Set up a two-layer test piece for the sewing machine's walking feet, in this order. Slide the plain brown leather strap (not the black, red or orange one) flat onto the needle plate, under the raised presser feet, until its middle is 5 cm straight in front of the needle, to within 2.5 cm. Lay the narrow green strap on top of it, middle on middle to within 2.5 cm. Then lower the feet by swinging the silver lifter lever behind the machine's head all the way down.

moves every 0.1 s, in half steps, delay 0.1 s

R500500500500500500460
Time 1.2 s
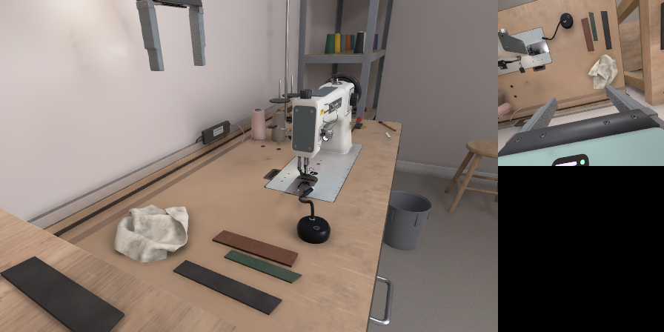C524 R467511393500600500452500412110e506444356

R512518488502500502460
R530546471503500505460
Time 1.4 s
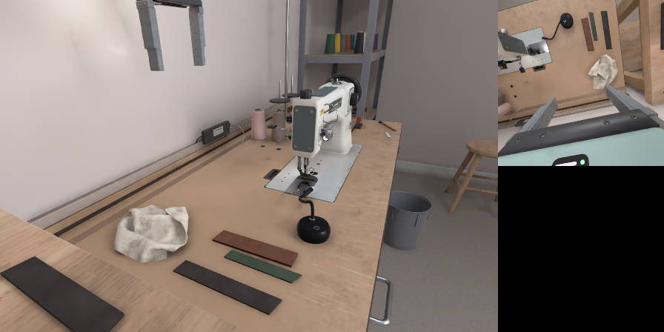C524 R467512392499600501452500412110e509445356

R547568454503500507500
R546572447502500509460
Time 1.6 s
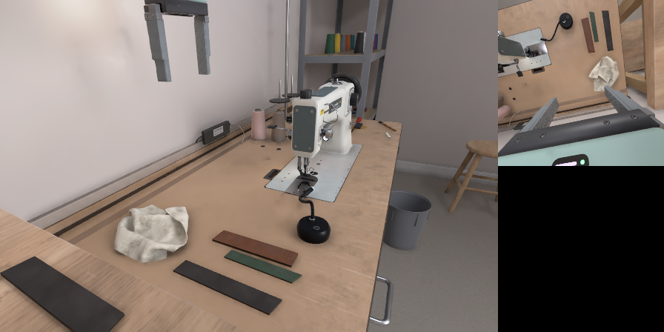C524 R471517389498600502452501412101e513447355

R547574444502500509460
R545576443504502511461e588588461
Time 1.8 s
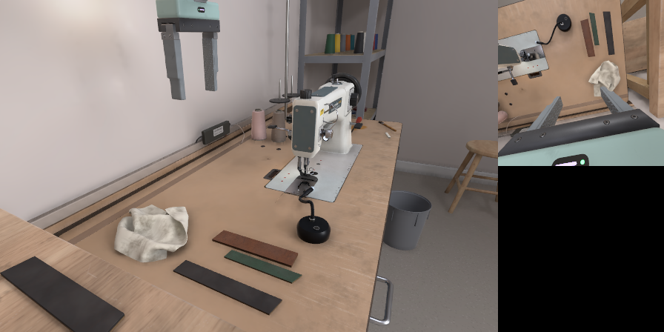C524 R476525383496600503452501412083e523452354

R547576442504500511500
R545572445504500513500
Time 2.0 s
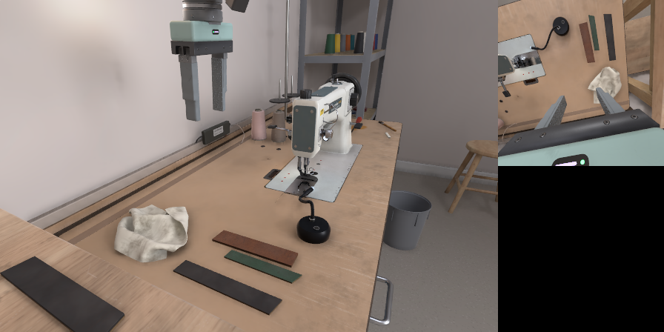C524 R481534376491599506452501412060e537464347

R551578444502500509500e578558439
R546574447504502509500e571556434
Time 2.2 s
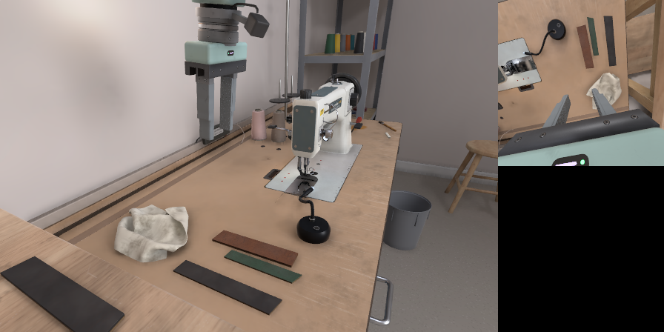C524 R487543370489599507452501412048e545470341

R546572447504502511500
R548574448504500511500
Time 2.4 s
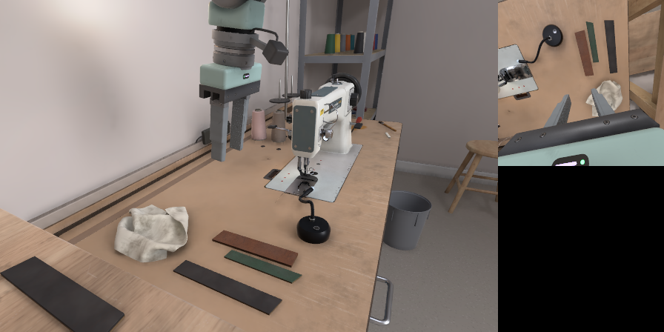C524 R492551364485598509451500413048e552475334

R548574448504500509500e565544424
R546572447505500507500e554546425
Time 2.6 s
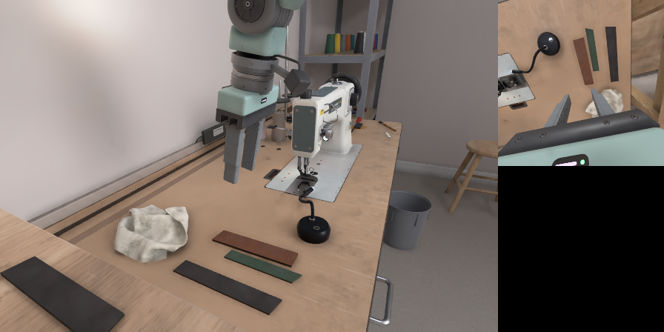C524 R497559359482598510451500413048e559480326

R544568451503500507500
R540566457503500507500
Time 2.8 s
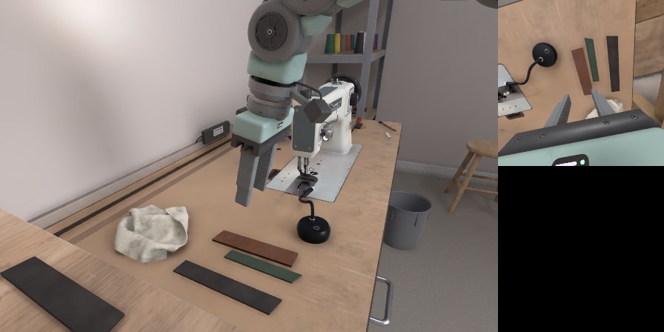C524 R502566353480597511451500413048e564484319

R538562460503500505500
R533558463
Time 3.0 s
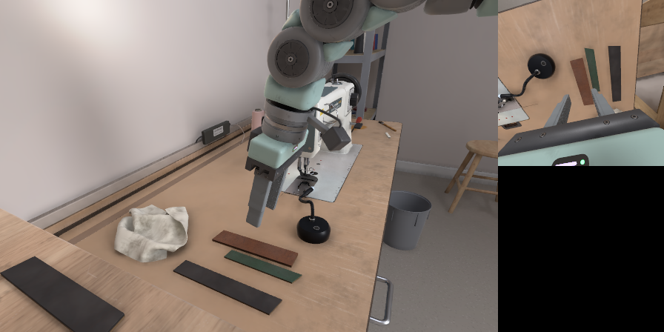C524 R506573349478597512451500413048e569486314

R523544476
R514522488
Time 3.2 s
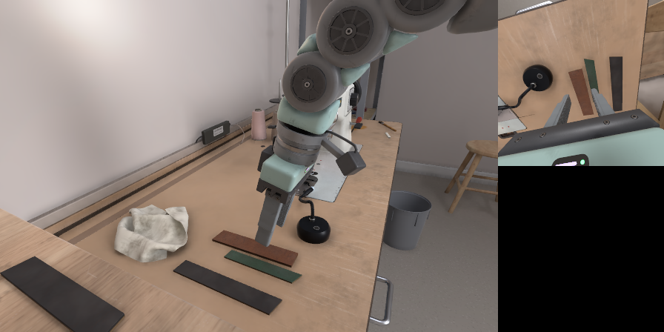C524 R508578346478597513451500413048e570488312

hold
hold
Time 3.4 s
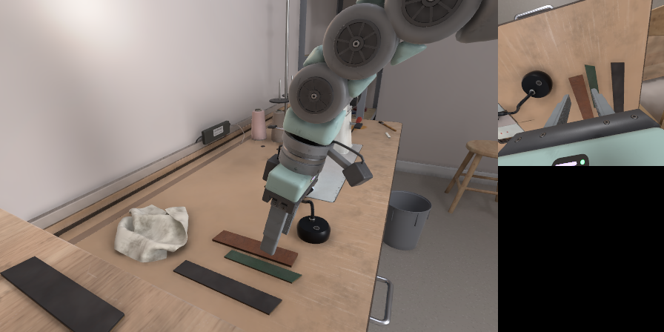C524 R509579345478597513451500413048e571488311

R498500500
R509502498
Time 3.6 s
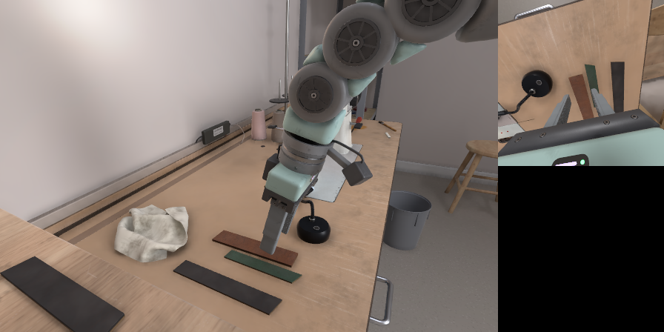C524 R509579345478597513451500413048e571488311

R529508495500498502500
R546512492
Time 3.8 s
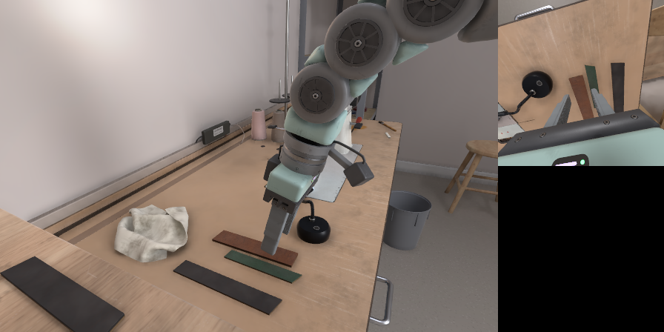C524 R510579345478597513451500413048e571488311

R550514491500496500500
R540516491
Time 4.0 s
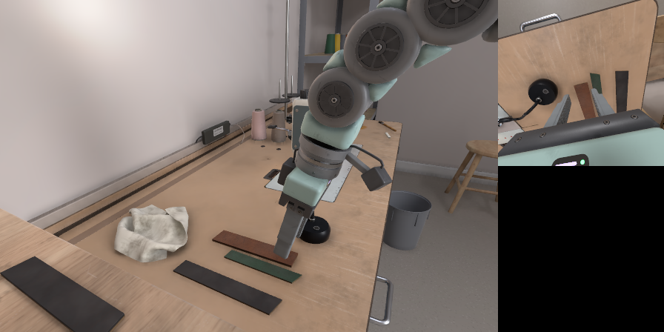C524 R517581344477597512452500412048e577486309

R530520491
R522518492
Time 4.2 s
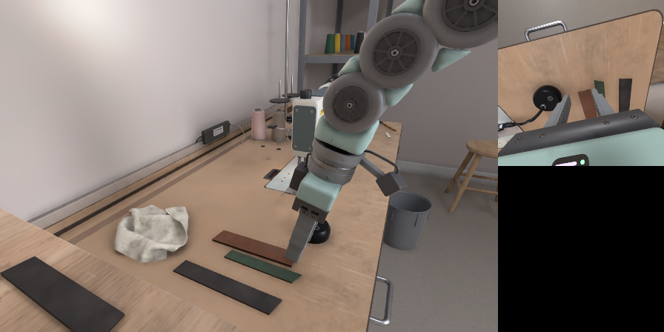C524 R520583343477597512453500412048e579486308

R511510496
hold
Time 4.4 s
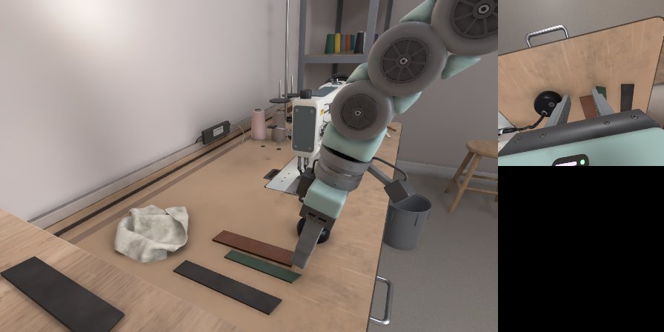C524 R521584342477597512453500412048e580487308

hold
hold
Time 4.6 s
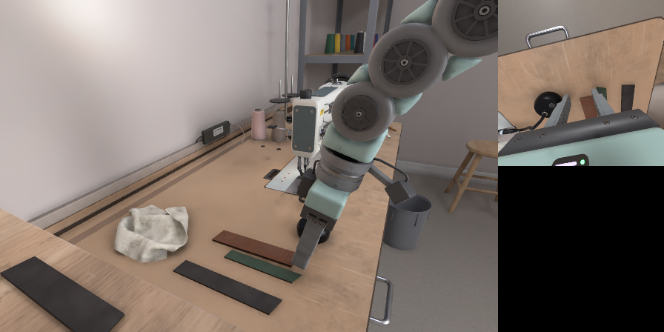C524 R521584343477597512453500412048e580487307

R500502500
R500506500
R500510500
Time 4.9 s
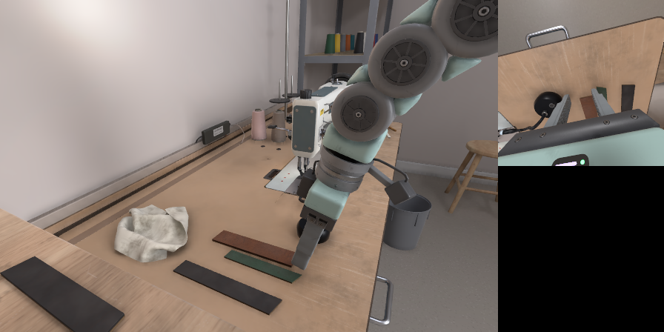C524 R521585343477597512453500412048e580487307

R500510500
R500508500
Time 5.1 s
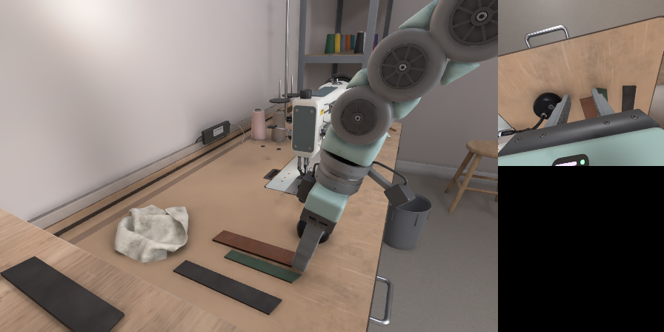C524 R521586343477597512453500412048e580488307

R500508500
R500508500
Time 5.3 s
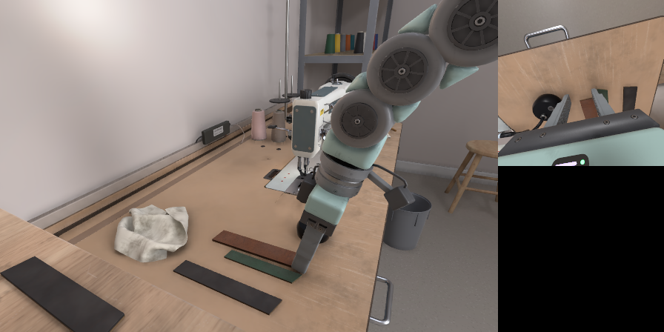C524 R521586343477597512453500412048e579488307

R498508500500498500500
R500500500500500500500
hold
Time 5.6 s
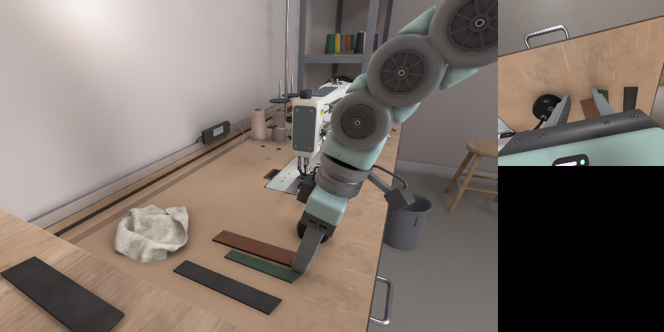C524 R521587343477597512453500412048e579489307

hold
hold
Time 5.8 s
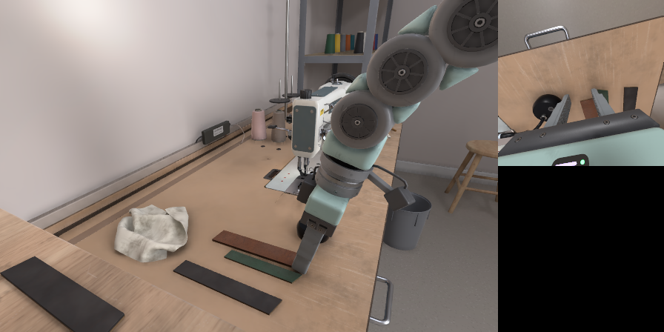C524 R522587343477597512453500412048e579489307

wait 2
R495500495500498500500
R492498490
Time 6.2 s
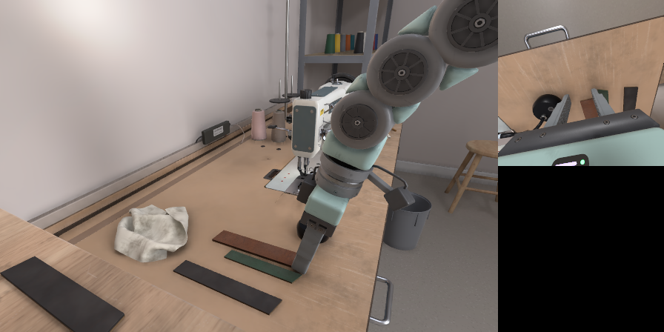C524 R521587342477597512453500412048e579489307

R490498486
R490500486
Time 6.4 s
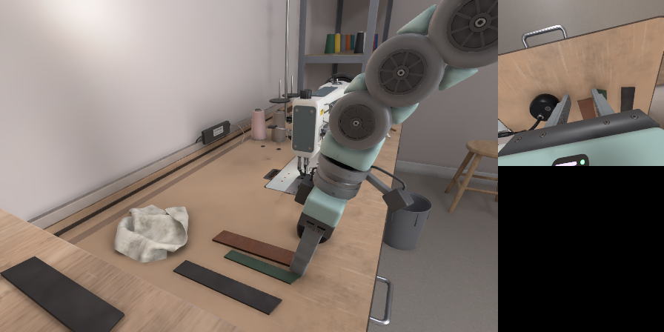C524 R520586341477597512453500412048e579489306

R485500491
R482500501
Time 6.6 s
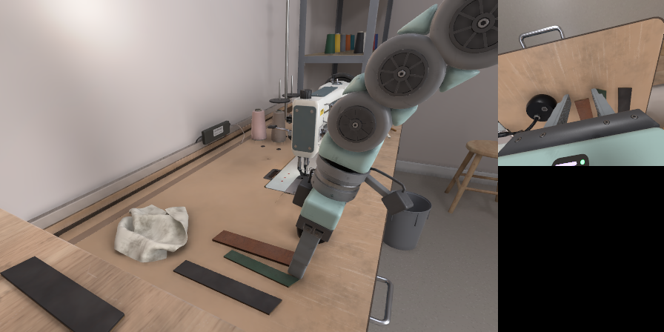C524 R519586340477597512453500412048e578490305

R478500510
R476500518
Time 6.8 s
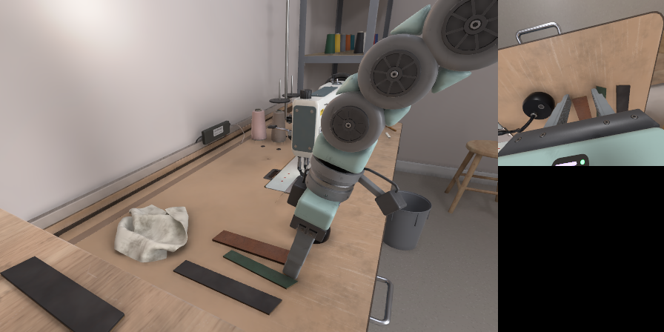C524 R516586341477597512453500412048e576491306

R476500520
R476500520
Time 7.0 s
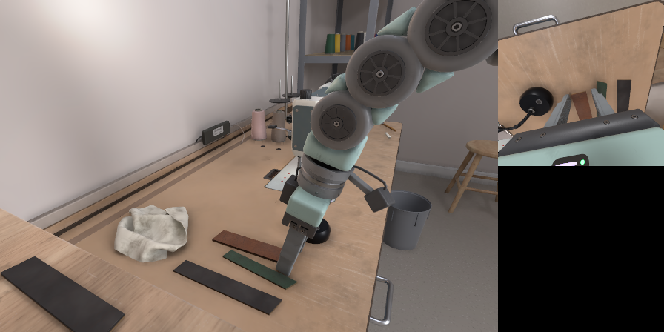C524 R514586343477597512453500412048e574492308

R477500516
R479500514
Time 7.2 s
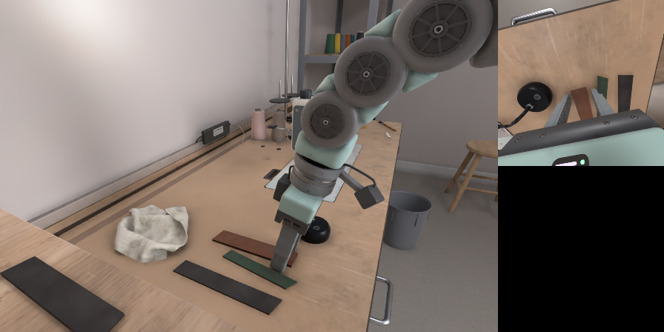C524 R511586345477597512453500412048e571492310

hold
hold
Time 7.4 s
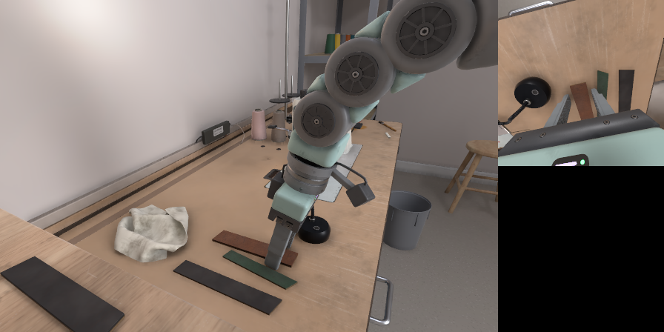C524 R510587346477597512453500412048e571493310

R500500500
hold
R498500500500500500460
R500500500500500500460
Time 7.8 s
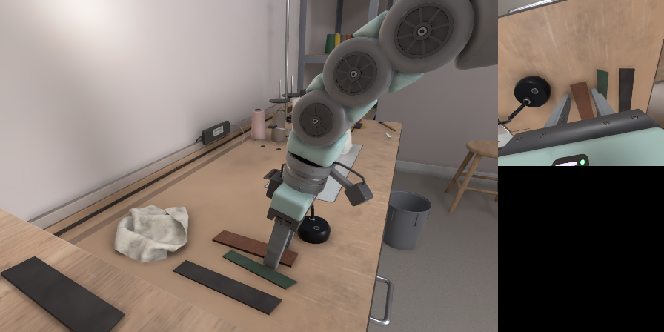C524 R510586346477597512453500412048e570493310

R500500500500500500460
hold
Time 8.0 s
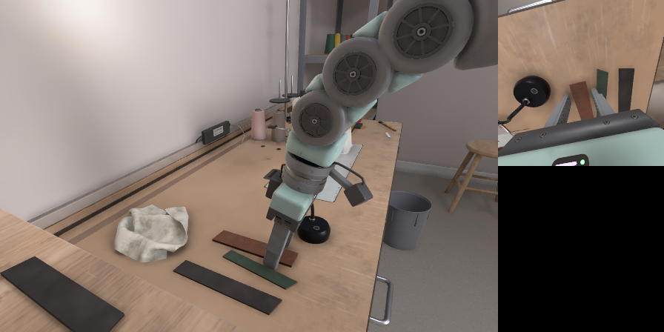C524 R510586346477597512453500412048e570493310

R500500500500500500460
R500500500500500500463
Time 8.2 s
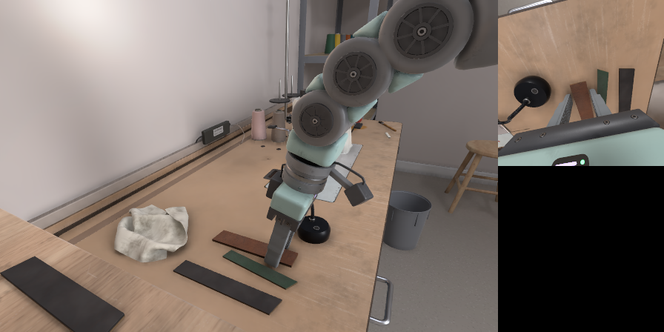C524 R510586346477597512453500412037e570493310

hold
hold
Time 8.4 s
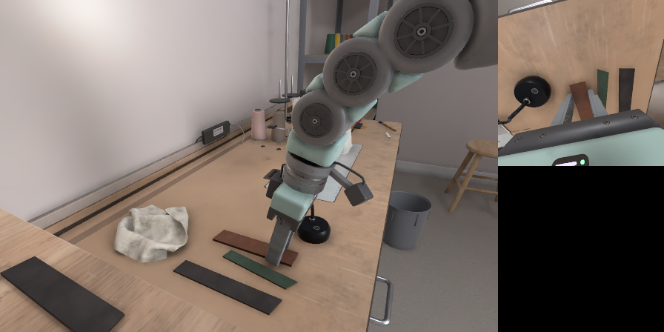C524 R510586346477597512453500412033e570493310

R500496500
R500480502
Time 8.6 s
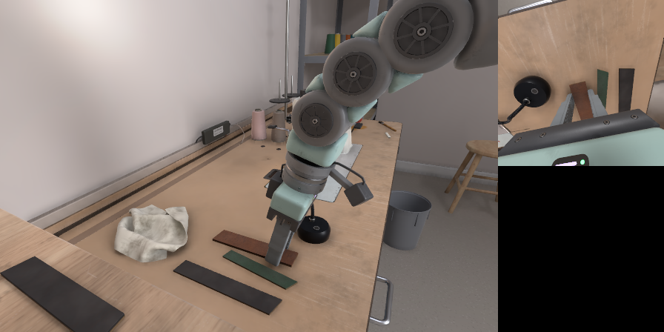C524 R510586346477597512453500412033e570493310

R502464502
R508456503
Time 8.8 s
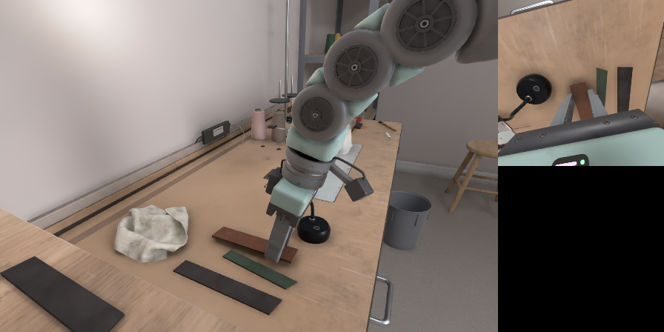C524 R510583346477597512453500412033e571492310

R515454507
R518452511e518470501
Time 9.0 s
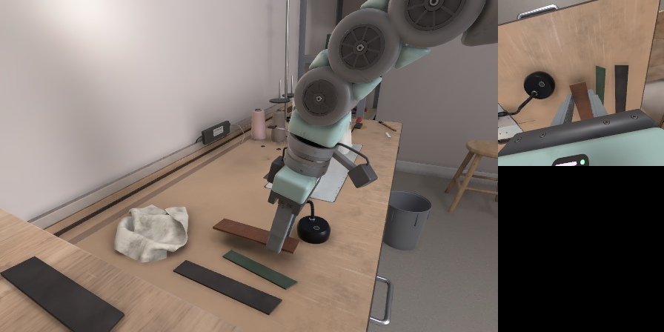C524 R511579346477597512453500412033e572489311

R521456516e516480491
R516474511e510492490
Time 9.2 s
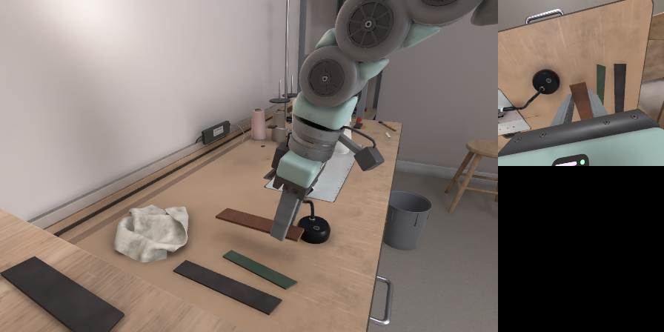C524 R513572348477597512453500412033e575484310

hold
hold
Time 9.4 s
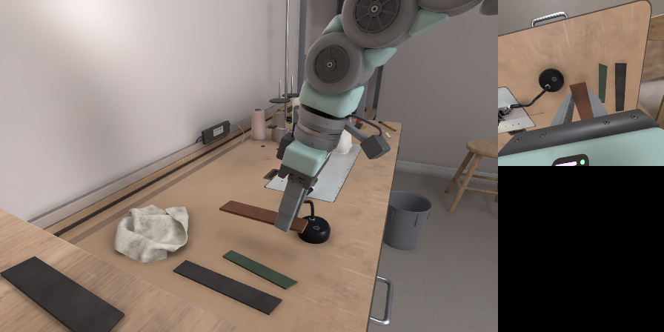C524 R514571348477597512453500412033e575484310

R500500500
R507498505
R538498527e517496497
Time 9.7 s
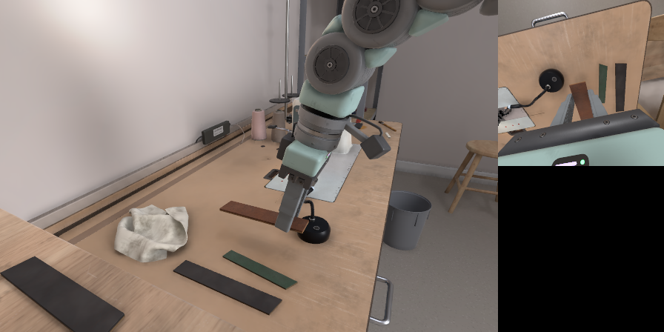C524 R514571348477597512453500412033e575484310

R572500550e527498495
R590500563e530504493
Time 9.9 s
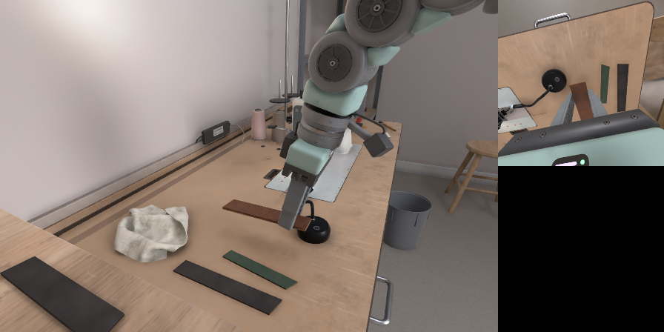C524 R520571352477597512453500412033e578484309

R594500566502502500500e530500505
R594500564e532492516
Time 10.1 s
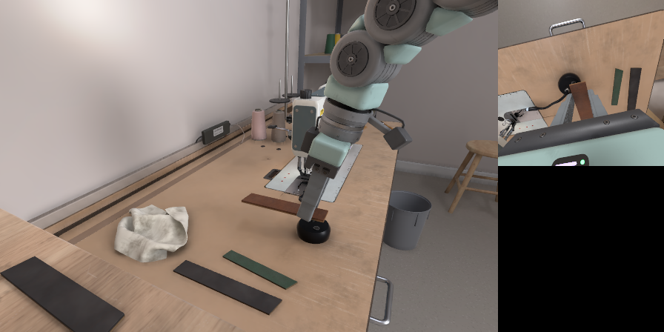C524 R529571359477597512453499412033e581484310

R592500562
R592500566500502498500
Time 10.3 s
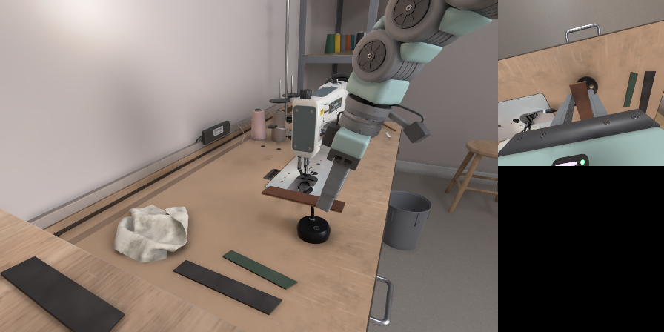C524 R539571365476596512453499412033e585483312

R590500565
R584506564
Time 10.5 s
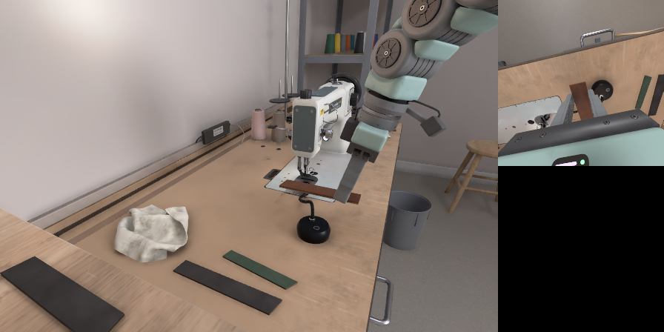C524 R549571372476596512452499412033e587482316

R577512567502502498500
R569520568
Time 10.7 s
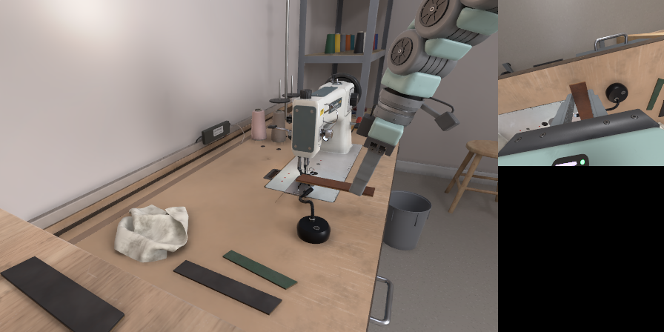C524 R558572379476596512452499412033e587483321

R563524568
R553530565
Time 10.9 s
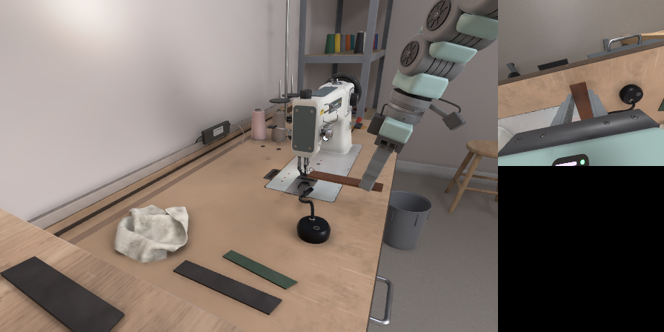C524 R565574387476596513452499412033e586484327

R542534561
R526536549
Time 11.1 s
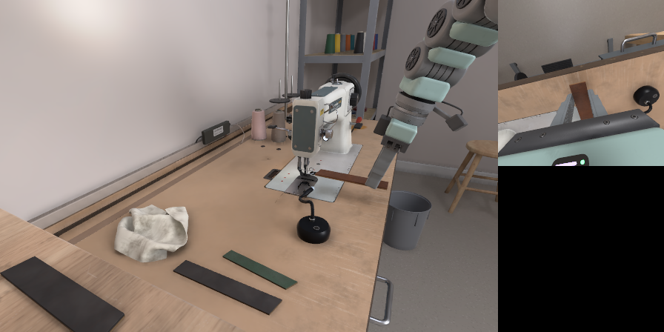C524 R571578393476596513452500412033e582484336

R508536536
R490530523
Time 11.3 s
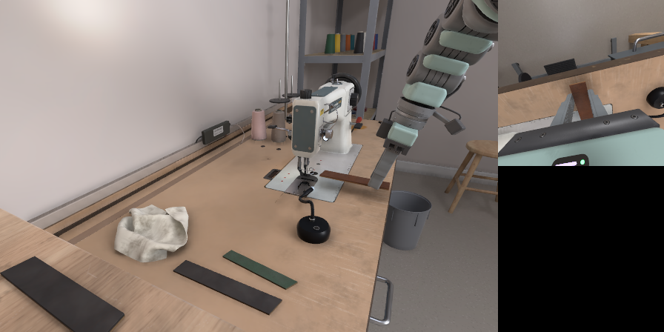C524 R573582398476596513452499412033e577484343

R477524516
R469514515
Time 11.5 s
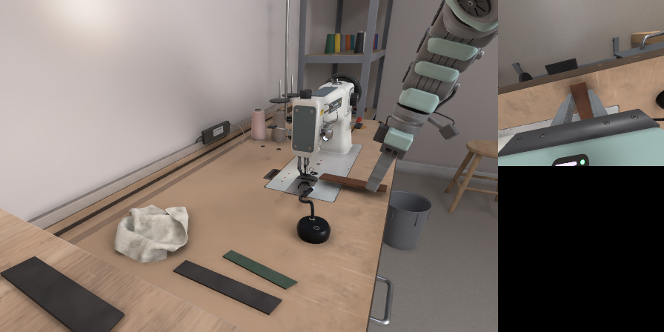C524 R572584400476596513452500412033e575484345

R468504517
R466500518
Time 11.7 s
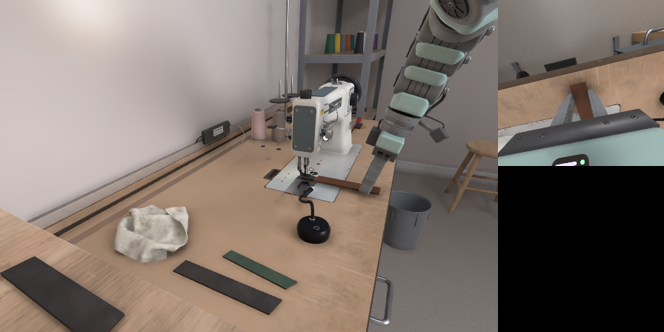C524 R568586402477596513452500412033e570484348

R466500518
R466500520e466490528
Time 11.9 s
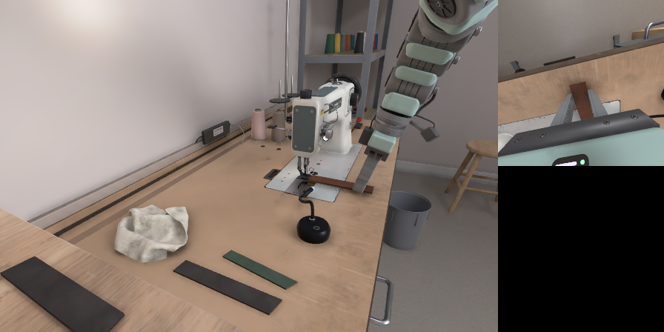C524 R565586404477597513452500412033e567484350

R470502517
R475502512
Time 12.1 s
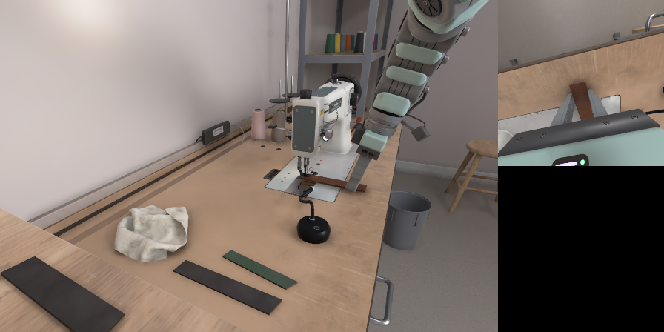C524 R561586406477596513452500412033e564483353

R480502509
hold
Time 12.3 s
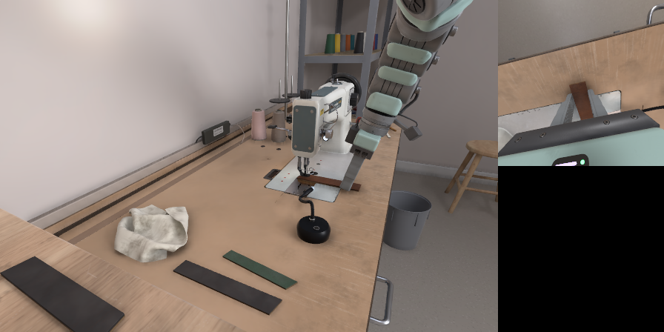C524 R559586407477596513452500412033e563483354

R497500504
hold
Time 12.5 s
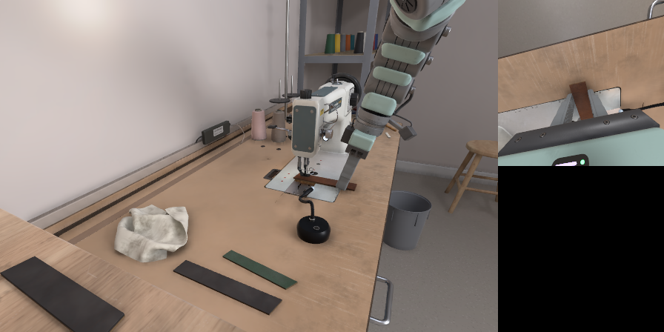C524 R557586408477596513452500412033e561482355

hold
R500500500500500500516
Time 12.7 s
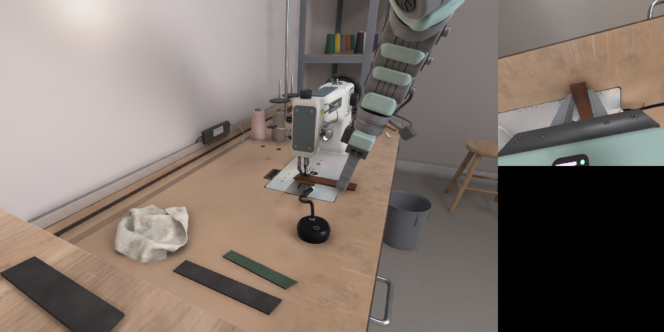C524 R558586408477597513452500412033e561482355

R500500500
hold
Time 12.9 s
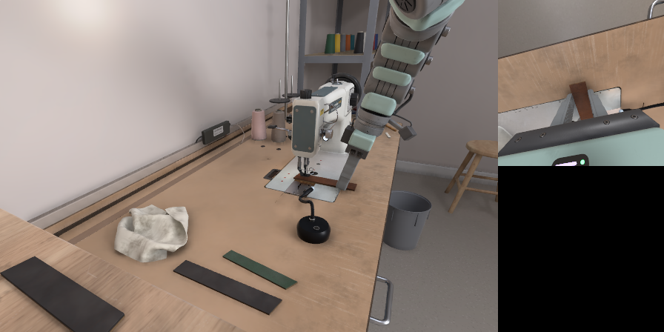C524 R557586408477597513452500412033e561482355

hold
hold
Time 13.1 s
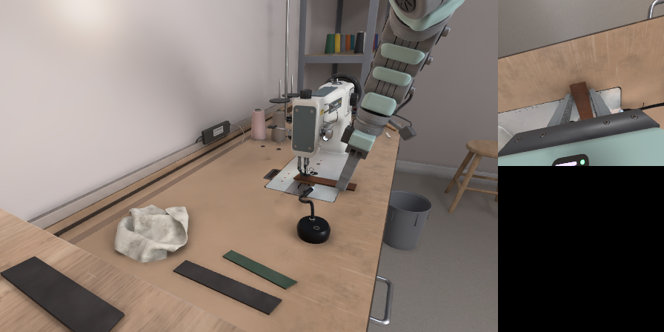C524 R558586408477597513452500412049e561482355

hold
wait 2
R506480489
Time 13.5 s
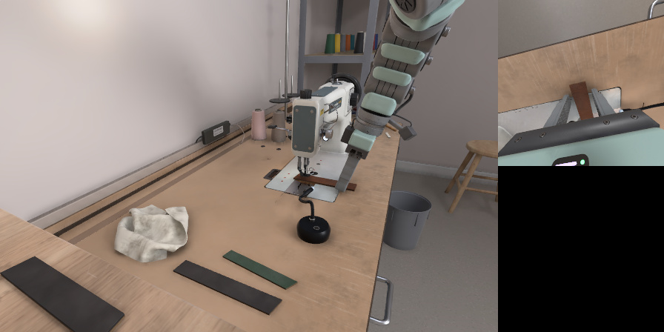C524 R558586408477597513452500412049e561482355

R512460480e533494453
R507456471e549494442
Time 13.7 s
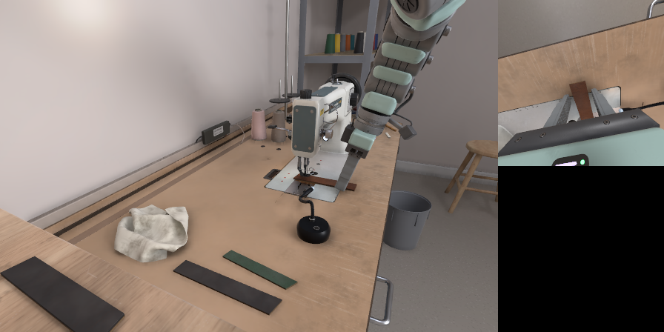C524 R558584407477596513451500413049e563482353

R497460471
R491468458500500502487
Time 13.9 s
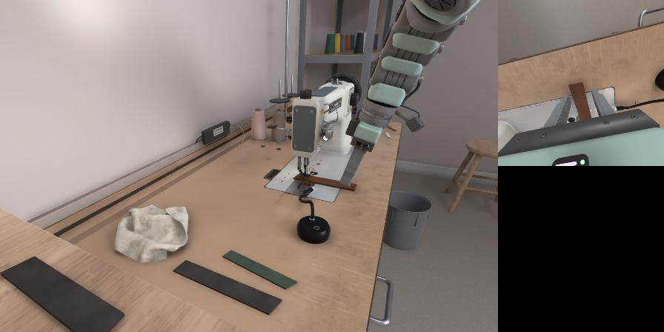C524 R559578404478597513452501413049e571481344

R481470446
R469472433500502502500
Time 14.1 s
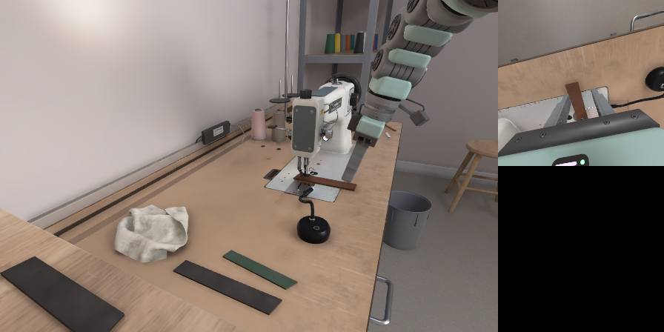C524 R559576400478597513452501413049e574481341

R454480416498502502500e542494428
R443490410498502502500e524512427
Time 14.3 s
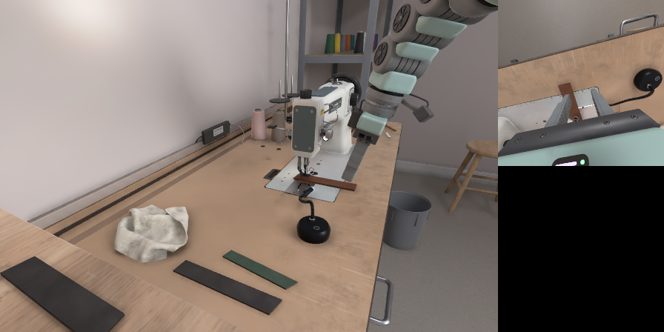C524 R556573394479597514451501413042e580480334

R433496410499504504500e509522426
R430498414499506504500e495528428
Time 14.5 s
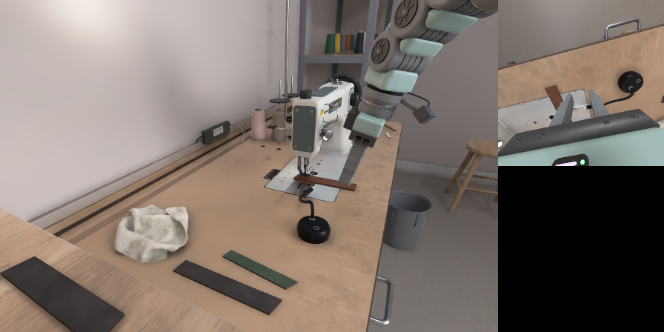C524 R548572382479597513450501413036e583481322

R434500417499506504500e490524433
R431498420500506502500
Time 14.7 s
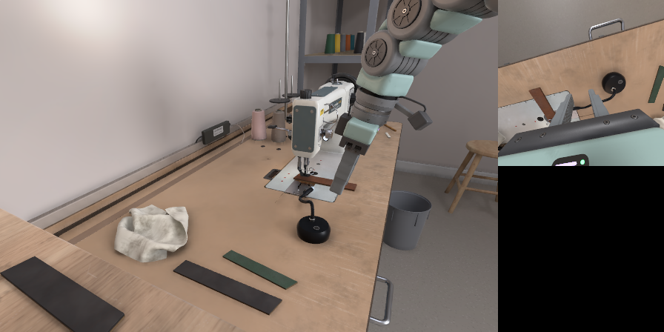C524 R541571373479597514448501415036e582484315

R434500417500504502500
R430500416500504502500
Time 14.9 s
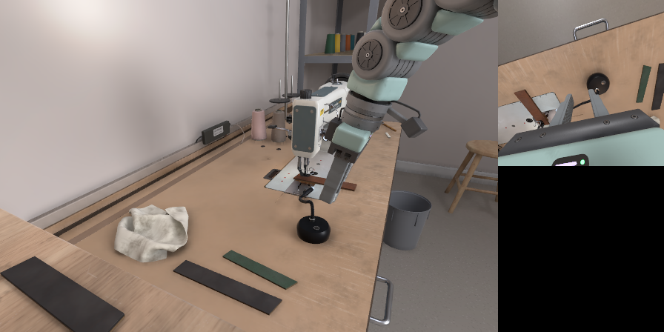C524 R534571364479597514446501416036e580485309

R434502419500506502500
R437506419
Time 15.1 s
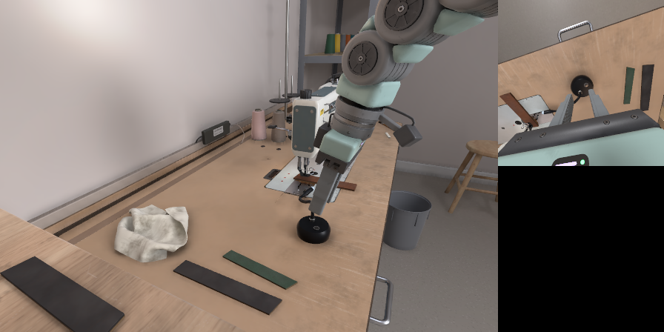C524 R529571358479597515445501416036e579485307

R441510424498502502500e481516462
R447516425498502502500e482518466
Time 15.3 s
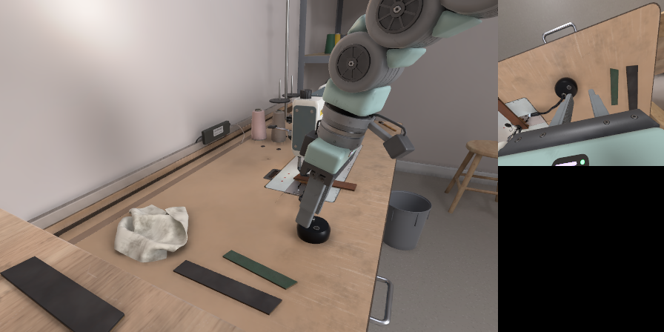C524 R521572347479597515443501418036e576489299

R452520430
R453526434
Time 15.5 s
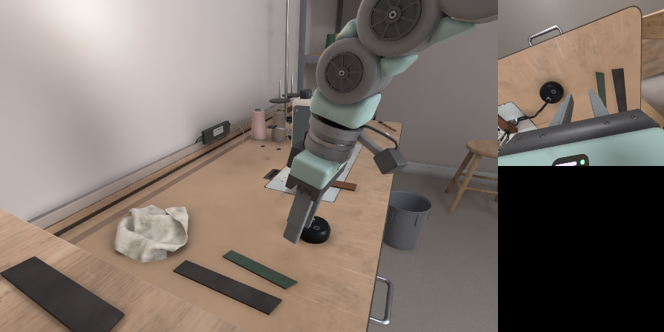C524 R515574340479597515443500418036e573491295

R468524451
R486512477
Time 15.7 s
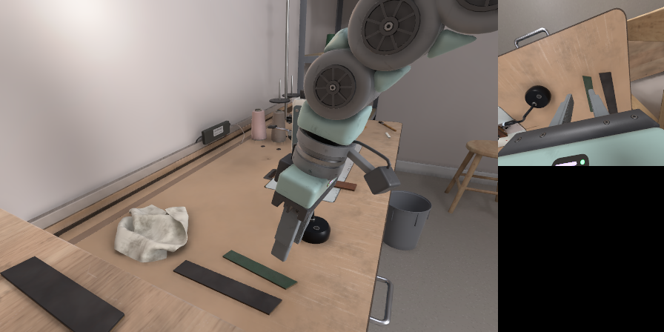C524 R511577333479597515443500418036e571494292

R496502497
hold
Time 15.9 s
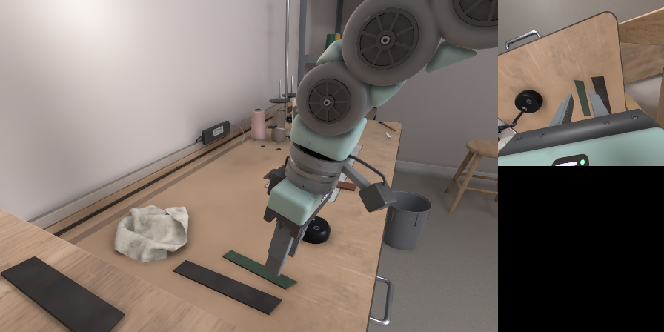C524 R510578331479597515443500418036e571494292

hold
R495516503500502500500
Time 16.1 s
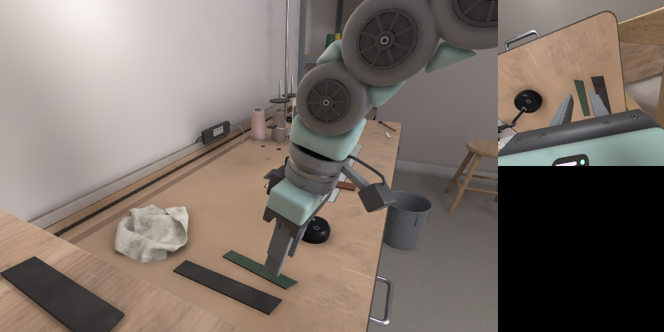C524 R510578331479597515443500418036e571494292

R491532506
R491532506500502500500
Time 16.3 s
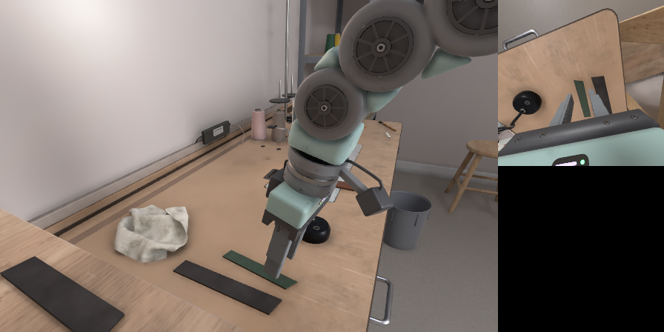C524 R509580332479597515442500418036e570495292

R495526503
R500522500
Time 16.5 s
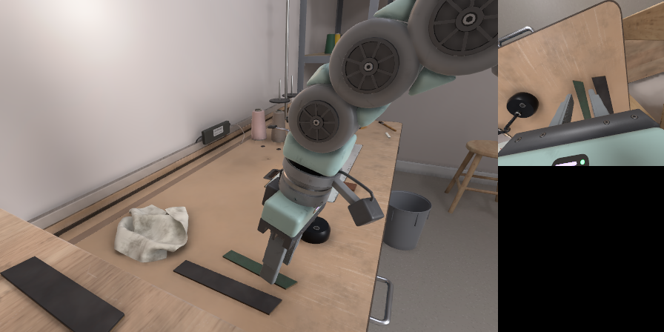C524 R508584333479597515442500419036e568498292

R500516500
R498508500
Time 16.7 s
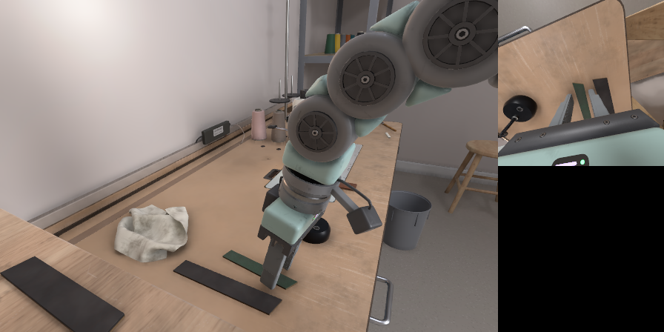C524 R508586333479597515442500419036e568499293

hold
hold
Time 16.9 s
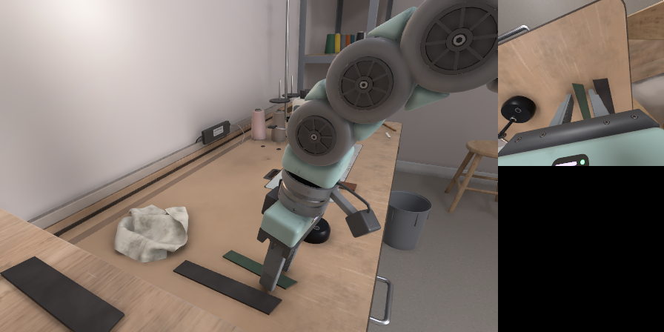C524 R508586333479597515442500419036e568499292

R502500500500500500464
R502502500
hold
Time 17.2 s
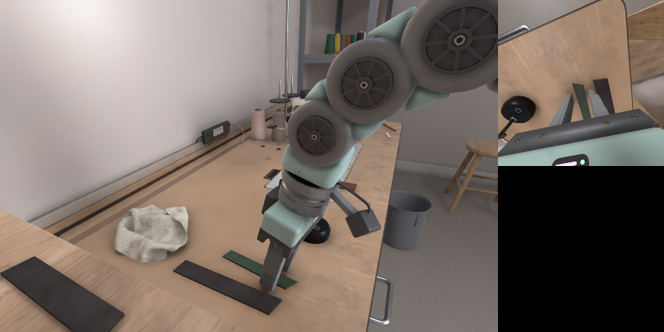C524 R508586333479597515442500419035e568499292

hold
hold
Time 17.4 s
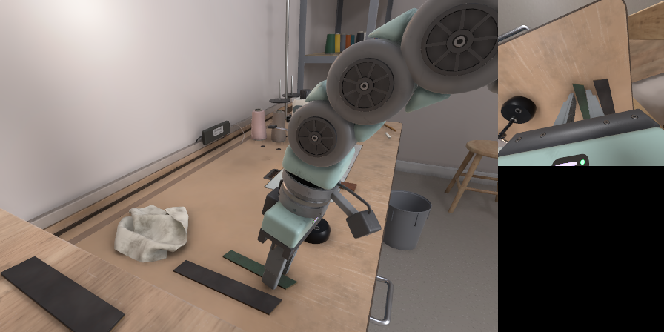C524 R508586333479597515442500419021e568499292

hold
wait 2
R500482500
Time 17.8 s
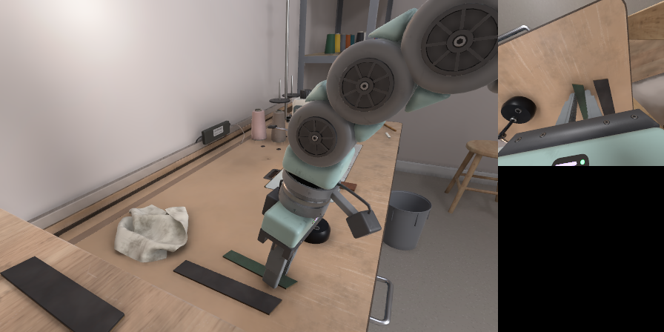C524 R508586333479597515442500419021e568499292

R502462502
R505452505
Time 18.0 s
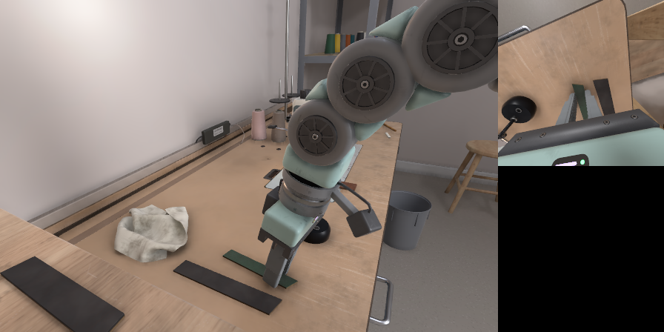C524 R508584332479597515442500419021e569497292

R511452508
R518454511
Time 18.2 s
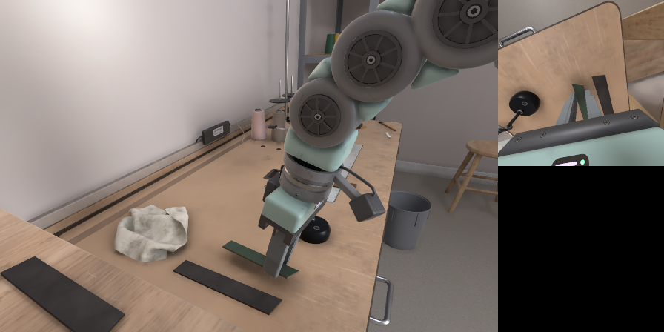C524 R509579333479597515442500419021e570494293

R519456516
R514472513
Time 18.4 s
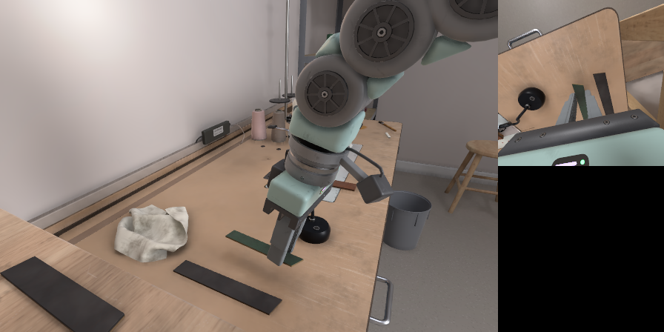C524 R511574334479597515442500419021e572491293

R505490505
hold
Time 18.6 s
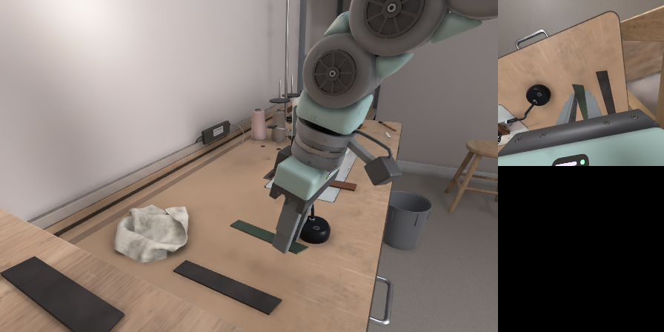C524 R512571335479597515442500419021e573491293

hold
R530500534500498500500
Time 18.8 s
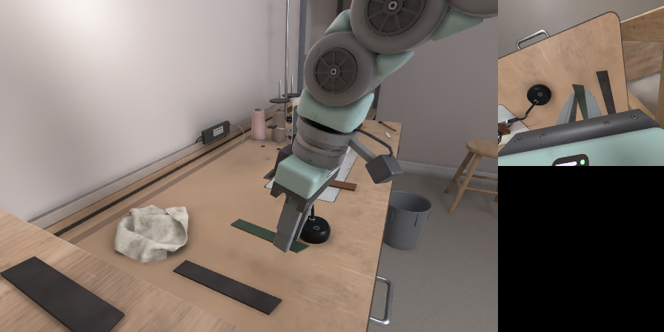C524 R512571335479597515442500419021e573490293

R561498568500496500500
R576498585500494500500
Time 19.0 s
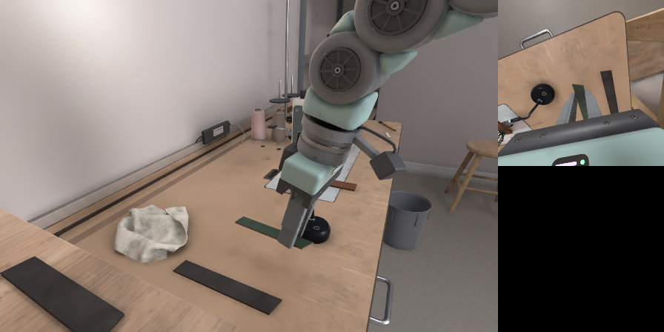C524 R518571342479597514443500418021e576488297

R575500581500494500500
R574500583502494500500
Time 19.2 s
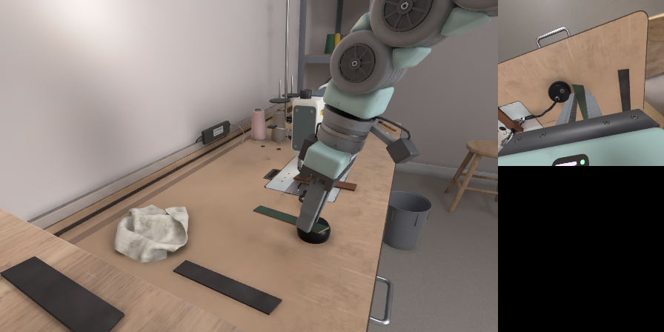C524 R526571351478597513445499416021e580485303

R577500581502496498500e520494536
R572498582502496498500e512502537
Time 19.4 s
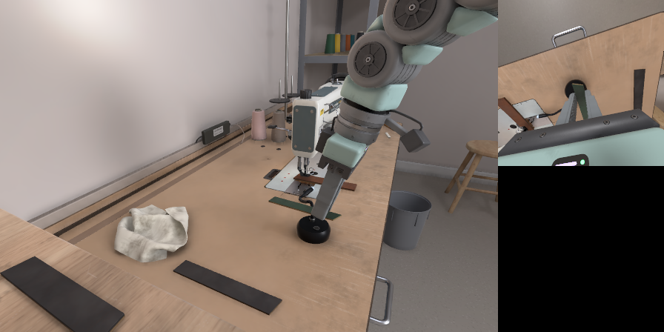C524 R534571360478597513447499415021e583484307

R573500580500494498500
R573502580500494498500
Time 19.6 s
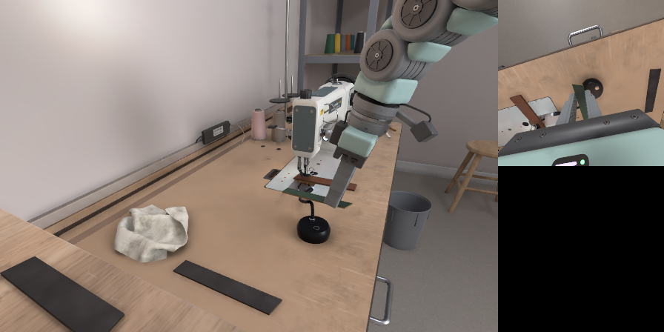C524 R542571368477597513448499414021e584484312

R571502580500496498500
R569506578502496498500
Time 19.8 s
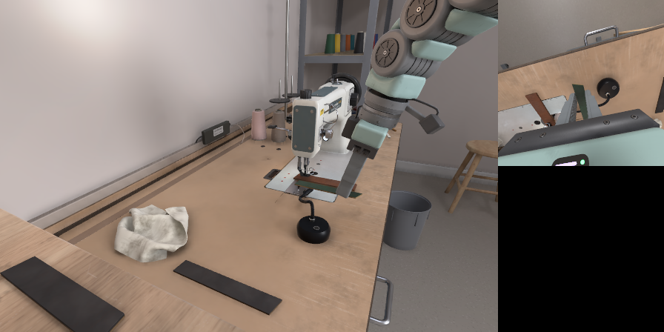C524 R548572374477597512450499414021e584484315

R566512575
R560520572500498498500
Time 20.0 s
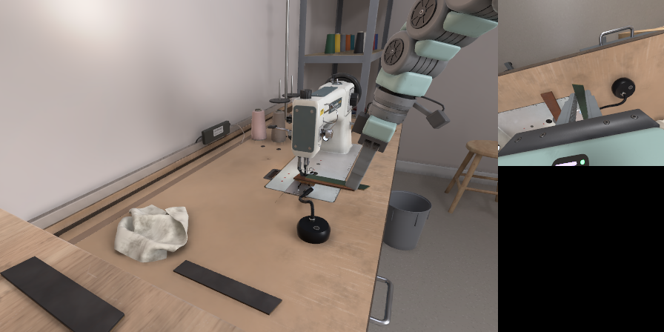C524 R557573385476596513451500413021e584484324

R554526569
R545528563
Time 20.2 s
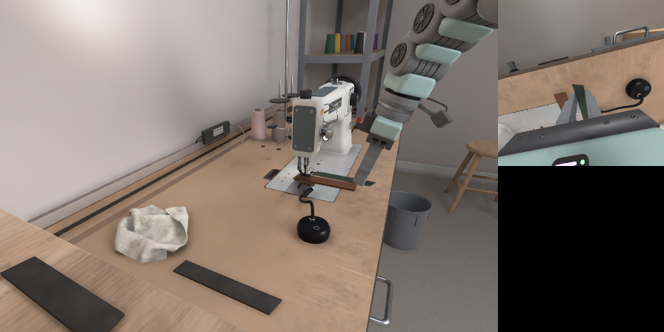C524 R561574391476596513452499412021e583484328

R533532553
R519536540
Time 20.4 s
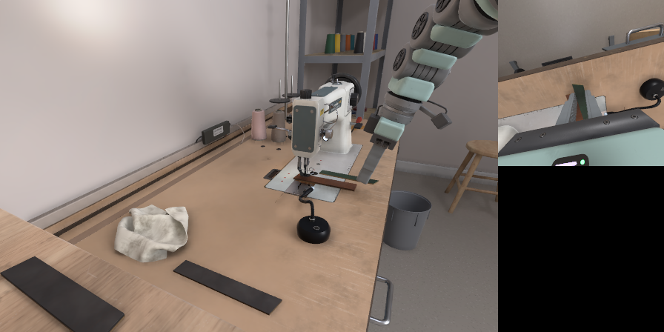C524 R567578399476596513452499412021e578484339

R505534529
R486528520
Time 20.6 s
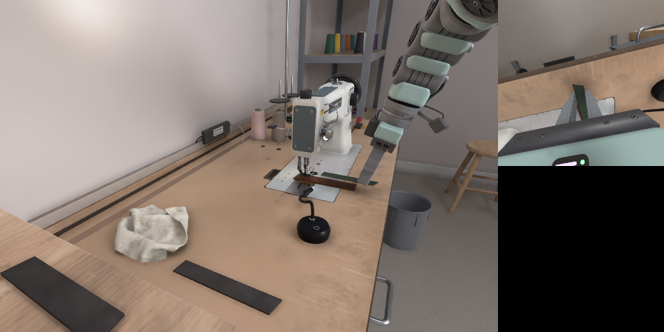C524 R567582402476596513452499412021e574484345

R477520516
R469512513
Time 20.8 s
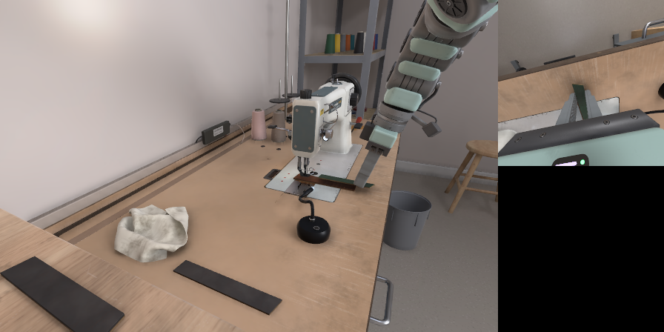C524 R565584404477596513452500412021e570484349

R469506515
R468500519
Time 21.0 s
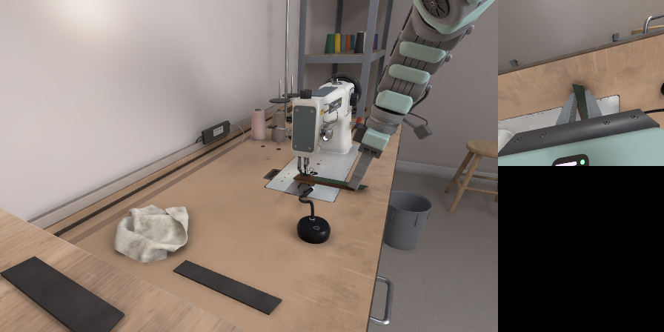C524 R562585405477597512452500412021e567484351

R470498519
R475500514
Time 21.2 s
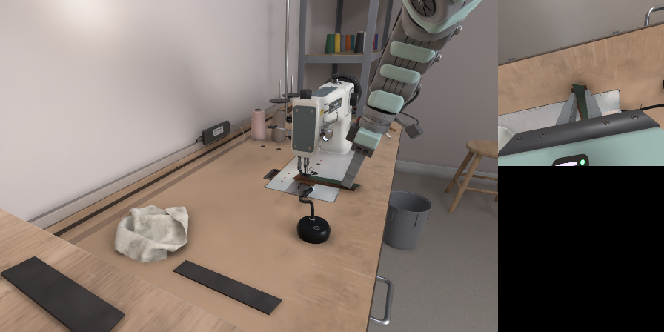C524 R559585407477597513452500412021e565484352

R482502509
R489502504
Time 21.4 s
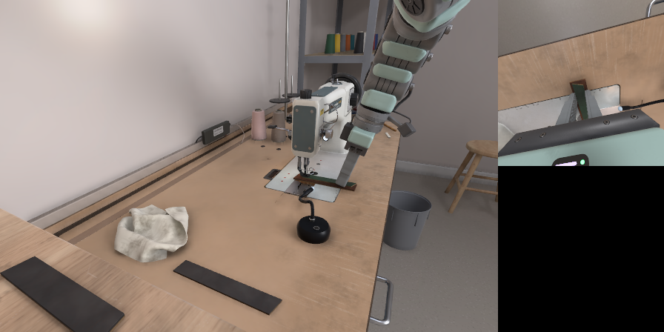C524 R556585409477597513452500412021e562483354

hold
hold
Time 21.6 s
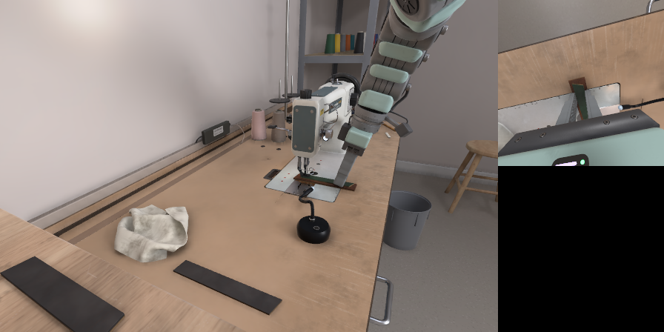C524 R556585409477597513452500412021e562483354

hold
R500500500500500500514
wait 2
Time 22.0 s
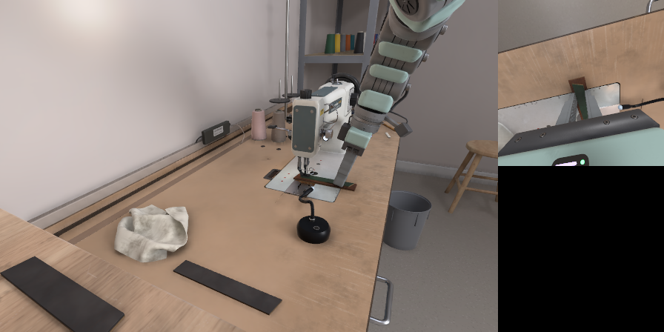C524 R556585409477597513452500412021e562483354

hold
hold
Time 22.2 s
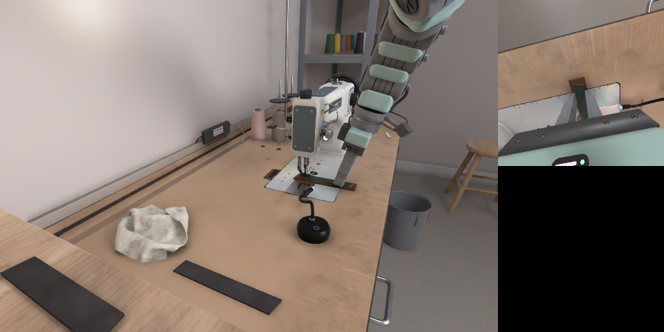C524 R556585409477597513452500412030e562483354

hold
hold
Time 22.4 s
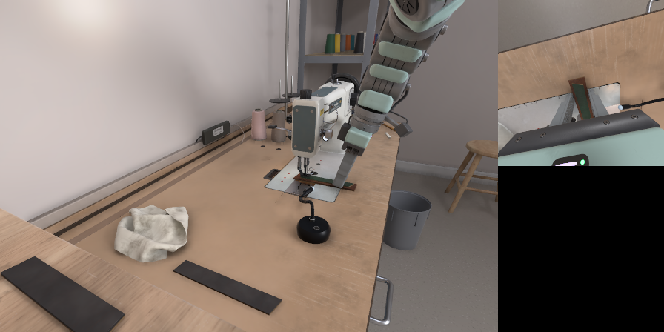C524 R556585409477597513452500412035e562483354

hold
R507480493500504500500
R511458486502506502500
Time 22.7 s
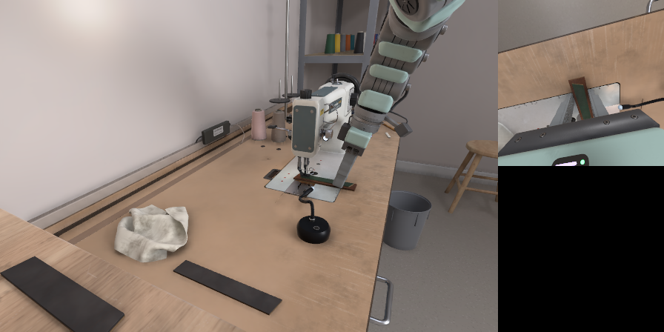C524 R556583409477597513450500413035e563483352

R513452474504510503500
R502452468505516507500
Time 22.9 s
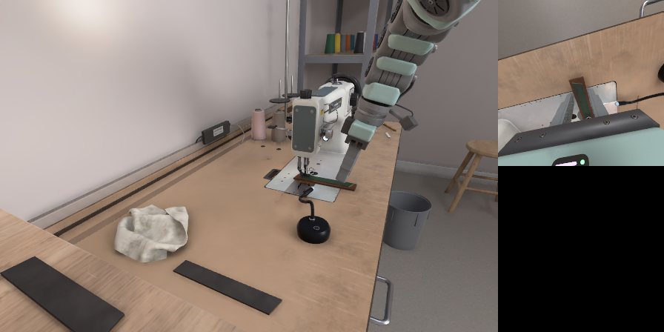C524 R558578406478596515447501415035e570483345

R493452460506522509500
R488452455508530512465
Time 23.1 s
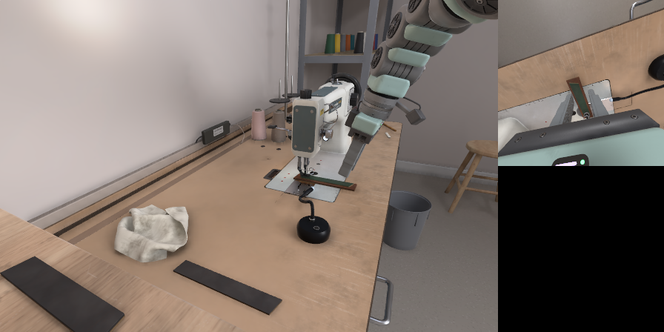C524 R557574403477596518443501418035e574483341

R476456453510532514500
R467460457510534514500e537496417
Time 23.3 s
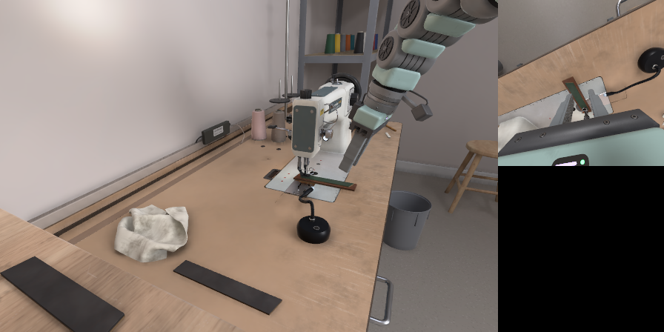C524 R556569399476594523434502425035e581482332

R458464472512534512500e519500430
R447470480512534512500e499512439
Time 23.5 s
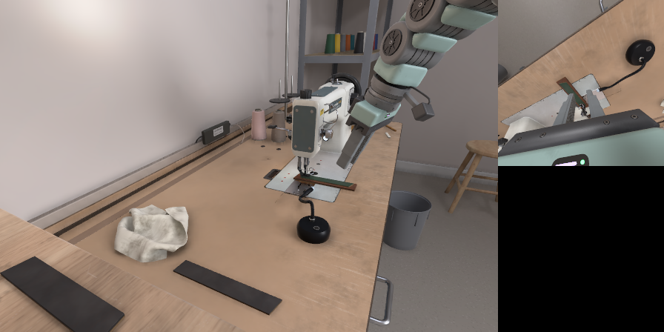C524 R551564394476592532423502436018e586481320

R441472487514532511500e483520446
R441472491514534511500e474522451
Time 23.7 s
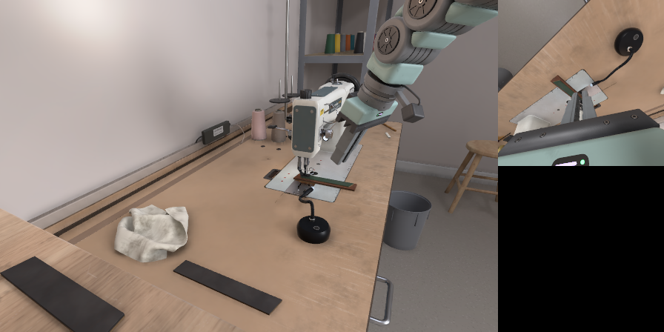C524 R547562392477590537417502444005e585482317

R442474497515534509500
R440476503515532509500
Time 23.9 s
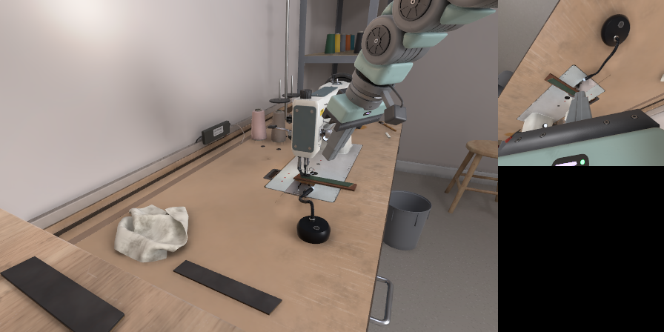C524 R540559392479587544411502454000e583484312

R444478508515532507500
R447478513515534505500
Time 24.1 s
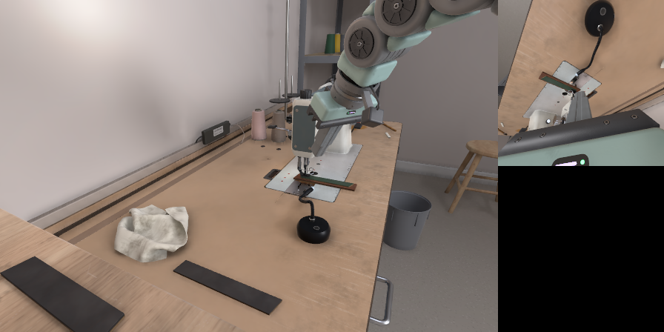C524 R534557392483584551406502465000e578487308

R450478519515534505500
R451478526516534503500
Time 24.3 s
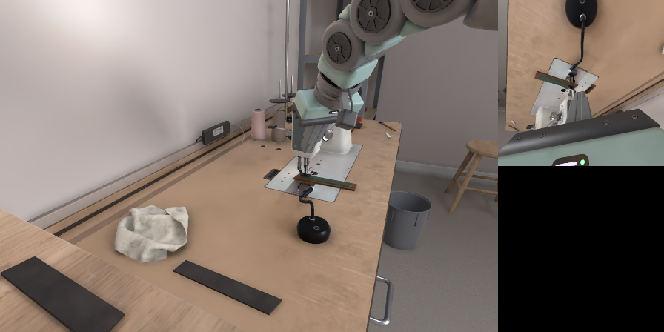C524 R527554394489580559402501481000e566494305

R456480531514534501500
R455484533514534501500
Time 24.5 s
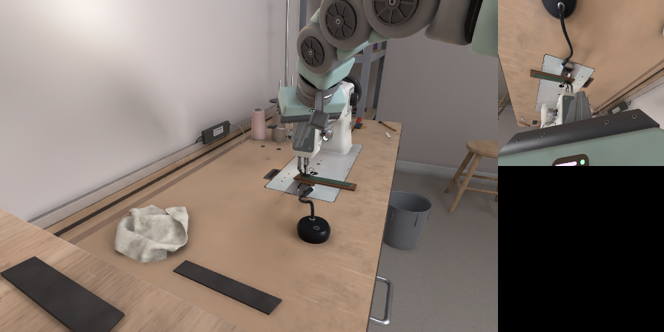C524 R524552396495578563401501490000e561496304

R458484539514534499500
R458484539514534499500
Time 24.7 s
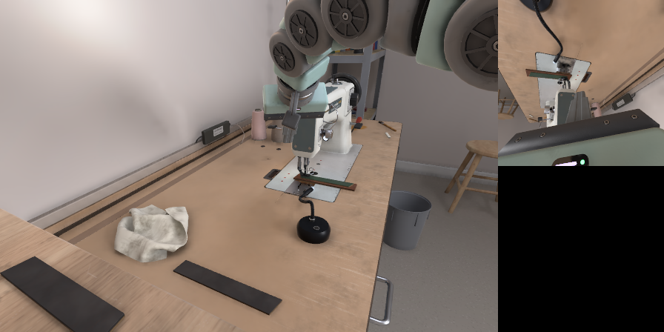C524 R518550401505574567400501506000e546500306

R465484545513534498500
R475486550513534498500
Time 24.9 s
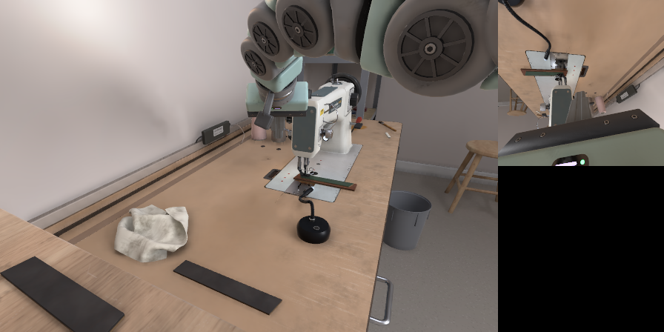C524 R515549405511571570401501515000e541500307

R479484557513532496500
R481486558511530496500
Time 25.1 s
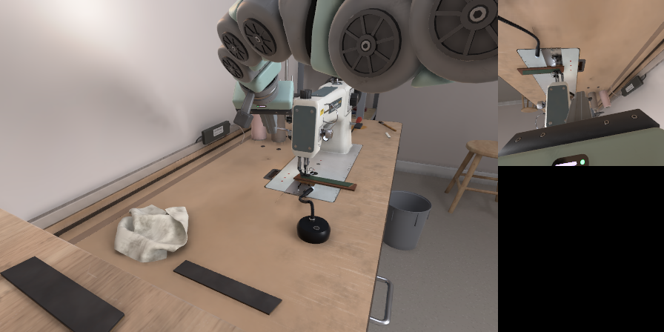C524 R512548412522567571405500530000e526500314

R488486565511530496500
R497488573509528498500
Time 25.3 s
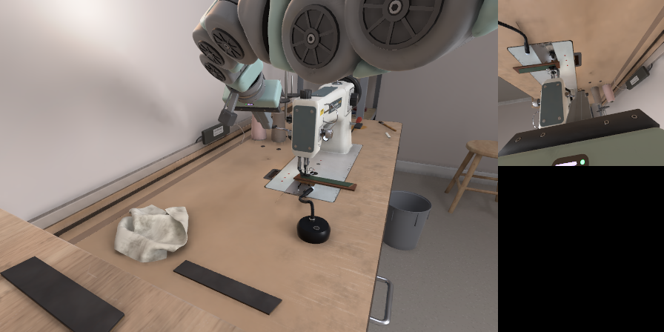C524 R510546418531564570408500540000e518498320

R501490559506520499500
R503494529502510498500
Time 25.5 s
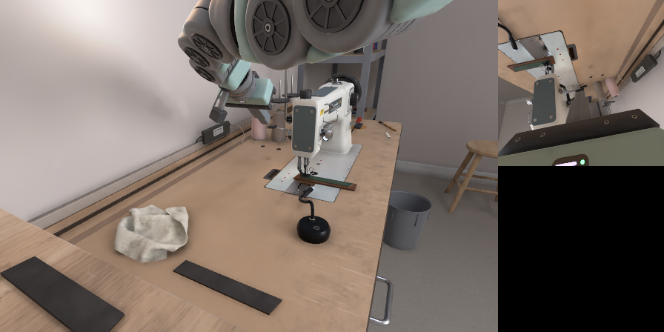C524 R510545424536562570411500546000e514497324

hold
hold
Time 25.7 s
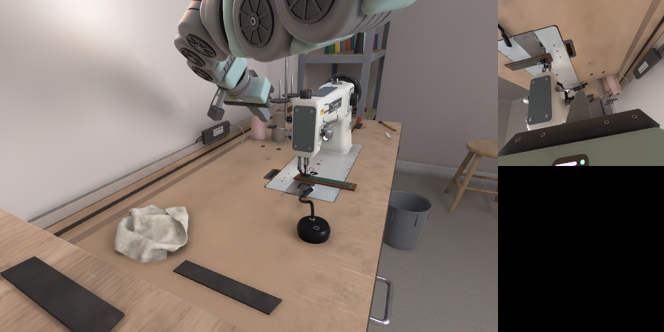C524 R510545426539562569413500549000e511495328

hold
hold
R511506518
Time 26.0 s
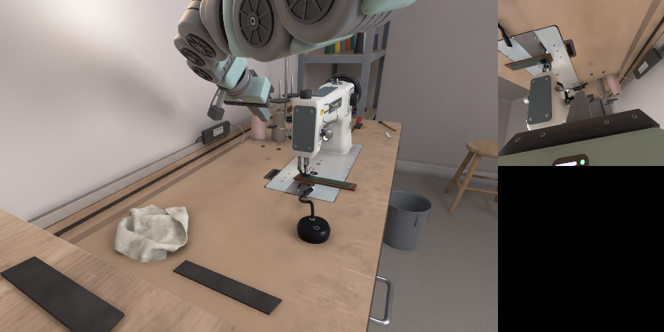C524 R510545426538562569413500549000e511495328

R518512534
R518518534
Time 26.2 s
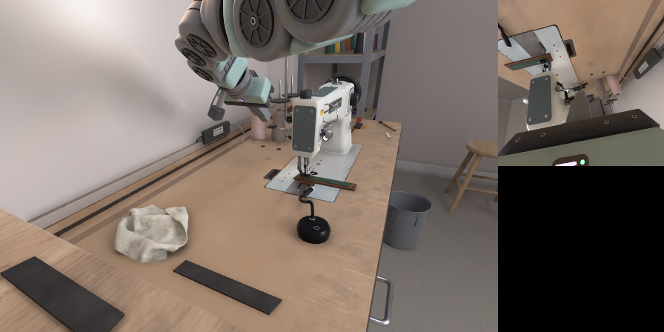C524 R511546427538562569413500549000e511495329

R513526519
R506530509
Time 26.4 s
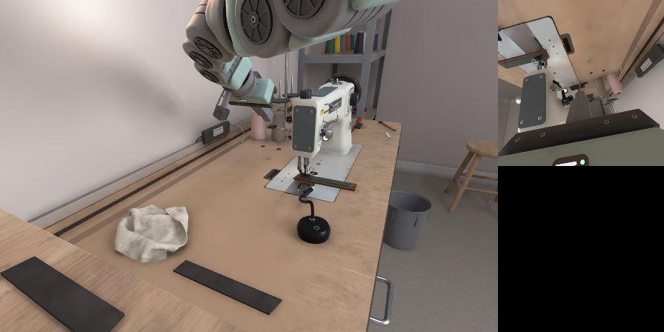C524 R513548431539561569413500549000e511494333

R499530506
R502540498
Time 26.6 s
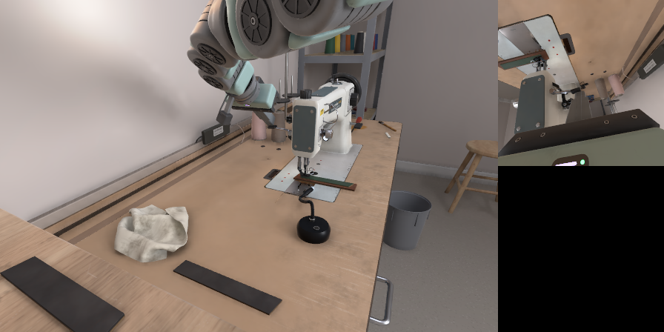C524 R513550433539561569413500549000e511494334

R505544495
R509542494
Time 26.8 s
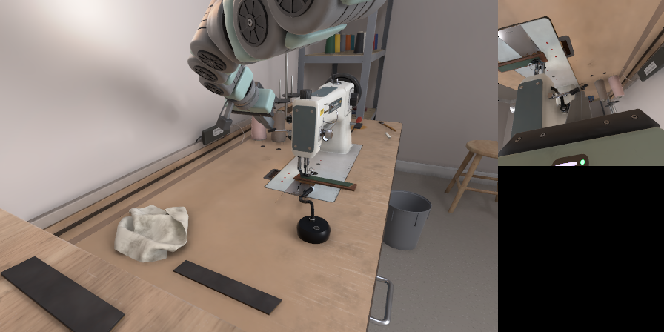C524 R513554433538561569413500548000e510495334

R514542490
R519538487
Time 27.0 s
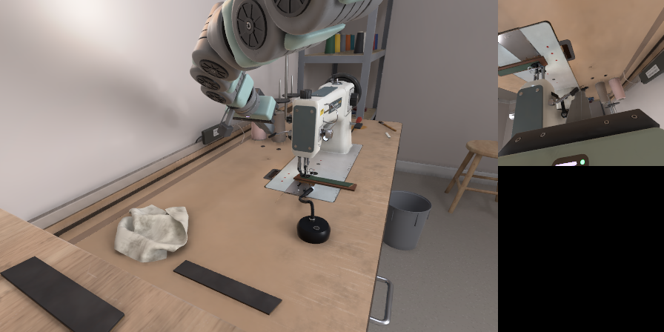C524 R514558433538561570412500548000e510496334

R523534486
R526532482
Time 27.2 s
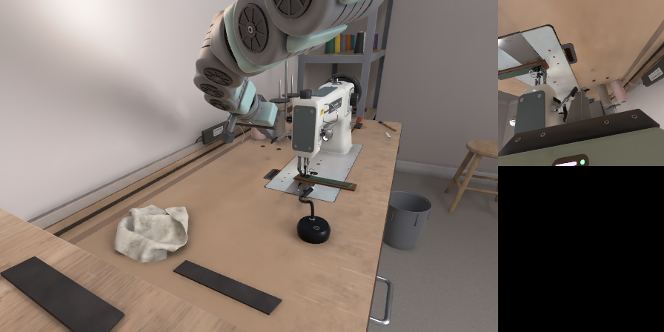C524 R515561432538561570412499548000e512497334

R528528483
R530524481
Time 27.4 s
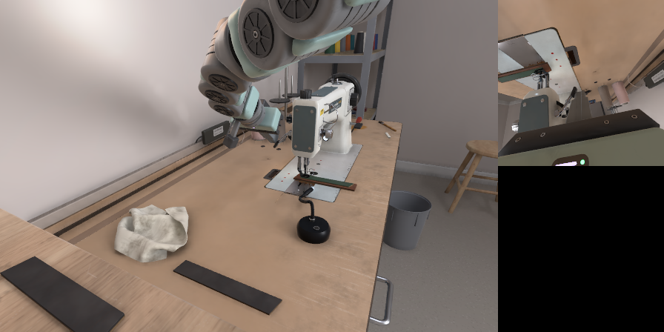C524 R517563431538561570412499548000e513498333

R528516483
R528512483
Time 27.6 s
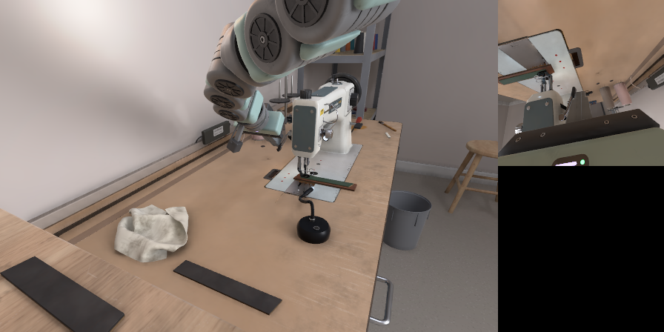C524 R519565430537561570412499548000e515499332

R525508484
R523506486
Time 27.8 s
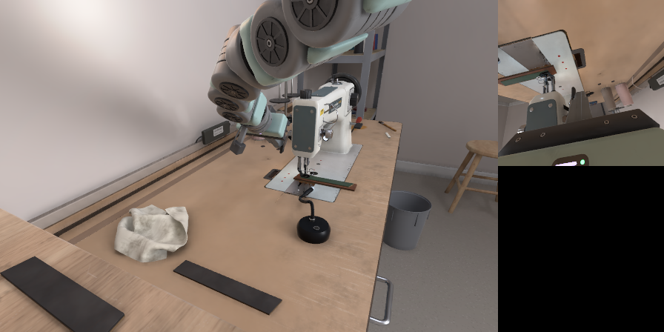C524 R520565429537561570412499548000e516500331

R516502489498502498500
hold
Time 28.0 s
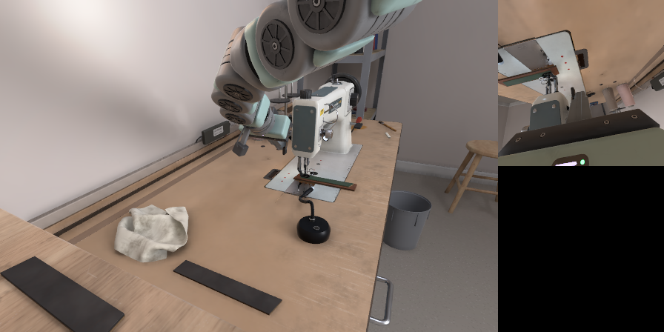C524 R521566429537562570412499548000e517500331

hold
R495496495
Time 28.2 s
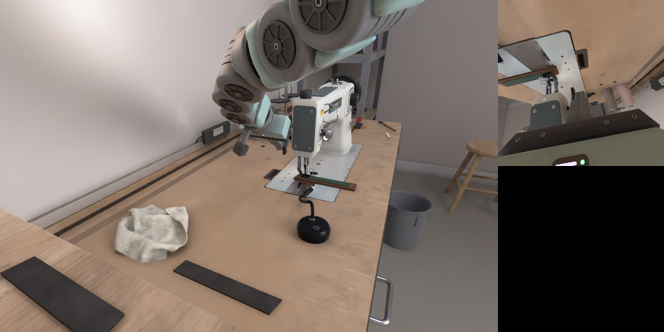C524 R521566429536562570412498547000e517500331

R476492496498502498540
R458480486498502498540
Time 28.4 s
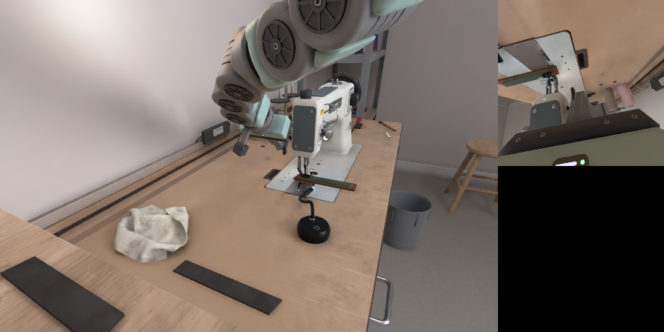C524 R521566429537562570412499548000e516500331

R451474477498500498540
R452468465500500500540
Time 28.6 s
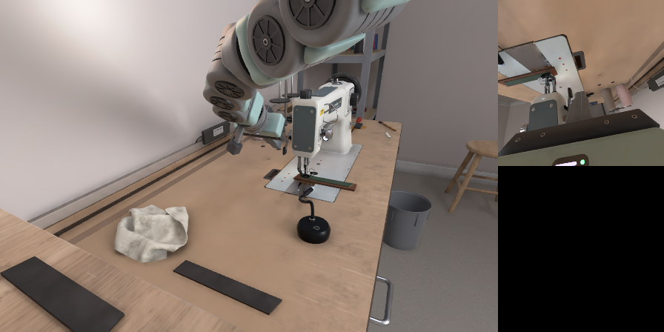C524 R515563427538562569412500548001e512499330

R459468456500502500540
R462468454500500500540
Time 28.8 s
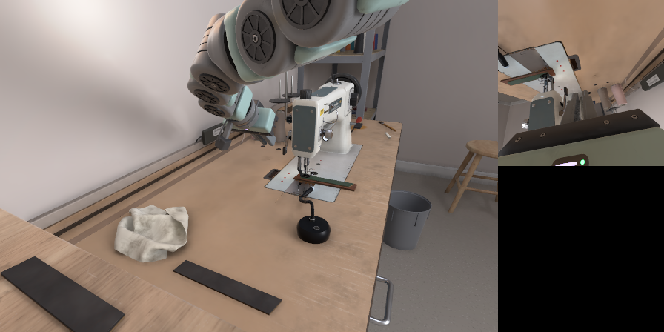C524 R510560423537562569412499548019e510499325

R463466457500500498540
R465466457500500498540
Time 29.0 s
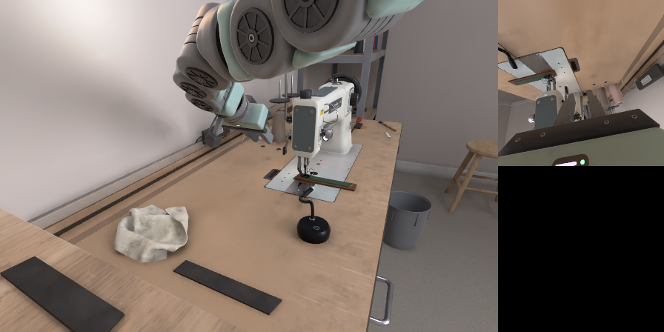C524 R506556418537562569412499548037e509499321

R467470457500502498540
R483482472500502498540
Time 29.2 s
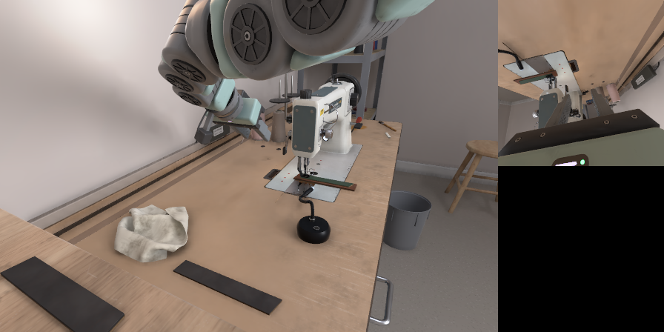C524 R502552413537562569412500548055e507499318

R494494491500502500540
R502500500500500500540
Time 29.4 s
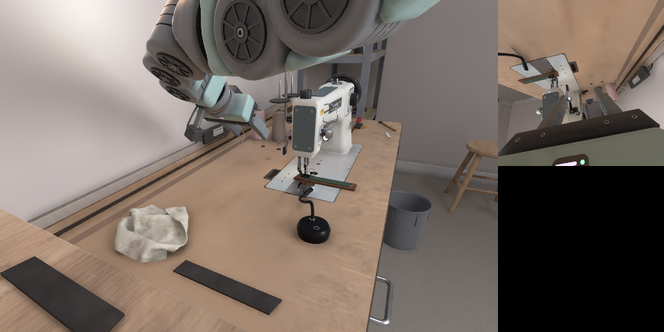C524 R501551411538562569412500548069e507498317

R500500500500500500532
hold
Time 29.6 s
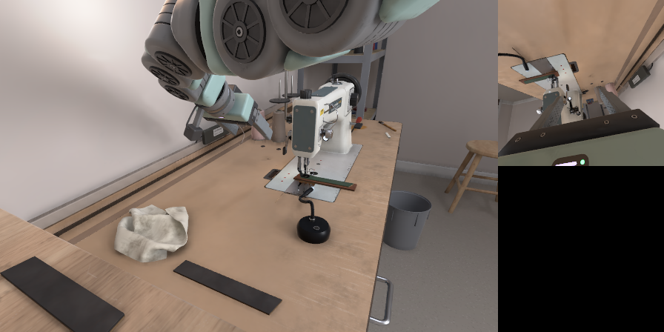C524 R501551411538562569412500548087e507498317

hold
hold
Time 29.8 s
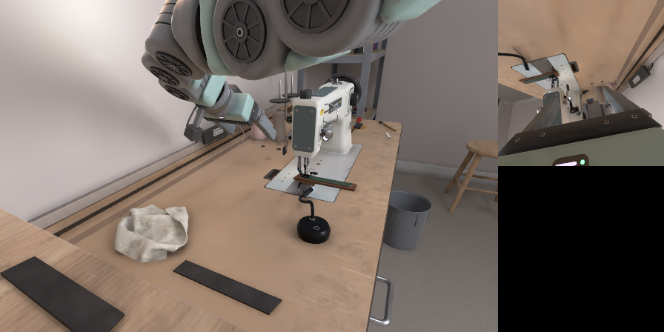C524 R501551411538562569413500548109e507498317

hold
hold
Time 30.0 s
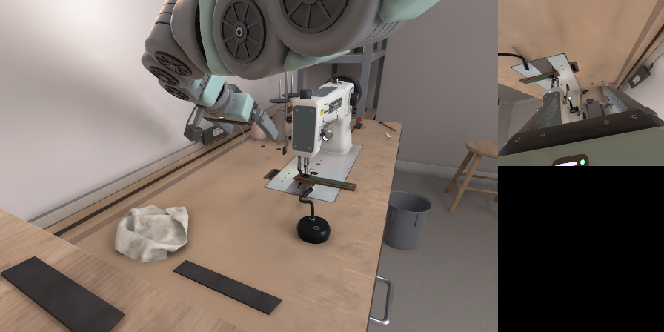C524 R501551411538562569413500548110e507498317

hold
hold
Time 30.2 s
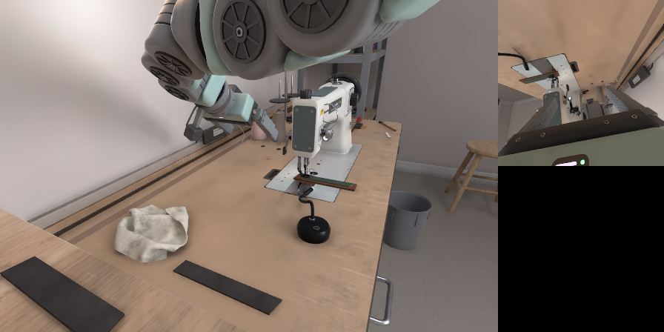C524 R501551411538562569413500548110e507498317

hold
hold
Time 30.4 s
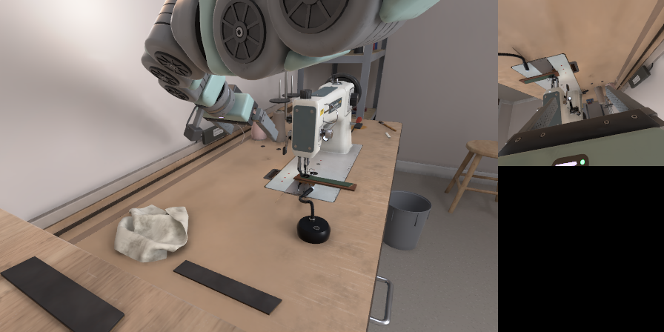C524 R501551411538562569413500548110e507498317

hold
hold
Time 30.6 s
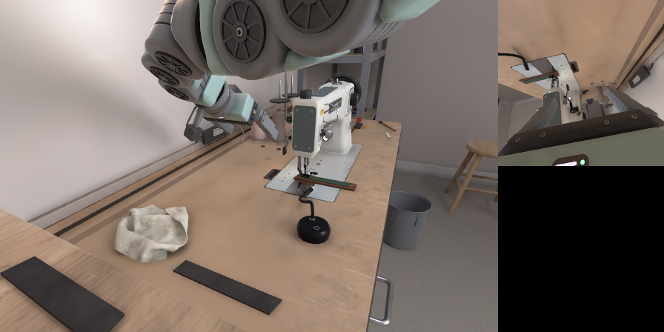C524 R501551411538562569413500548110e507498317

done
